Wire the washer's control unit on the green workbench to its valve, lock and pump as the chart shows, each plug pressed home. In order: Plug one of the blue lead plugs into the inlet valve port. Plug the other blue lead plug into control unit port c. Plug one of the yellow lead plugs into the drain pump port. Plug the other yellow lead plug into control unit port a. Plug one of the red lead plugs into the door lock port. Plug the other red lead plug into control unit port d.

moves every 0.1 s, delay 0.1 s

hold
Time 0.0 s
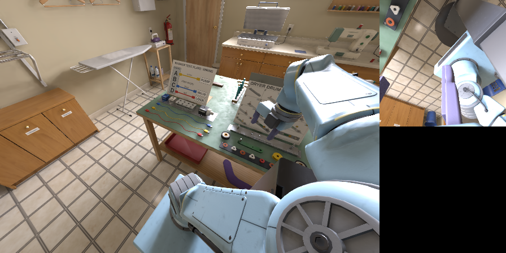C545 R561581324499600500531500405072e524529251

Re496498502
Re489494506
hold
hold
hold
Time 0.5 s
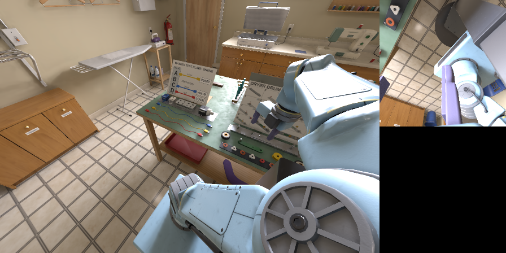C545 R561581324499600500531500405072e522527252

hold
hold
B500500496
B501500487
B501500474
B502500462
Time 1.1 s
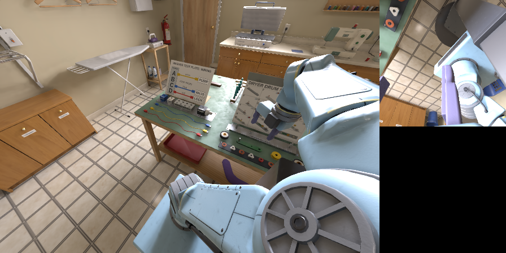C545 R561581324499600500531500405072e522527252

B502500452
B503500443
B503500435
B504501429
B503501425
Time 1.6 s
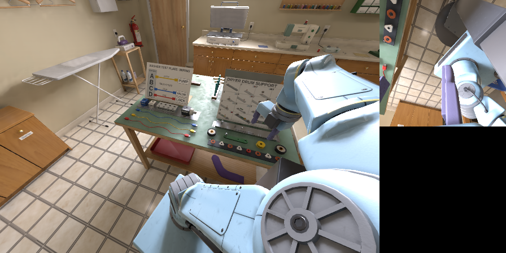C545 R561581324499600500531500405072e523527253

B501500423
B500500422
B500500425
B500500430
B500500436
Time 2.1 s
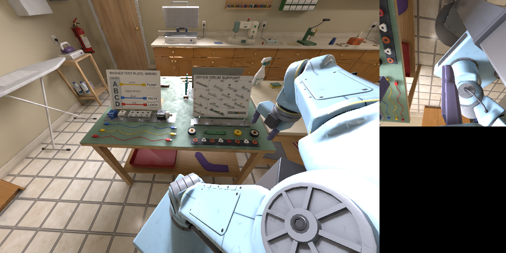C545 R561581324499600500531500405072e523527253

B500500444
B500500453
B500500463
B500500475
B500500487
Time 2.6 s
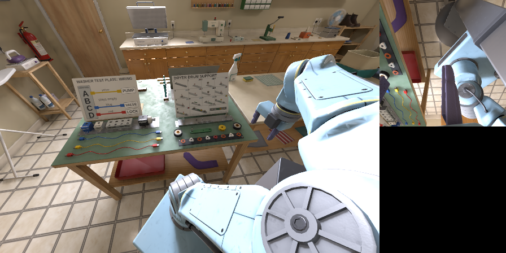C545 R561581324499600500531500405072e522527252

hold
hold
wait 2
R500499501500500500460
R498497506500501500460
R495494514501502500462
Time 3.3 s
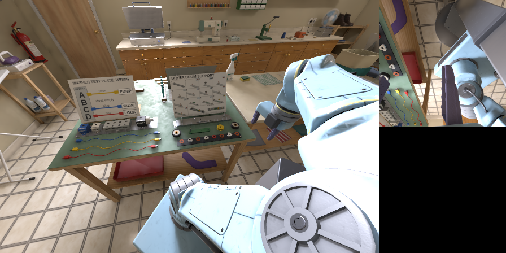C545 R561581324499600500531500405070e522527253

R492489523502503499500
R489485531502504499500
R484482539502505499500
R481480545503506499500
R478481546503506499500
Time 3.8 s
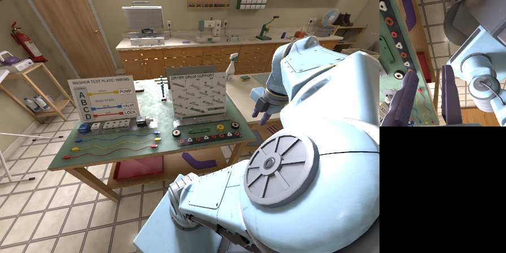C545 R555575338500600502525502403032e520523263

R476482546503505499500
R473484546504505499500
R471486545504504499500
R469488543504504499500
R467489543504503499500
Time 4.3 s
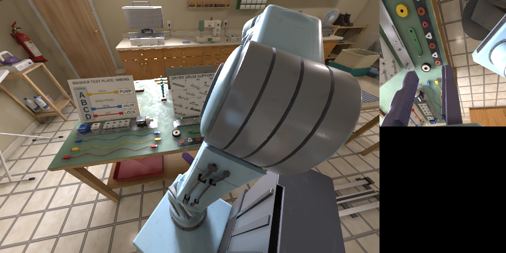C545 R542565362503600508516508402032e511518282

R465491541504503500500
R464492540504503501500
R462494539504502501500
R460496538503501500500
R458497536503501500500
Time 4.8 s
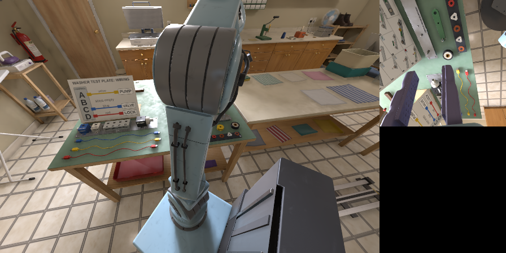C545 R522561385503599515510514402032e497516299

R457499535504501501500
R457501533504501501500
R455502532503501501500
R452503530503500502500
R453505527503500502500
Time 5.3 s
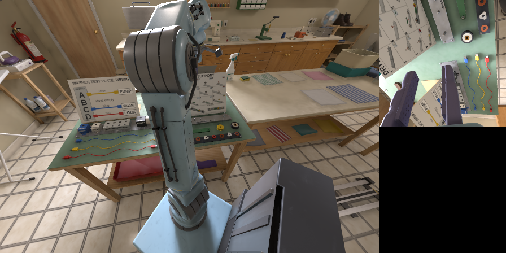C545 R498560403503598520508520402032e483519313

R452507525502500502500
R450508524502500502500
R450509521502500503500
R449511520502499503500e475512516
R450512518502499503500e474513515
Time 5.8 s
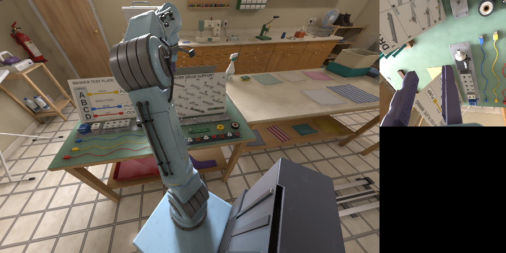C545 R472564417499597524507524403032e471524324

R449513515502499503500
R449514513501499503500
R449516512501499503500
R449518509501498503500
R448518507500498503500
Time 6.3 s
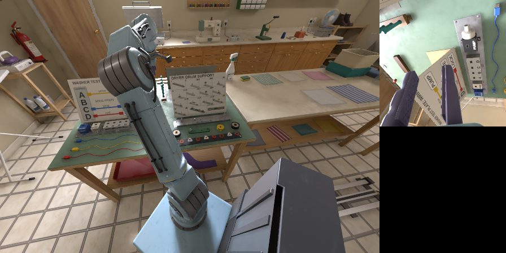C545 R444572425494596526507526404032e458532331

R448519505500498503500
R449521503500499503500e475518508
R450521500499499504500e476518507
R450522499499498504500e478518507
R450524497499498503500
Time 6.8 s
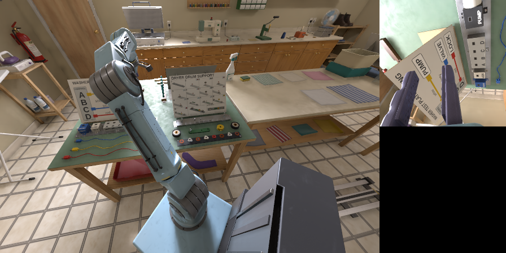C545 R416582427488596525509526404032e445541336

R451525495499498503500
R452525493498498504500
R453526491497498504500
R452527488497498503500
R453528487497498503500
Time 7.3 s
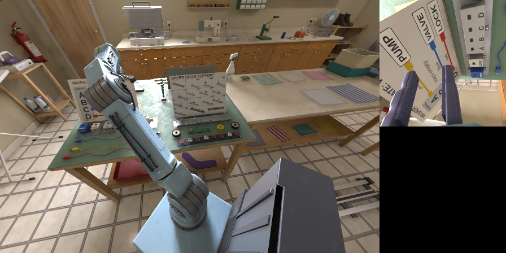C545 R390596423481596520511523403032e434552339

R455529485497498504500
R456530483497498504500
R457530481497498503500
R459530480496498503500e480524497
R460531478496498503500
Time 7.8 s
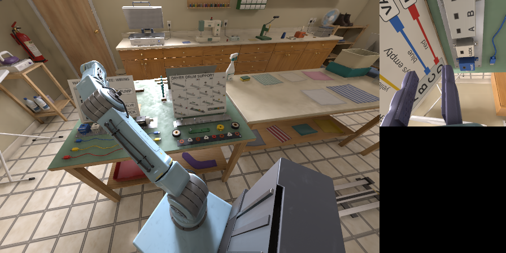C545 R368610416475596514513518402032e424563340

R461531477496498503500
R462532474495498503500
R464533473495499503500
R465533471494499503500
R467532470494498502500
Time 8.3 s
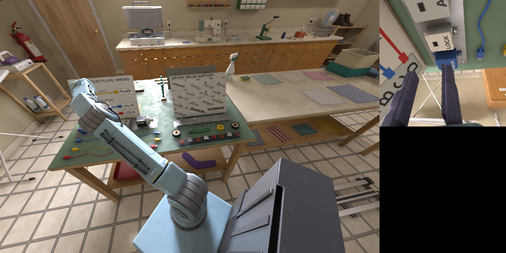C545 R345629401470595505516510402032e414577338

R472529473495498502500
R476525476496499502500
R481520481496499502500
R486514487
R493506494
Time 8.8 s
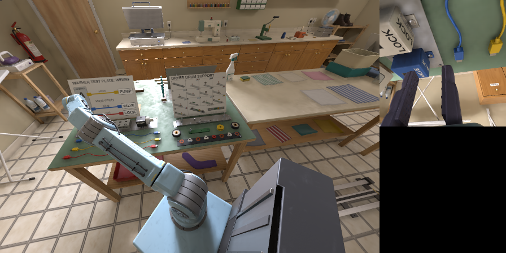C545 R330644387467594495518501402032e409588337

R498502498
hold
R501500500499500500500
R500500500
hold
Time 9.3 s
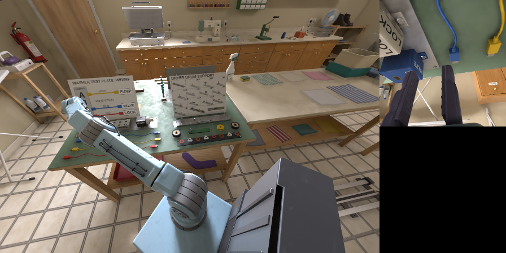C545 R328646386466594494518500402032e408590337

hold
R496503497500501501500
R492507493500501502500
R487511488500501502500
R483514485500502503500
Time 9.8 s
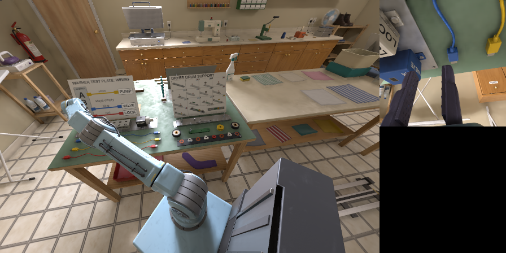C545 R327647384465593494517500402032e407591336

R481518484499503504500
R483520485499502504500
R488518491
R492515496500501501500
R496511499
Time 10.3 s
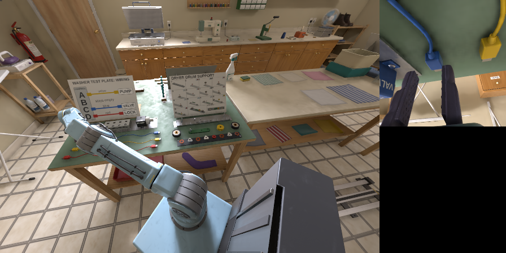C545 R318656377460591494514500401032e404597333

R499507500500500500469
R500503501
R500501502
R500500501
hold
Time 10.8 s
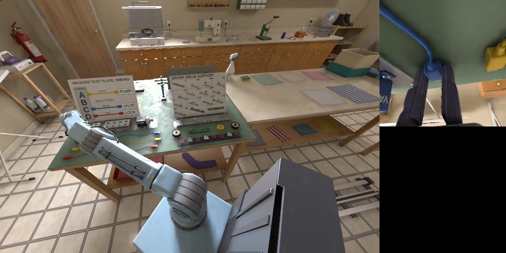C545 R317660377460591494514500401018e404601334

hold
hold
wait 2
R500493501
R500485501501500500500
R501476501505497498500
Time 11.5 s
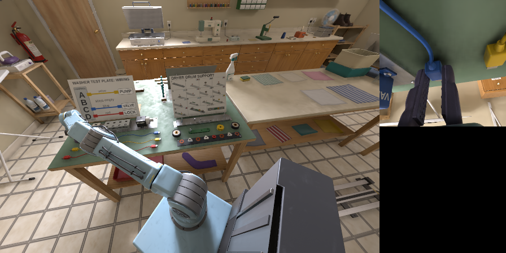C545 R317658378460591494514500401017e404601334

R501473500509494495500
R502478500514489492500
R503486502519486490500
R503490503522484489500
R502490502523483489500
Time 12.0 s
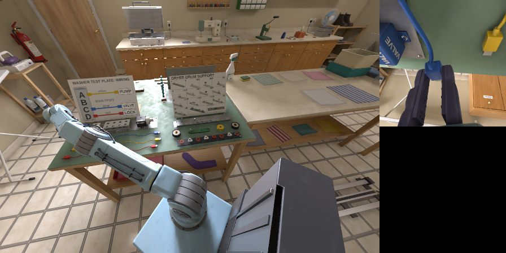C545 R318647378471595511533521408017e403597330

R502490503524484489500e490493472
R502490503524484488500
R502490502523484488500
R502489503523484489500
R502489503523484489500
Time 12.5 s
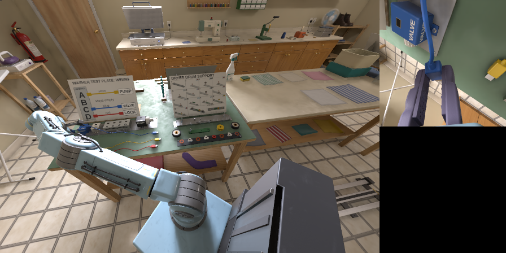C545 R320642380482588545565545438017e399593316

R501490503523484488500
R500492505522484486500
R500494507521484486500
R500496509521485485500
R499497511521486484500
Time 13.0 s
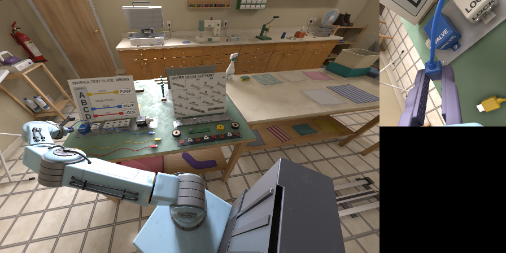C545 R320637383482568572588543481017e397591303

R498501514520486482500
R499503515519487481500
R499503515517489482500
R498504515514491485500e498520501
R499504513511493488500e497519502
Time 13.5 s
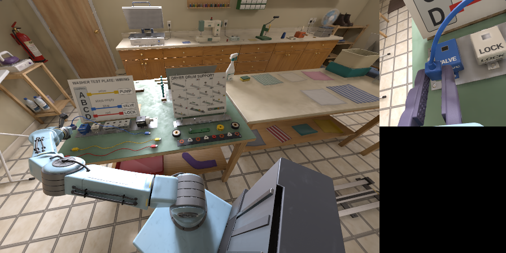C545 R320638391482546587598512514017e394600299

R499503508507495491500
R499501503504497496500
hold
R500500500500500500500
hold
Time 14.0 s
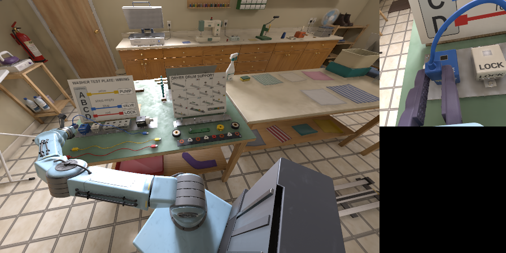C545 R319639394480539590598500521017e394605300

hold
hold
R500502505500501500500
R499503510
R498504516499501500500
R498504519499502500500
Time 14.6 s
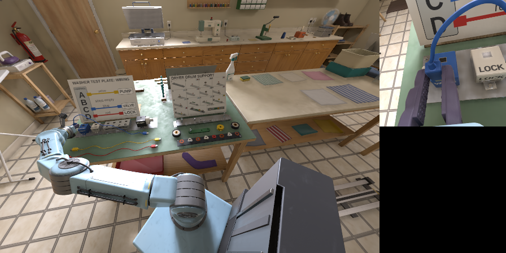C545 R319640396481539590598500520017e394607303

R498506520499502500500
R498507519499502500500
R499507513
R500508506
R499506501
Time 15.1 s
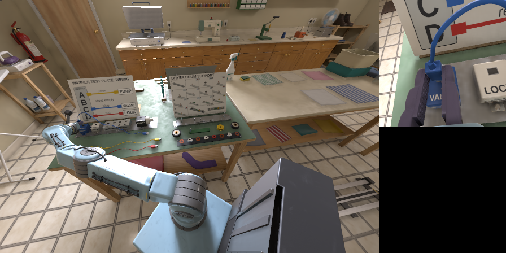C545 R318643406484541590599500517017e397614319

R499505501
R500505501
R500506500
R500509500
R501513499499501499500
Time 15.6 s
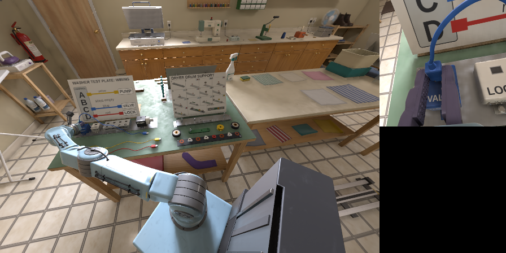C545 R318645406484540590598500517017e397617321

R502515499
R502516499
R502516499
hold
hold
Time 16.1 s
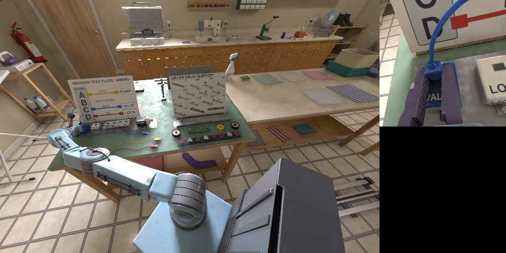C545 R317648407484539591599501517017e397620322

R502511499
R502509499
R502513499
R502518499
R502519499
R502519499
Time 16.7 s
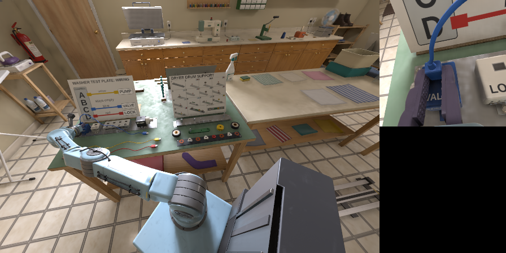C545 R317648407484539591599501517018e397620323

hold
hold
R501509500
R501502500
R501499500
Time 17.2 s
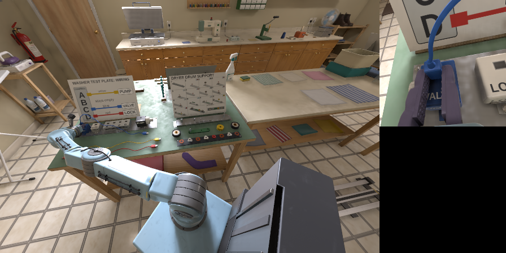C545 R317649406484540590599501517017e397620323

R501496500
hold
R501496500500500500500
hold
hold
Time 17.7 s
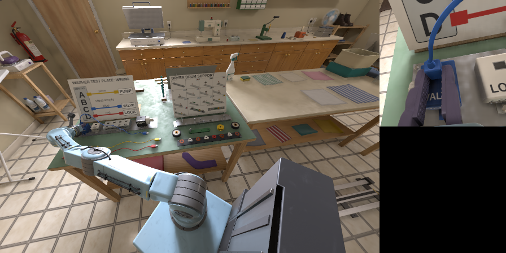C545 R318649406485542589599500517017e398619323

R501498500501500500510
R502499500501500500508
R503499500
R502500497
R502499492498499499500
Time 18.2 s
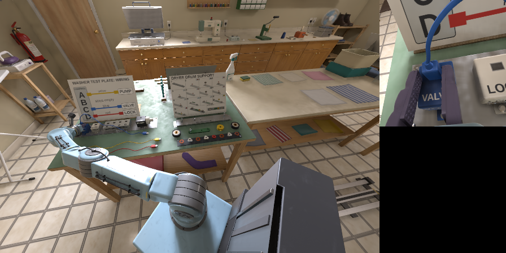C545 R318648406484541590599500517027e397618321

R503497484495498497500
R504494473493497495500
R506492464491495494500
R507490456489493492500
R510490452488492491506
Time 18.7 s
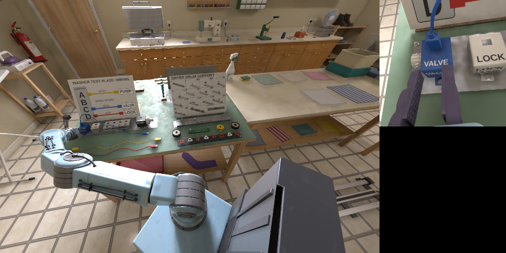C545 R320646395483551584597495523025e395604306

R515490459492487490500
R520489470497482490500e515450472
R524489484502478490500e516456479
R526491497507476492500e516462487
R528492504510474493500
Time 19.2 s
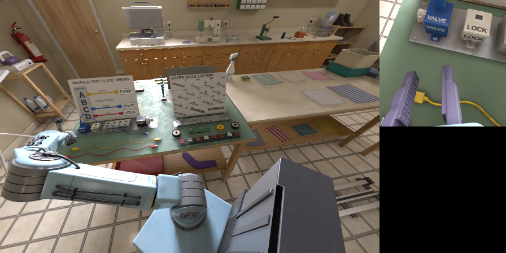C545 R331640376468562572582479554031e401577290

R528493505511473493500
R530493505510473492500
R532494507509473490500
R536496509506474488500
R541500511503475484500
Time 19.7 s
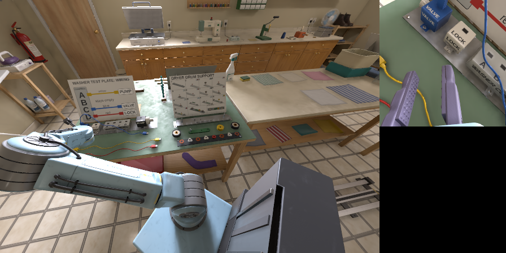C545 R347637379443556560542457580031e409562290

R536501511500482485500
R522502507498491490500e524479532
R511502505498496493500e518486525
R510502505498497494500e515490520
R510501504498498494500e514491518
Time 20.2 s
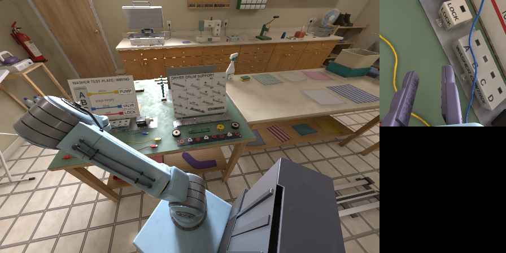C545 R361637383443568546512452587031e421549307

R510502504498498494500e514492518
R510501505499498494500e515492519
R511505503498498494500e518492524
R512505502497497494500
R510501505498497495500e523492529
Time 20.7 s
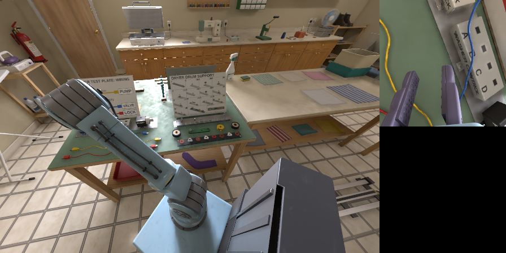C545 R366638385449575542504453588031e430544317

R507499505499498496500e507498508
R509502503498499494500e489503486
R510504501498500492500e483506480
R511503504498500493500
R510503504497500494500
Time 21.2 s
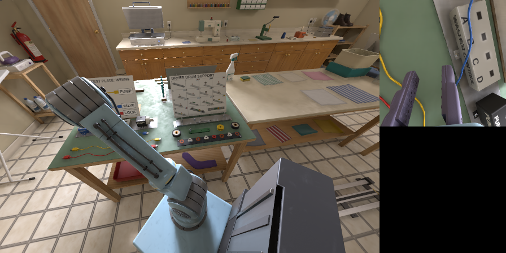C545 R372639387457582537495457590031e431543319

R510503504497500493500
R510503503498500493500
R510502504498500494500
R511503505497500493500
R521506508494501485500
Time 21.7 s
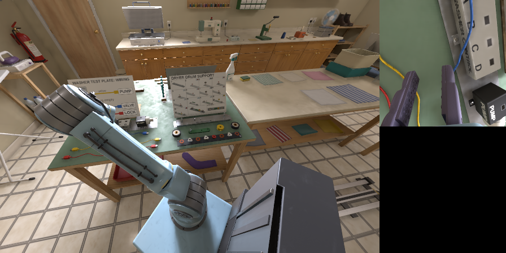C545 R377640389466588533490462592031e426546315

R533510512491502476500
R539511516489502472500
R541510517489503471500
R538508515490503474500
R532507512491502477500
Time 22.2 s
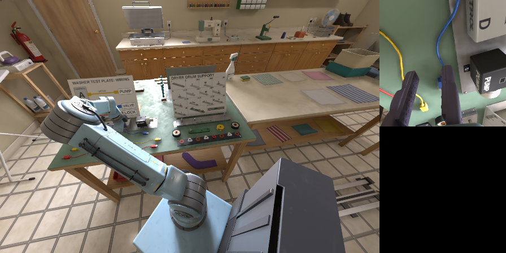C545 R395645396510598517481485597031e416558318

R525506510493502482500
R517504507495502487500
R510502503497501493500
hold
hold
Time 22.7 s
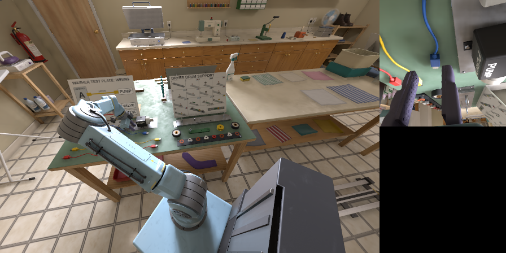C545 R405647400534594506482500598031e413568326

R499500500
hold
R502502500500501501500
R506504500500502503500
R510506500499504505500
R512508500499506506500
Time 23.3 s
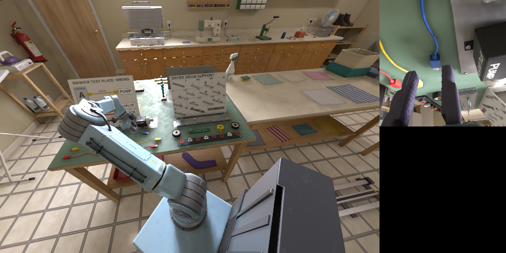C545 R407649400531595505484500599031e413568326

R515511501499507508500
R518512501500508509500
R518512501500508509500
R516514500499507508500
R511514501499504505500
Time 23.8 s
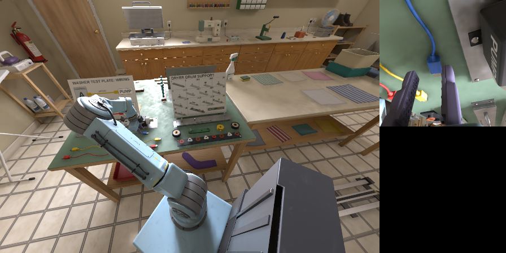C545 R415655400517599501498499600031e418564330

R507514500500502502500
R502511499
R501507500500500500469
R500504499
R500502498
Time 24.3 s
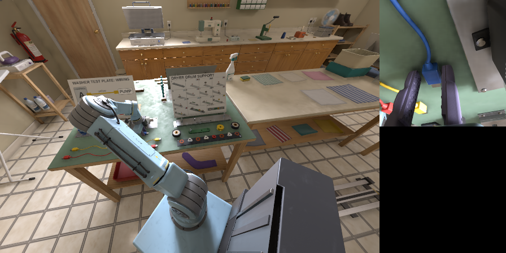C545 R418660401514599500501500600024e419565333

hold
hold
R500493500
R499484499500501501500
R496475498504504504500
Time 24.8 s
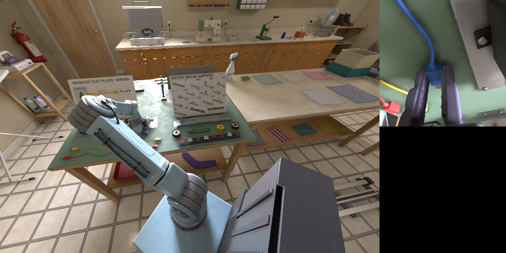C545 R418659400514599500501500600017e419564332

R492472497509508506500
R487478496515513510500
R483486495519517514500
R482490495521519515500
R482489495522519516500
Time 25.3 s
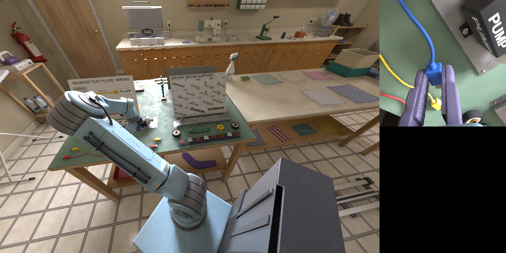C545 R412648398499597523526478594017e421554321

R482489495521518515500
R483489494520518515500
R485491495518515513500
R489492496516513511500
R491493497514512509500
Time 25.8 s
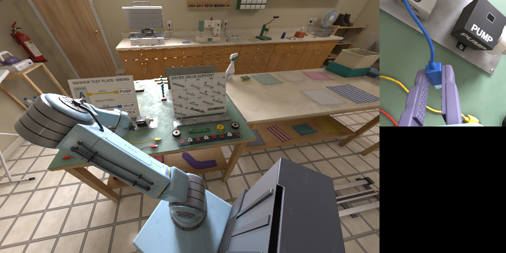C545 R403642395488580559561459568017e423547307

R489491496515514511500e512490505
R485488495519517514500e500499496
R481489495521517517500e488509490
R479493497521515519500e479517488
R476497501521511521500
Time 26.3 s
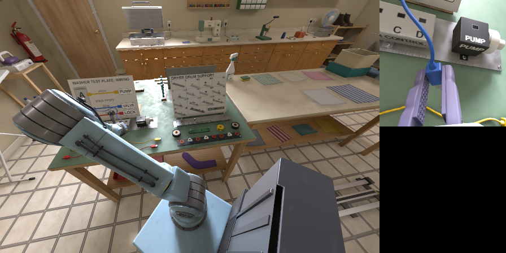C545 R396637393492554584586462533017e425544307

R473501503521508523500
R472505506519505523500
R473507507517501521500
R478508506513499517500
R484506505509499512500
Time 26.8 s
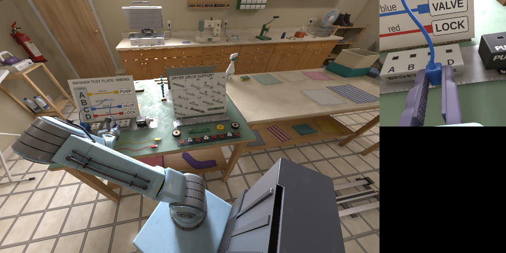C545 R382639395487519597599493515017e411560304

R491503503505499506500
hold
hold
R500500500500500500500
R500500501
R499501505
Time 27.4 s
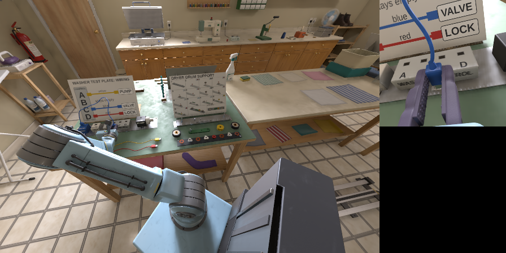C545 R379640396485511598599500516017e407567304

R499502510
R497502517
R496503522501499500500
R495504528
R495504531
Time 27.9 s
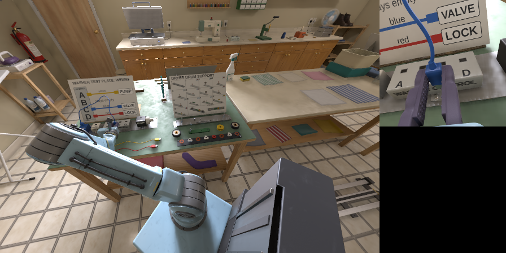C545 R378641403484511598599500516017e406570309

R495503529
R496504524
R497505515
R498506508
R499506503
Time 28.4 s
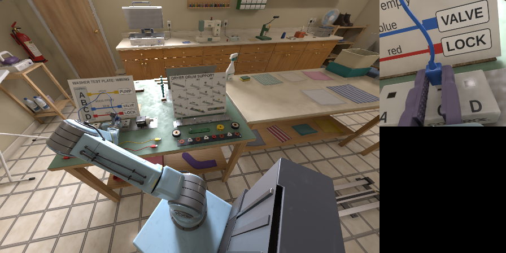C545 R375643417484511598599500516017e406576318

R500505501
R500506500
R500507499
R500508499
R500511500
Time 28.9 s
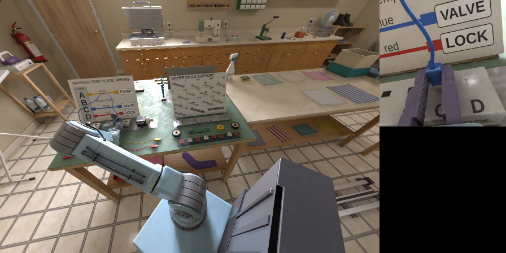C545 R375646418484510598599500516017e405579320

R500511500
R501514500
hold
hold
R500506500
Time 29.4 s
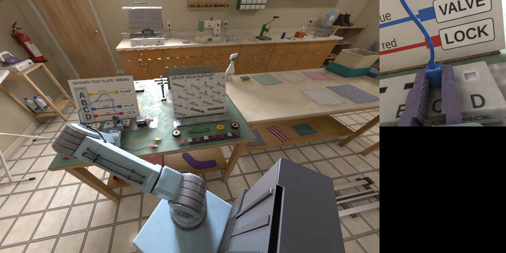C545 R375649418484509598599501516017e403581320

R500502501
R500500501
R500498501
hold
R500497500
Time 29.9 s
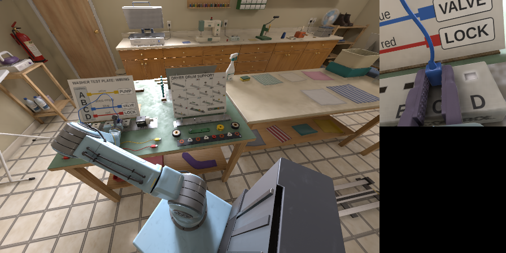C545 R375649417484511598599500516017e404580320

hold
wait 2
R500503500
R501508500
hold
R500505500499500499510
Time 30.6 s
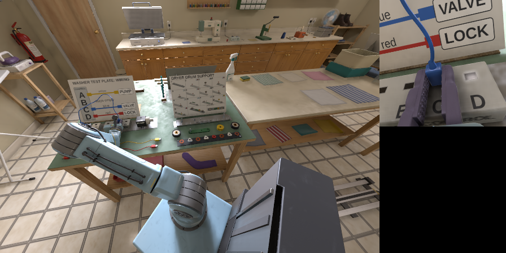C545 R375649418484510598599501516017e404581320

R501503501498500499508
R501499500
R502497499
R502499498
R502499491498499498500
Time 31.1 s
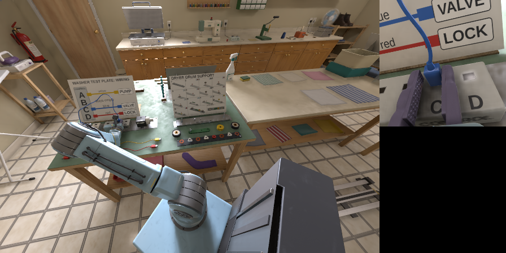C545 R376648417484511598599501516025e404580320

R503497482495497496500
R504494470492496494500
R506493462489495492500
R508491454487494489500
R512489451485493487506
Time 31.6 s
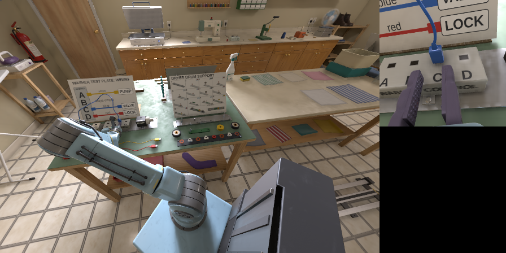C545 R377647407480521596598495521025e408568313

R521486454486491482500
R532484462488490476500
R541484475491489473500
R543485485492488472500
R541490492490487472500
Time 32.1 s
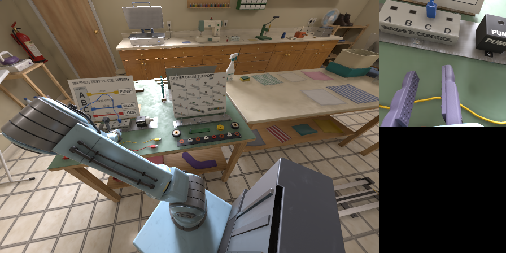C545 R391639384478551583584467543031e424545302

R536496495487486473500
R530504500484485476500
R524509502482485478500
R523512504480485479500
R522512503480485479500
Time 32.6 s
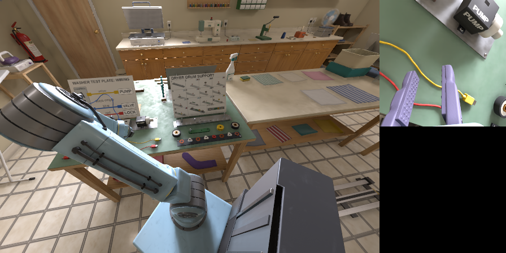C545 R409638381488578562547450572031e432537298

R523511504480485479500
R523511503480485479500e489513519
R523510504480486479500e490514523
R523510504480486479500
R521509503482487481500
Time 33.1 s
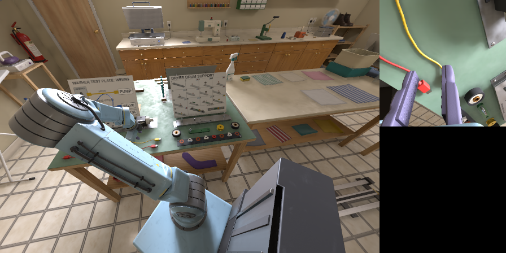C545 R421644383509595528506471596031e426544306

R519507503484488483500
R514505502488491487500
R510504502492494491500
R505502501496497495500
hold
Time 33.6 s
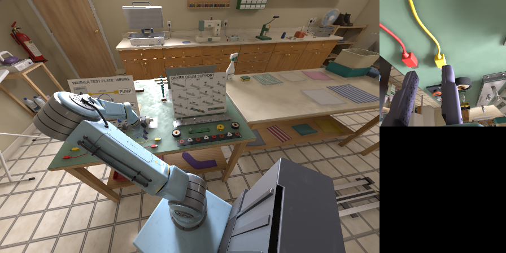C545 R430648384532594507482498598031e422551315

hold
hold
R504503501
R509506502500501500500
R515510503
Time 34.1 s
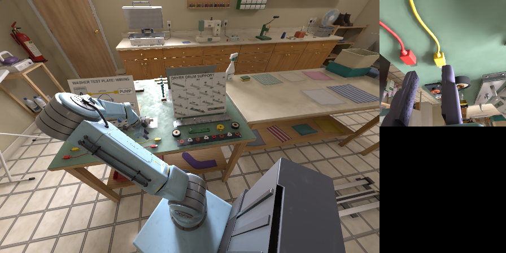C545 R430648384534594507482500598031e421552316

R518513504500501501500
R519516504500502501500
R517517504
R512516503
R507513502
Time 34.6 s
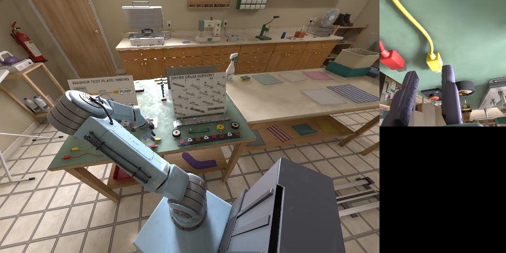C545 R439655386533594506484500599031e422554322

R502510500
R500507499500500500469
R501504499
R501501498
hold
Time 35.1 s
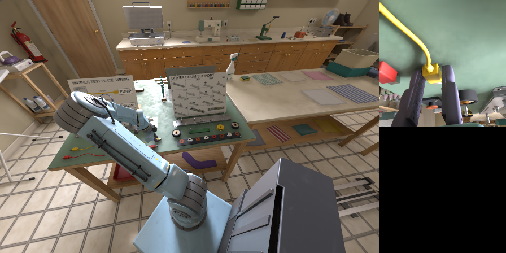C545 R441660386534594506484500599018e421556324

hold
hold
R500493500
R499485500
R495475501500501504500
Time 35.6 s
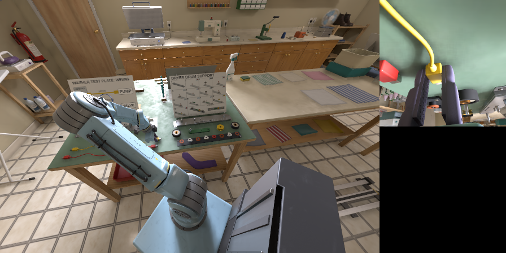C545 R442659386534594506484500599017e421555324

R489469502501503509500
R479467505502505517500
R469470507502507525500
R468475509504510528500
R470479510506512527500
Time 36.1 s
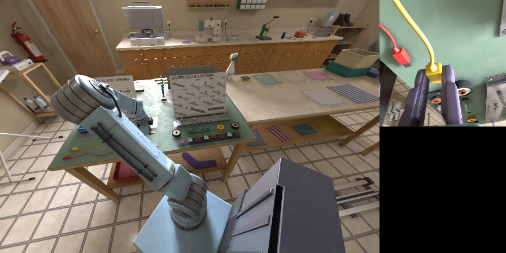C545 R432644388510599506492495600017e434542322

R475485511509515525500
R481492512511517523500
R487497511511517519500
R492499510510516515500
R494500509509514512500
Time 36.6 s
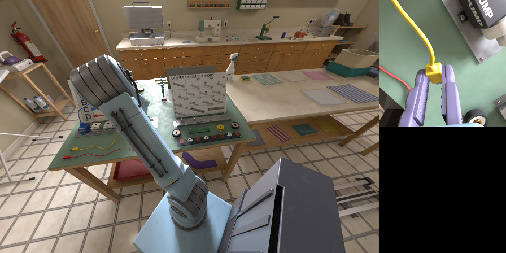C545 R420637394472592526525481595017e449533324

R497500507507511508500
R498500504504507505500
R498500502503505505500
R498500503503506505500
R498501503503506504500
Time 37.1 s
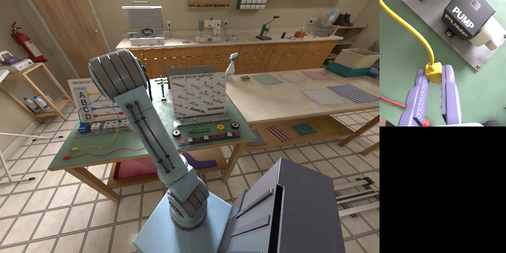C545 R419637397465584541545477586017e456531327

R498501503503505504500
R498499504504505504500
R498499505505507506500
R496500506506511508500e464513482
R496499508508514510500e455519477
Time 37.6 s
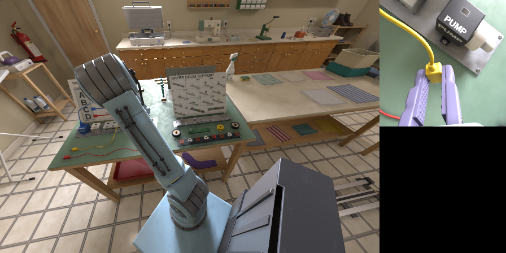C545 R418637399463578550557476579017e448533324

R494498509510515512500e451526474
R495498511511519515500e445535471
R494498511513521517500e446541472
R493498512514522518500
R495499511513521517500
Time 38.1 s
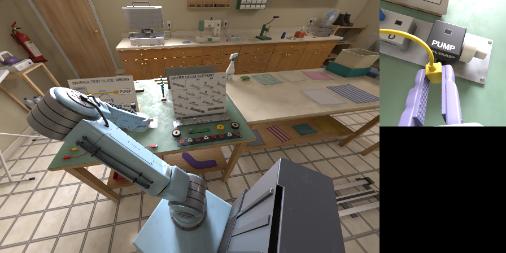C545 R415636404466558574584482552017e423548310

R496499510512519515500
R497500508510516512500
R498501506507512509500
R498501503504508507500
hold
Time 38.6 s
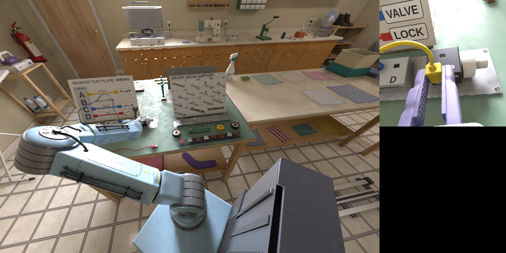C545 R413636409482535592598498520017e407567300

R500500500501501501500
hold
hold
R500501506499500500500
R499503512
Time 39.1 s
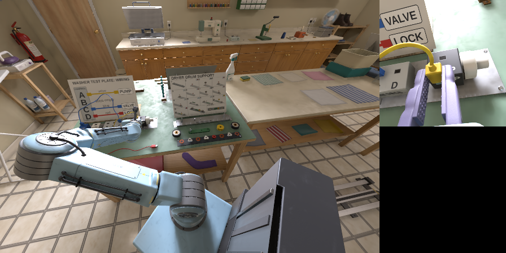C545 R413636409484532593599500517017e405569299

R498505518499500500500
R497505522499500499500
R497505524498500499500
R497506523498500500500
R498507516
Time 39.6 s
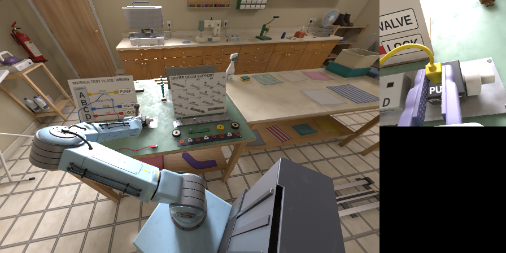C545 R412638419484535592599500517017e405572308

R498507508
R499506503
R500505501
R500506500
R500507499
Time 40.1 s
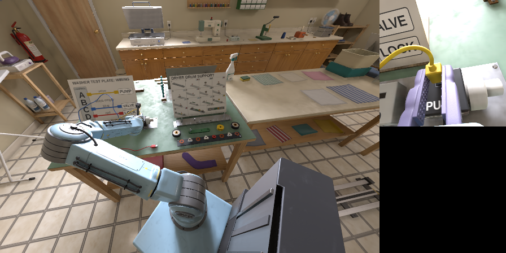C545 R411642424484536592599501516017e405575313

R500508500
R501510500
R501511500
R501513500
R501511500
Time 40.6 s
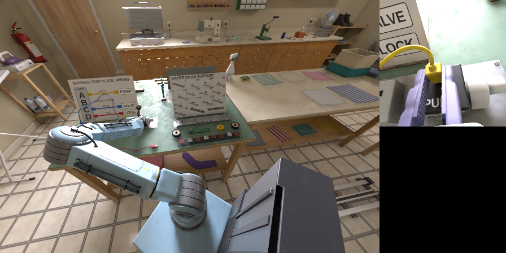C545 R411644424484534593599501517017e403578314

hold
hold
R500506500
R500503501
R500500501
R500499501
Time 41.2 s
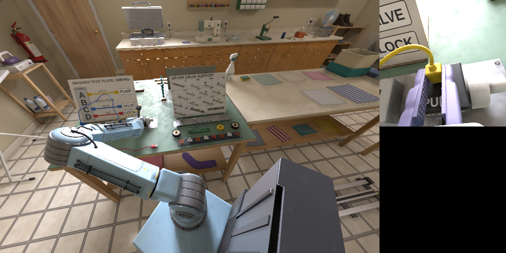C545 R411645424484534593599501517017e403579313

R500498500
hold
hold
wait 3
R501499500500500500510
R502500500500500500508
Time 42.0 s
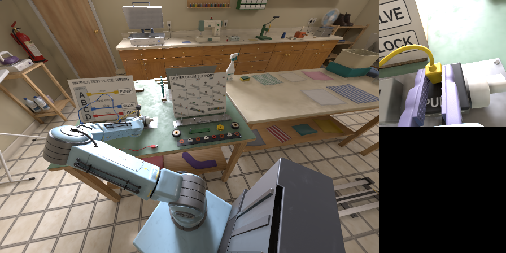C545 R411645424485536592599500516017e404577313

R502501500
R502502498
R503500491498501501500e504490497
R503497483495502502500
R505494473491504502500
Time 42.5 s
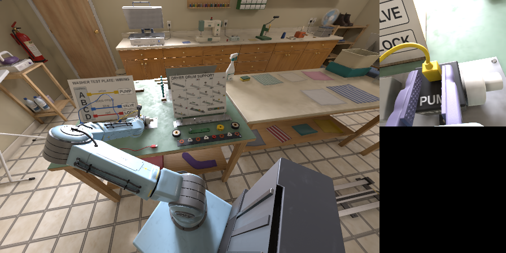C545 R412645422485537592599501516027e404576313

R507493464488506503500
R508491455486507504500
R506491451484508505506
R495491450483511507500
R482491453482514509500
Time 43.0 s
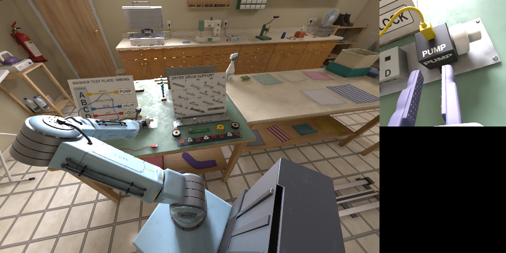C545 R415641402491556582599510504025e414556301

R467493461483517512500
R458495469485519513500
R452497473485519513500
R452498474485519513500e491511486
R451500477484519514500e489513494
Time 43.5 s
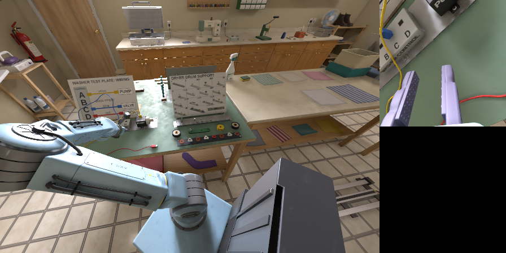C545 R398637381499577564591527468031e419550286

R449504477483519514500
R451506481481519514500
R450509482480519515500
R451511485480519515500
R452513487479518515500e488519526
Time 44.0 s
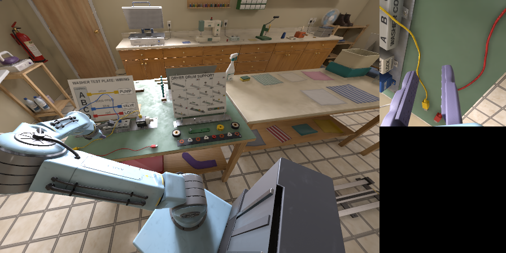C545 R370639369495593536564530429031e413557289

R451514488479518515500
R453513489480517515500
R457511490481516514500
R463510492483514512500
R471507494488511509500
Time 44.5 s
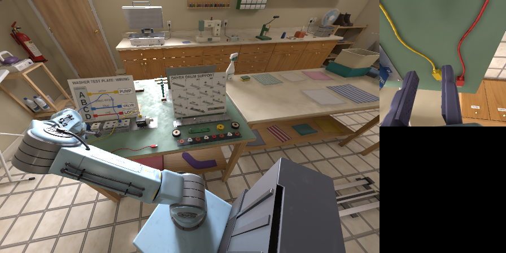C545 R347645363478597506534514407031e407567302

R479505496492508507500
R490503498495504504500
hold
R500500501
hold
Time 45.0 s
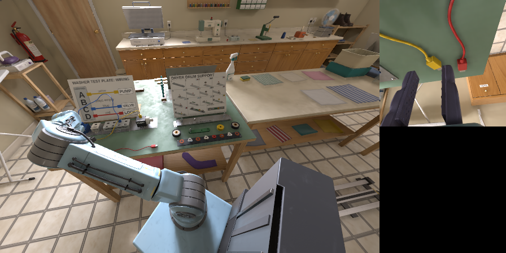C545 R335648360467594493518499402031e405572307

hold
R498501500500498500500
R496503501500496500500
R494504501501494500500
R492505501501492500500
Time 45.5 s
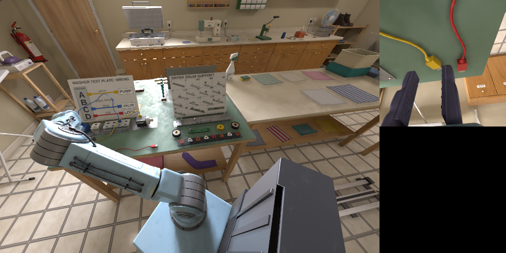C545 R334648360467594492522500403031e405573309

R489507501500490500500
R488509502499488500500
R487509502500486500500
R487509501500486500500
R487510501500488500500
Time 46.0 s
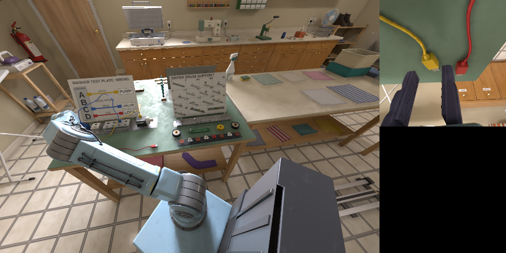C545 R328652361469594486543500410031e403580316

R489511501500491500500
R493512499500495500500
R496513499500498500500
R498511499500499501500
R499507500500500501469
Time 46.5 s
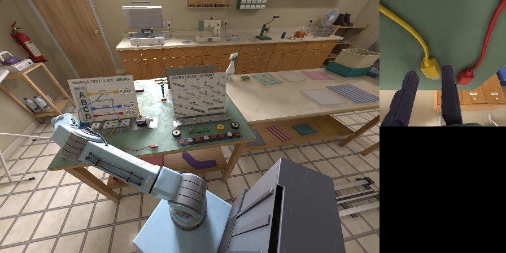C545 R324659361472594482554500416031e401591322

R499503501500500500500
R499502502
hold
hold
hold
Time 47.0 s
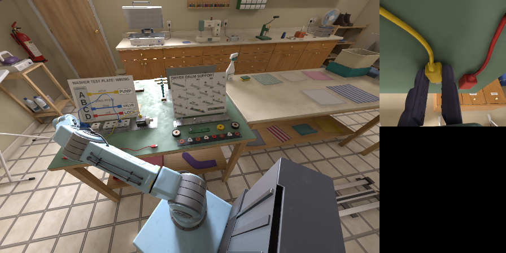C545 R323660361471594482554500416017e401592323

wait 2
R500493500e499499497
R500485501501500500500
R503477502504498498500
R507473505509496496500
R512476508516493494500
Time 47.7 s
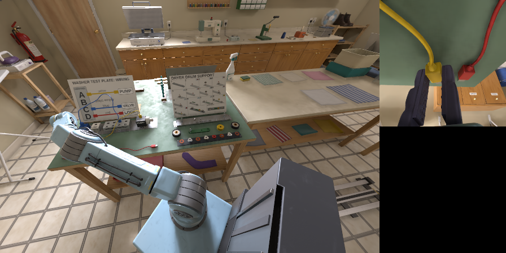C545 R324654362473595484555502416017e401590321

R517484512522491491500
R519488514525489489500
R519489515526489489500
R520488515526489489500e496492463
R519488515527489489500
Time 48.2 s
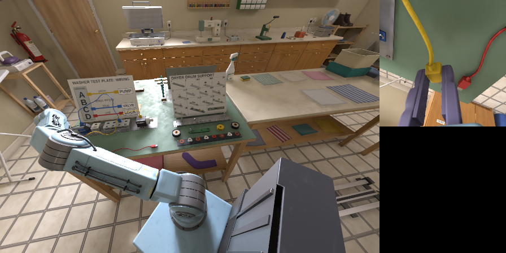C545 R333645368487597518569522432017e401581308

R518488515527489489500
R519488516526489489500
R519489517525488488500
R518491518525487488500
R518495522525486487500
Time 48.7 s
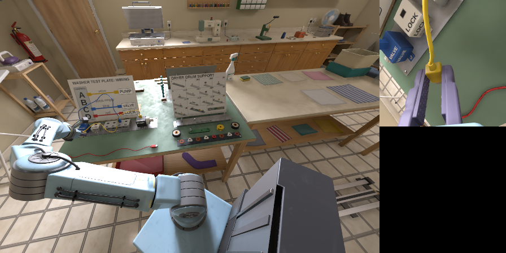C545 R342640376496582556585532458017e400580289

R518498525524486486500
R517502527522485486500
R517505528521484486500
R516506528518486487500
R513507525514488488500
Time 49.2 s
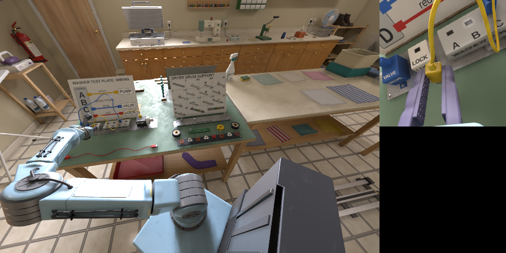C545 R353639391492549587599517499017e397590280

R509507520510491490500
R507505515507493493500
R504503508504496497500
R502501502502499499500
hold
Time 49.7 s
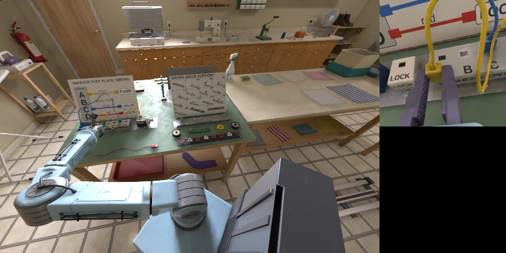C545 R358642401484535592599500517017e394600281

R500500500
hold
hold
R499501504
R498502510
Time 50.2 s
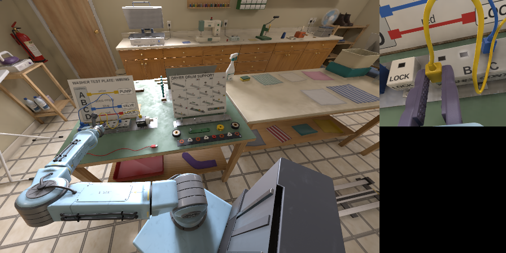C545 R358642401485534593599500516017e394600281

R498504517
R497504520
R497504522
R497505521
R498506514
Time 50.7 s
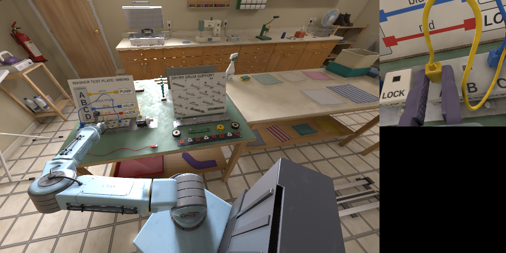C545 R356644410485534593599500516017e393603290

R499507507
R500506502
R500506501
R500505500
R500507500
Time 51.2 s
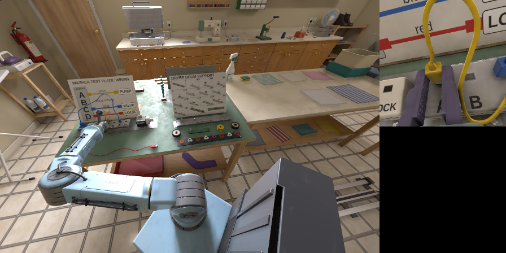C545 R356647414485534593599500516017e393606294

R500510500
R500512500
R500514500
R501516500
R501513500
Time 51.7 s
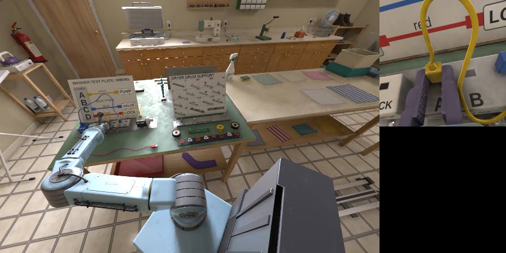C545 R356650414484533593599501516017e392610294

hold
hold
R500508500
R500503501
R500500501
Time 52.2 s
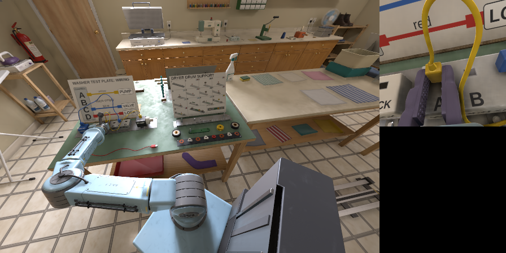C545 R356650414484532593599501517017e392610294

R500498500
R500498500
hold
hold
R500498500
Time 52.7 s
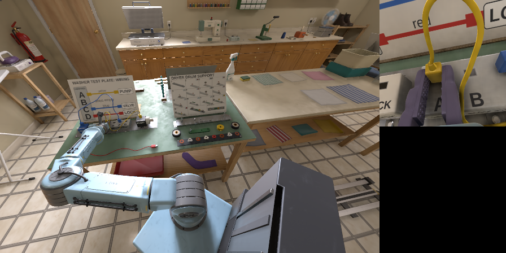C545 R356649414485534593599500516017e393608294

hold
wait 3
R500503500
R500508500
hold
R500506500499500499510
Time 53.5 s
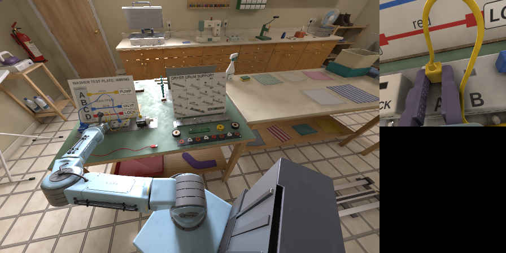C545 R356650414484533593599501516017e392609294

R501503500499500499508
R501499501
R502497500
R502499498499500500500
R502499491497501501500
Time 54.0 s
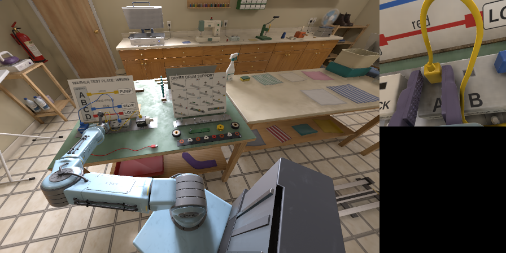C545 R356649414485534593599500516025e393608294

R504497484495503501500
R505495475492504502500
R506493465489505503500e507463480
R508491457486506504500e511456477
R508491452484508505506
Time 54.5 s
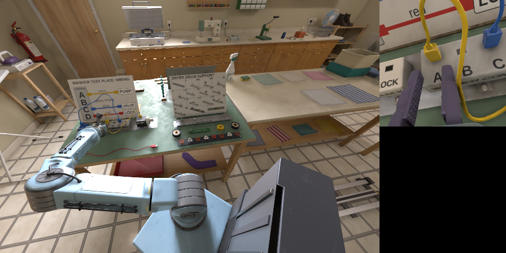C545 R358647403488544589599505511025e395596287

R504489449482511507500
R499488451482514509500
R492487457482518512500
R486488462483521515500
R483490467483521515500
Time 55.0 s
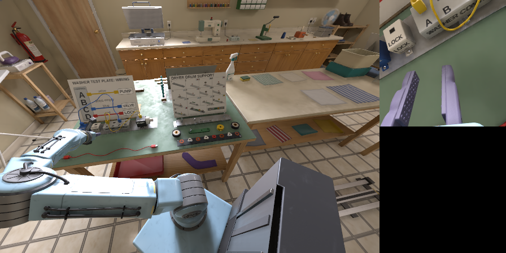C545 R360642379496566575598518490031e403574278

R482492469483521515500
R482495474482521515500e501495508
R482500476482520514500
R482504480481519514500
R482508482480518515500
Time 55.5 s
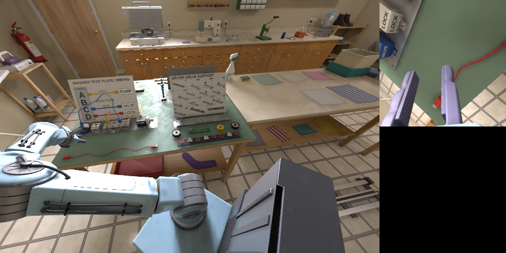C545 R350638361499588548575532442031e404570280

R483511485480517515500
R482513485480517514500
R481513486480517514500
R482512487480517515500e499502517
R484510488481516514500
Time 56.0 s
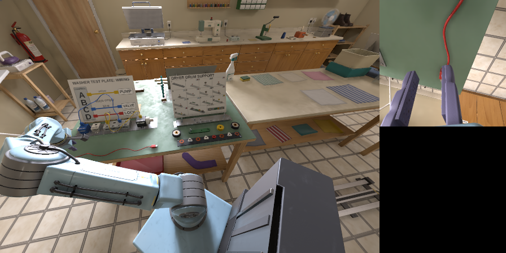C545 R339644351485598515543520412031e405569291

R486509490484513511500
R489507493488509508500
R493505495492507506500
R497503497496504504500
R499501499
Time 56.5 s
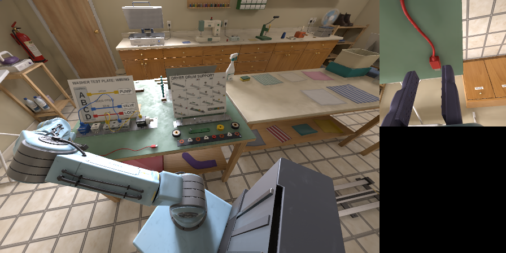C545 R333648346468594494519501402031e404570297

R500500501500500500500
hold
R499500501
R496503500
R491506500500501500500
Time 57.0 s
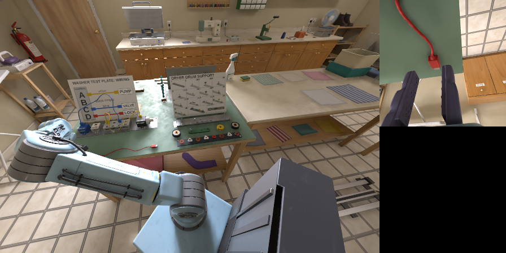C545 R332648346466594494518500402031e404570297

R484510501
R479513502500501500500
R478516501500502500500
R480516500
R486516500
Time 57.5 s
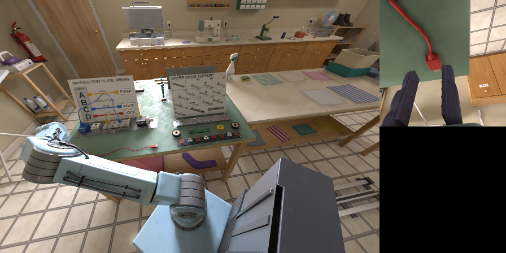C545 R323654347467594494516500401031e400580300

R492514500
R496510499
R499507500500501500469e498507498
R500504502e498506498
R500501502
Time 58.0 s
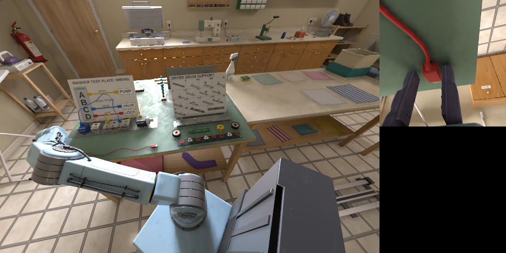C545 R319660347467594495515500401027e398587302

hold
hold
hold
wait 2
R500492500
R500484501501499500500
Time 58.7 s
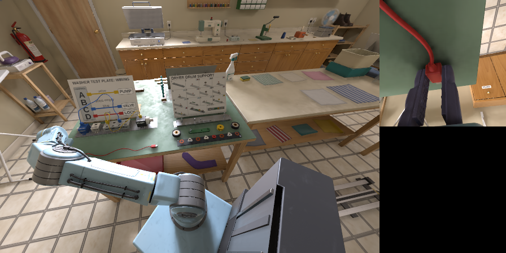C545 R319660347466594495515500401017e397588302

R503475504505496497500
R506471509511493493500
R509477514517490489500
R511485518521487485500
R513489520523485484500
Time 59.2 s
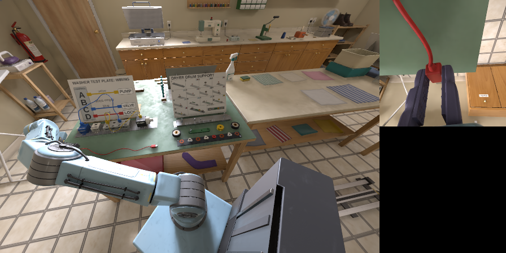C545 R321649351475597507525513404017e399584300

R513489521524485484500
R512488520525485484500
R512489521525485483500e495512481
R512488521524485483500e496512480
R511489522523484483500e497511480
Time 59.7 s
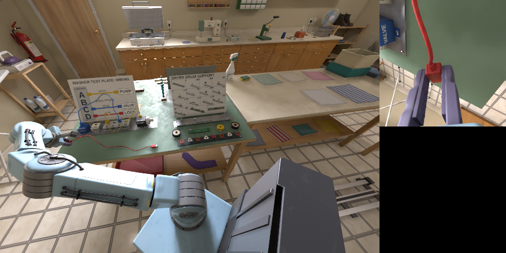C545 R328643361494591541554537425017e397588293

R510491524523483484500
R510494526522483483500
R509496528520483482500
R509498530519482482500
R508501531518481482500
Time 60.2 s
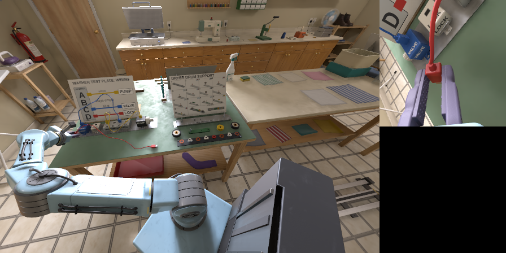C545 R334638376501564577587537468017e395594285

R508504533517480481500
R506506533514482482500
R506507529511484484500
R504506523508487488500
R503504516506491492500
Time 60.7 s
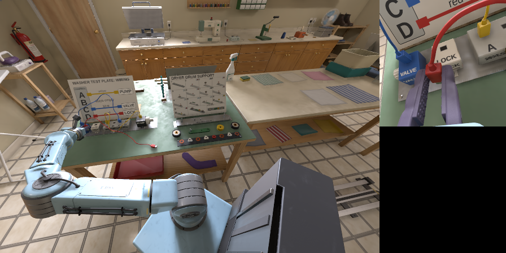C545 R338640394489541591599509508017e394600286

R502502509503496495500
R500500502501499498500
hold
hold
R500500500
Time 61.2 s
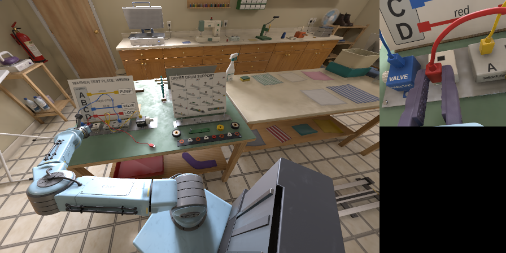C545 R339641398485537592599500517017e393602288

R500500501
R499501505
R499503511501500500500
R498504517
R496505520501500501500
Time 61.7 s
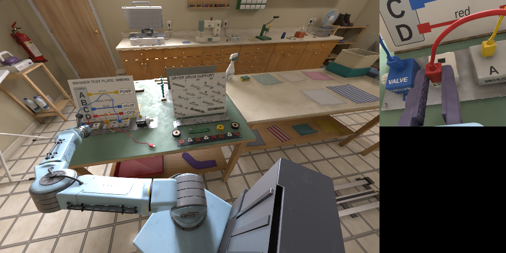C545 R338642400485537592599500516017e393603290

R496505521501500501500
R497505519502500500500
R498505514
R499507506
R500506502
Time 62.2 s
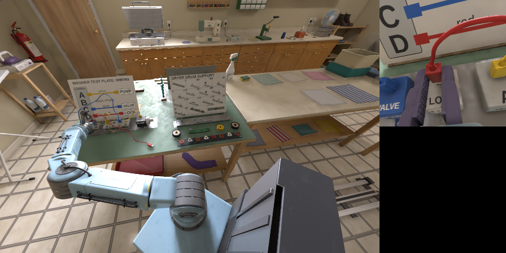C545 R337645410485535593599500516017e393609300

R500506500
R500506500
R500508501
R500512501
R500516500
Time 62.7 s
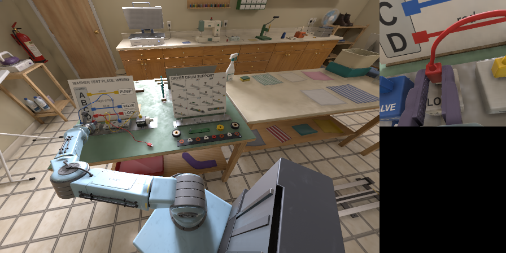C545 R336647411484534593599501516017e393611301

R500516500
R501518500
R501515500
hold
hold
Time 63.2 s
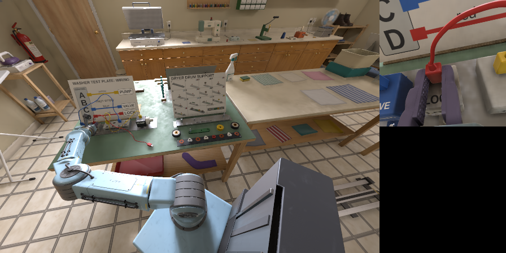C545 R336649411484532593599501517017e392615300

R500509500e500500502
R500503501
R500500501
R500498501
hold
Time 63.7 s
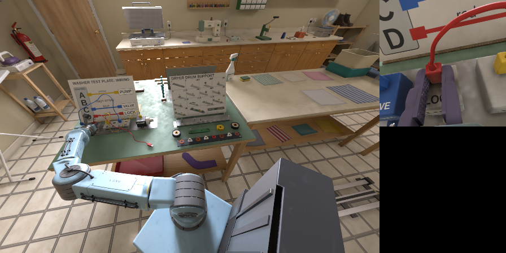C545 R337649411485534593599500516017e393614300

hold
R500497500
hold
hold
R500504500
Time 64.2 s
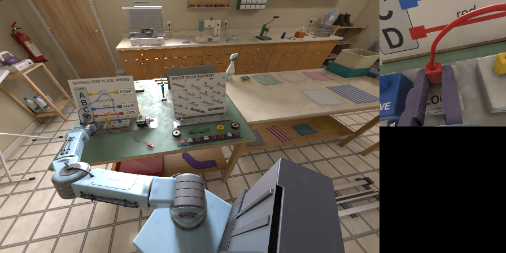C545 R337649411485535592599500516017e393612301

R500509500
hold
R500506500499500499510
R500504501498500499508
R501500501
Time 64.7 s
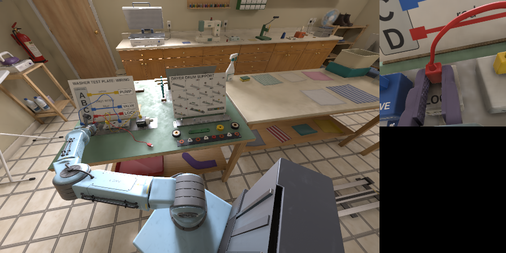C545 R336650411484533593599501516017e393614300

R502497499
R502499497
R502499491498499499500
R504497484495498498500
R505494472491498496500
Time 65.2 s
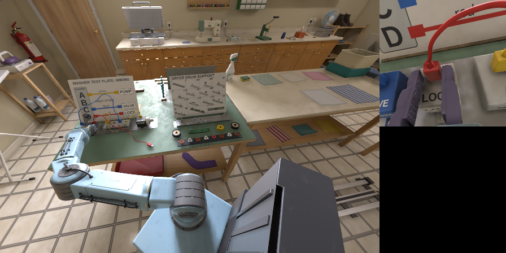C545 R338649409484536592599500517025e393611299

R506493463489497494500
R508490454487495493500
R511489450486493492506
R519488456490486491500
R527488466496479490500
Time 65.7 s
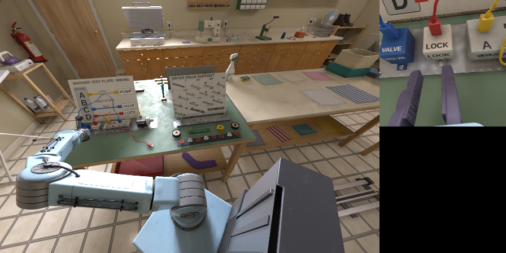C545 R341645388482555581596493526028e398585288

R533488479502475491500
R533490490506473493500
R535491496508471493500e520470503
R539491497508471492500e521469512
R545494498504472489500e527463525
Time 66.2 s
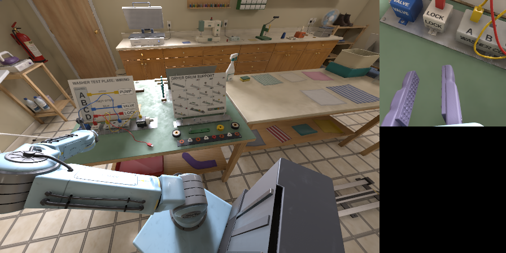C545 R358638377455557569572477566031e409562282

R548498499499474485500e533459536
R542501501495482485500e535462540
R531503502493491487500e534469538
R525505503493496488500e534474537
R526505503493497488500e535477538
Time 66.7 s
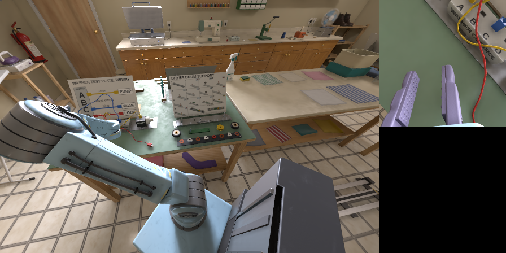C545 R379637376446570547535467588031e426543298

R523504502493498489500e532482534
R515503502494500492500
R509502503496501494500
R507502503497500496500e502500504
R508503501496500495500e485506485
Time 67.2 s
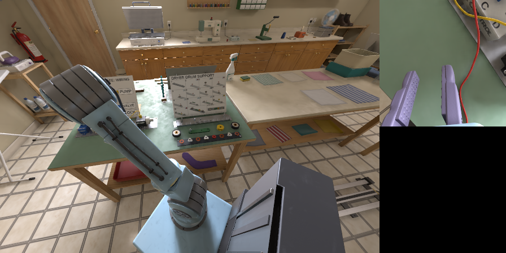C545 R389639377458583538527471592031e441535315

R509504498495501493500e483508482
R511503501496502493500e487506488
R510503502496502494500e489506492
R509503501496501495500e488507493
R510504501496501494500
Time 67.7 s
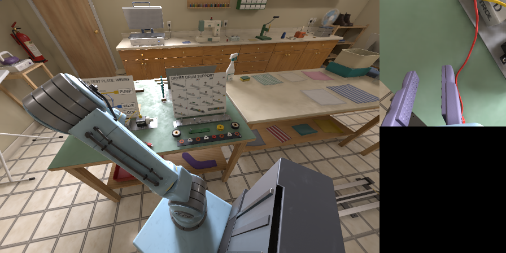C545 R393640378467589533526475593031e434538308

R517505502492503489500
R526508503488504483500
R533509504486505478500
R537510505484506476500
R538509505483507475500
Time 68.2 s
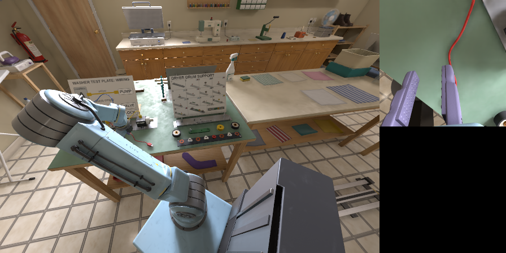C545 R405643379492598517526485595031e424546306

R535508505485506477500
R529506504487505481500
R521505503490504486500
R513503501494502491500
hold
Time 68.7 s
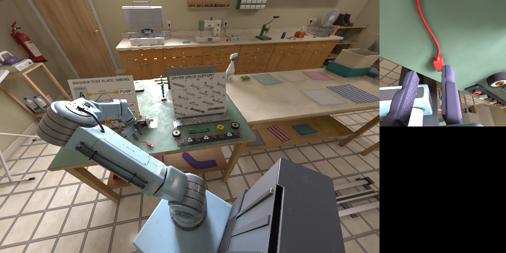C545 R421647381529595491532499595031e416558316

R501501500
hold
hold
R504503498500501500500
R508506496500503500500
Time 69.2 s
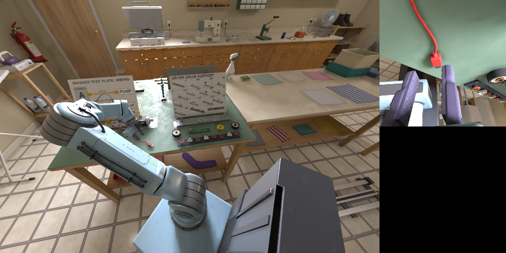C545 R423648381532594489533500594031e415559317

R513510494500504500500
R516513493500505500500
R517515492500505500500
R515517492500504500500
R511516494500503500500
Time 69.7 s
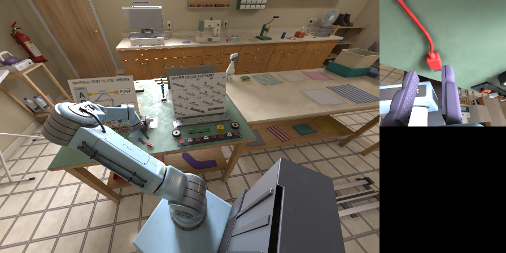C545 R430654378532594486540500592031e415560318

R506513497
R502509499
R501507500499500500469
R500504499
R499501498
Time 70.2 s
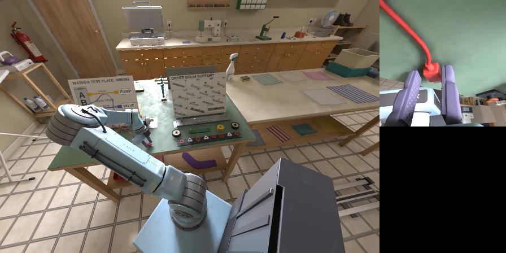C545 R433660377531594485542500591024e414563319

hold
hold
hold
R500493500
R499484500501500501500
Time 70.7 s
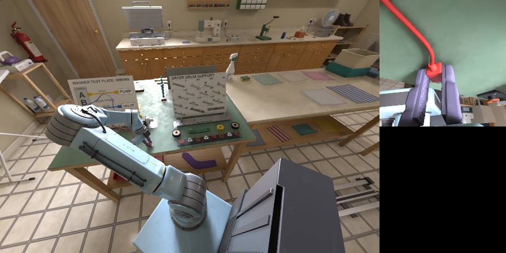C545 R433660376531594485542500591017e414563319

R495476502506503503500
R490472504511506506500
R483477506517509510500
R479485508522512513500e504486470
R477489509525513514500e501491468
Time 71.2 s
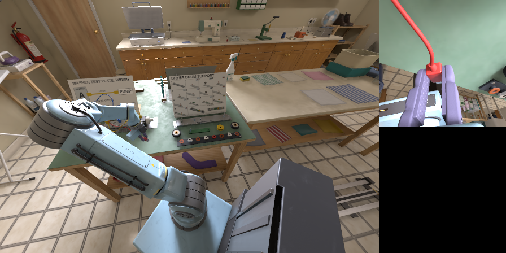C545 R427648378519598502552488584017e418554311

R476489510525513514500e502492469
R477488510525513514500
R477488510526513514500
R477488510526513514500
R477488510525513514500
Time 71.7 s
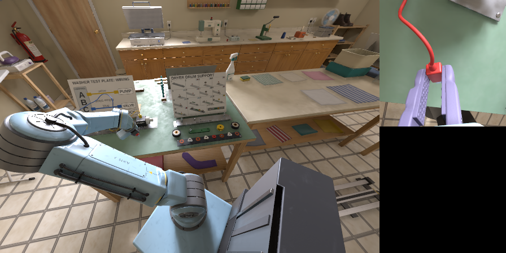C545 R415642384500590545577471558017e418550295

R482492508519509511500
R487496507513506508500
R491499507509505507500
R491499506508504506500
R491496507509504506500
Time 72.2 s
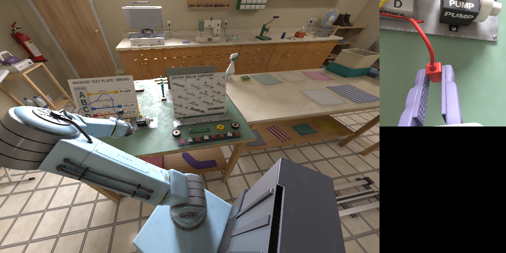C545 R407639388494573568589473537017e422546294

R485497510512505509500
R477500516516506513500
R472502523518506516500
R471505525518505517500
R472507526516504516500
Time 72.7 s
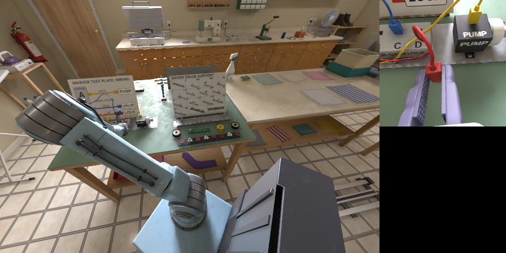C545 R396638396489550586597486521017e424546308

R478507522513502513500
R484506515509501509500
R493503508
R498501502501500501500
hold
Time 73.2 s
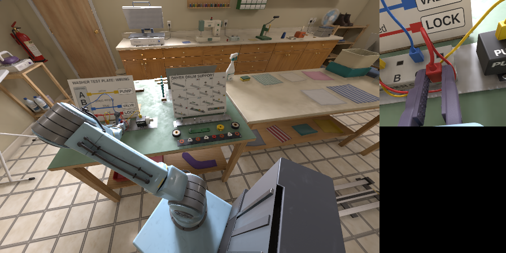C545 R388641404485533593599500516017e416558314

hold
R497499504
R494498509
R492497515499500500500
R492497518
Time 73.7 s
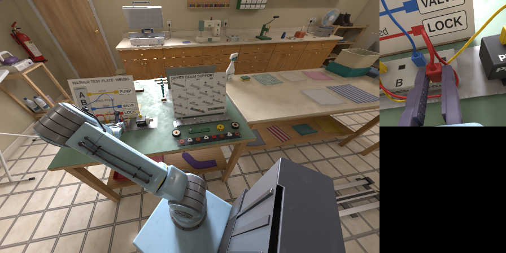C545 R386640407485533593599500516017e415558315

R494499521
R496501522500499500500
R501505519
R504509515
R503511508
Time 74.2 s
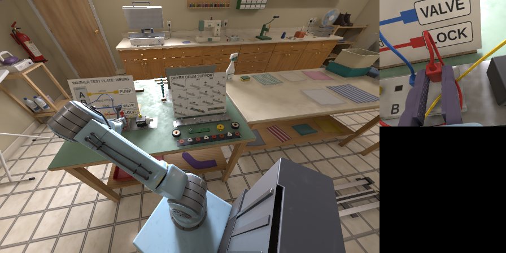C545 R384641418484534593599500517017e415562322

R501510503
R500508500
R500506500
R500506500
R500507501
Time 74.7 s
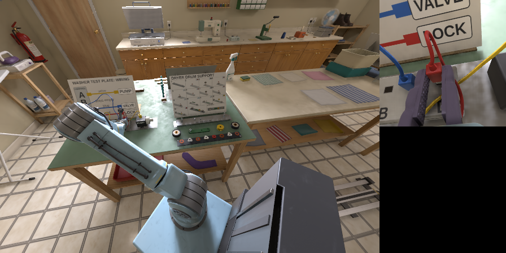C545 R385645419484534593599500517017e414565325

R500507501
hold
hold
R500502501
R500498501
R500496500
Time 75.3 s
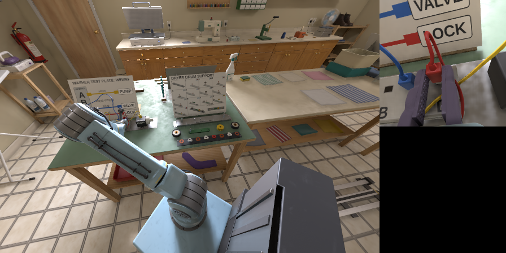C545 R385646419484533593599500517017e414565325

hold
R500501499
R500504499
R500506500
R500507500
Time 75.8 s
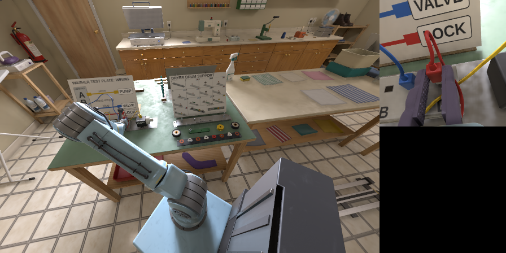C545 R385645419484534593599500517017e414565324

R500509500
R500512499
R501513499
R501516499
hold
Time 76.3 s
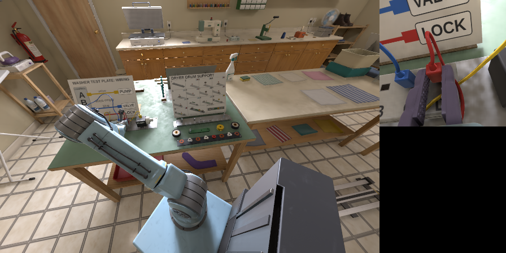C545 R385648419484532593599501517017e413567325

hold
R500507500
R500503500
R500500500
R500498500
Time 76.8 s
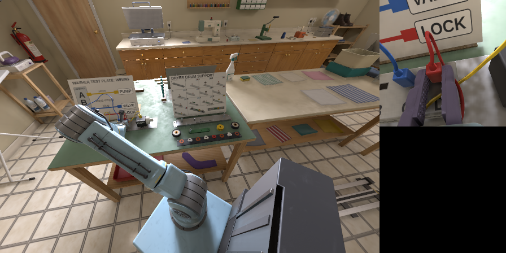C545 R385648419484533593599501517017e413567325

hold
hold
hold
R500497500
hold
hold
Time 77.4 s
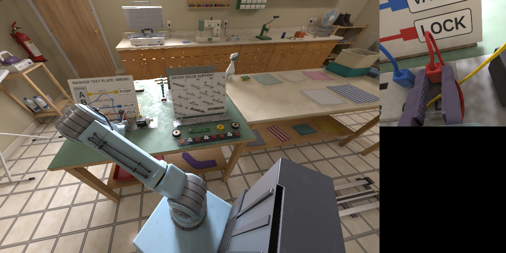C545 R385648419484534592599500517017e414567325

R500503500e495505498
R501508500
hold
R500506500499500499510
R501503500498500499508
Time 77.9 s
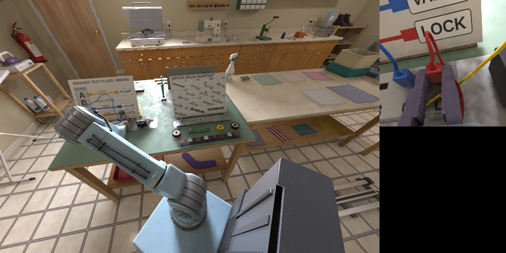C545 R385649419483533593599501517017e412568325

R501499500
R502497500
R502499498
R503499491
R504496482
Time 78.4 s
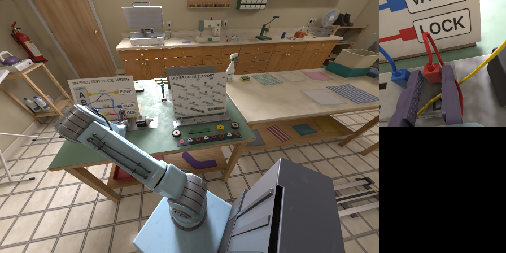C545 R385649418484534593599500517025e413567325

R505493472
R505490463500500500540
R505484456500501500540
R502476455500501500540
R495464464500500500536
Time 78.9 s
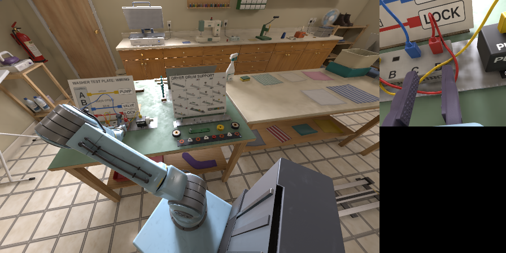C545 R388644402484534593599500517036e415558313

R488454476
R485450484
R483451486
R485455489
R487462491
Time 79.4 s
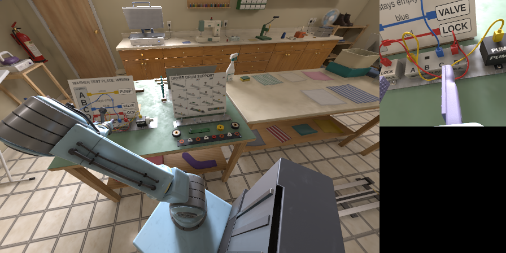C545 R382620388484534593599500517072e426543299

R491473494
R494483496
R497491498
hold
R500500500
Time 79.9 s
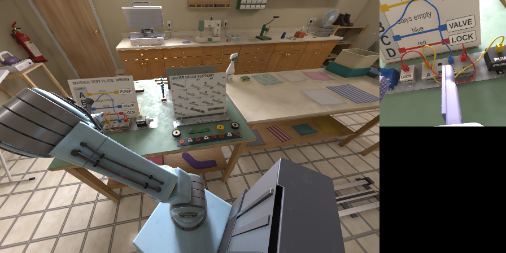C545 R378607385484535592599500517072e432537295

hold
hold
hold
hold
hold
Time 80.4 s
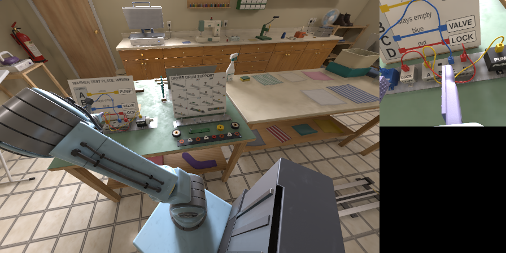C545 R378607385484534593599500517072e432537295

hold
hold
hold
hold
hold
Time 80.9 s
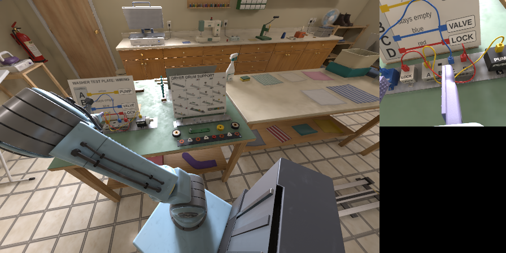C545 R378607385484534593599500517072e432537295

done
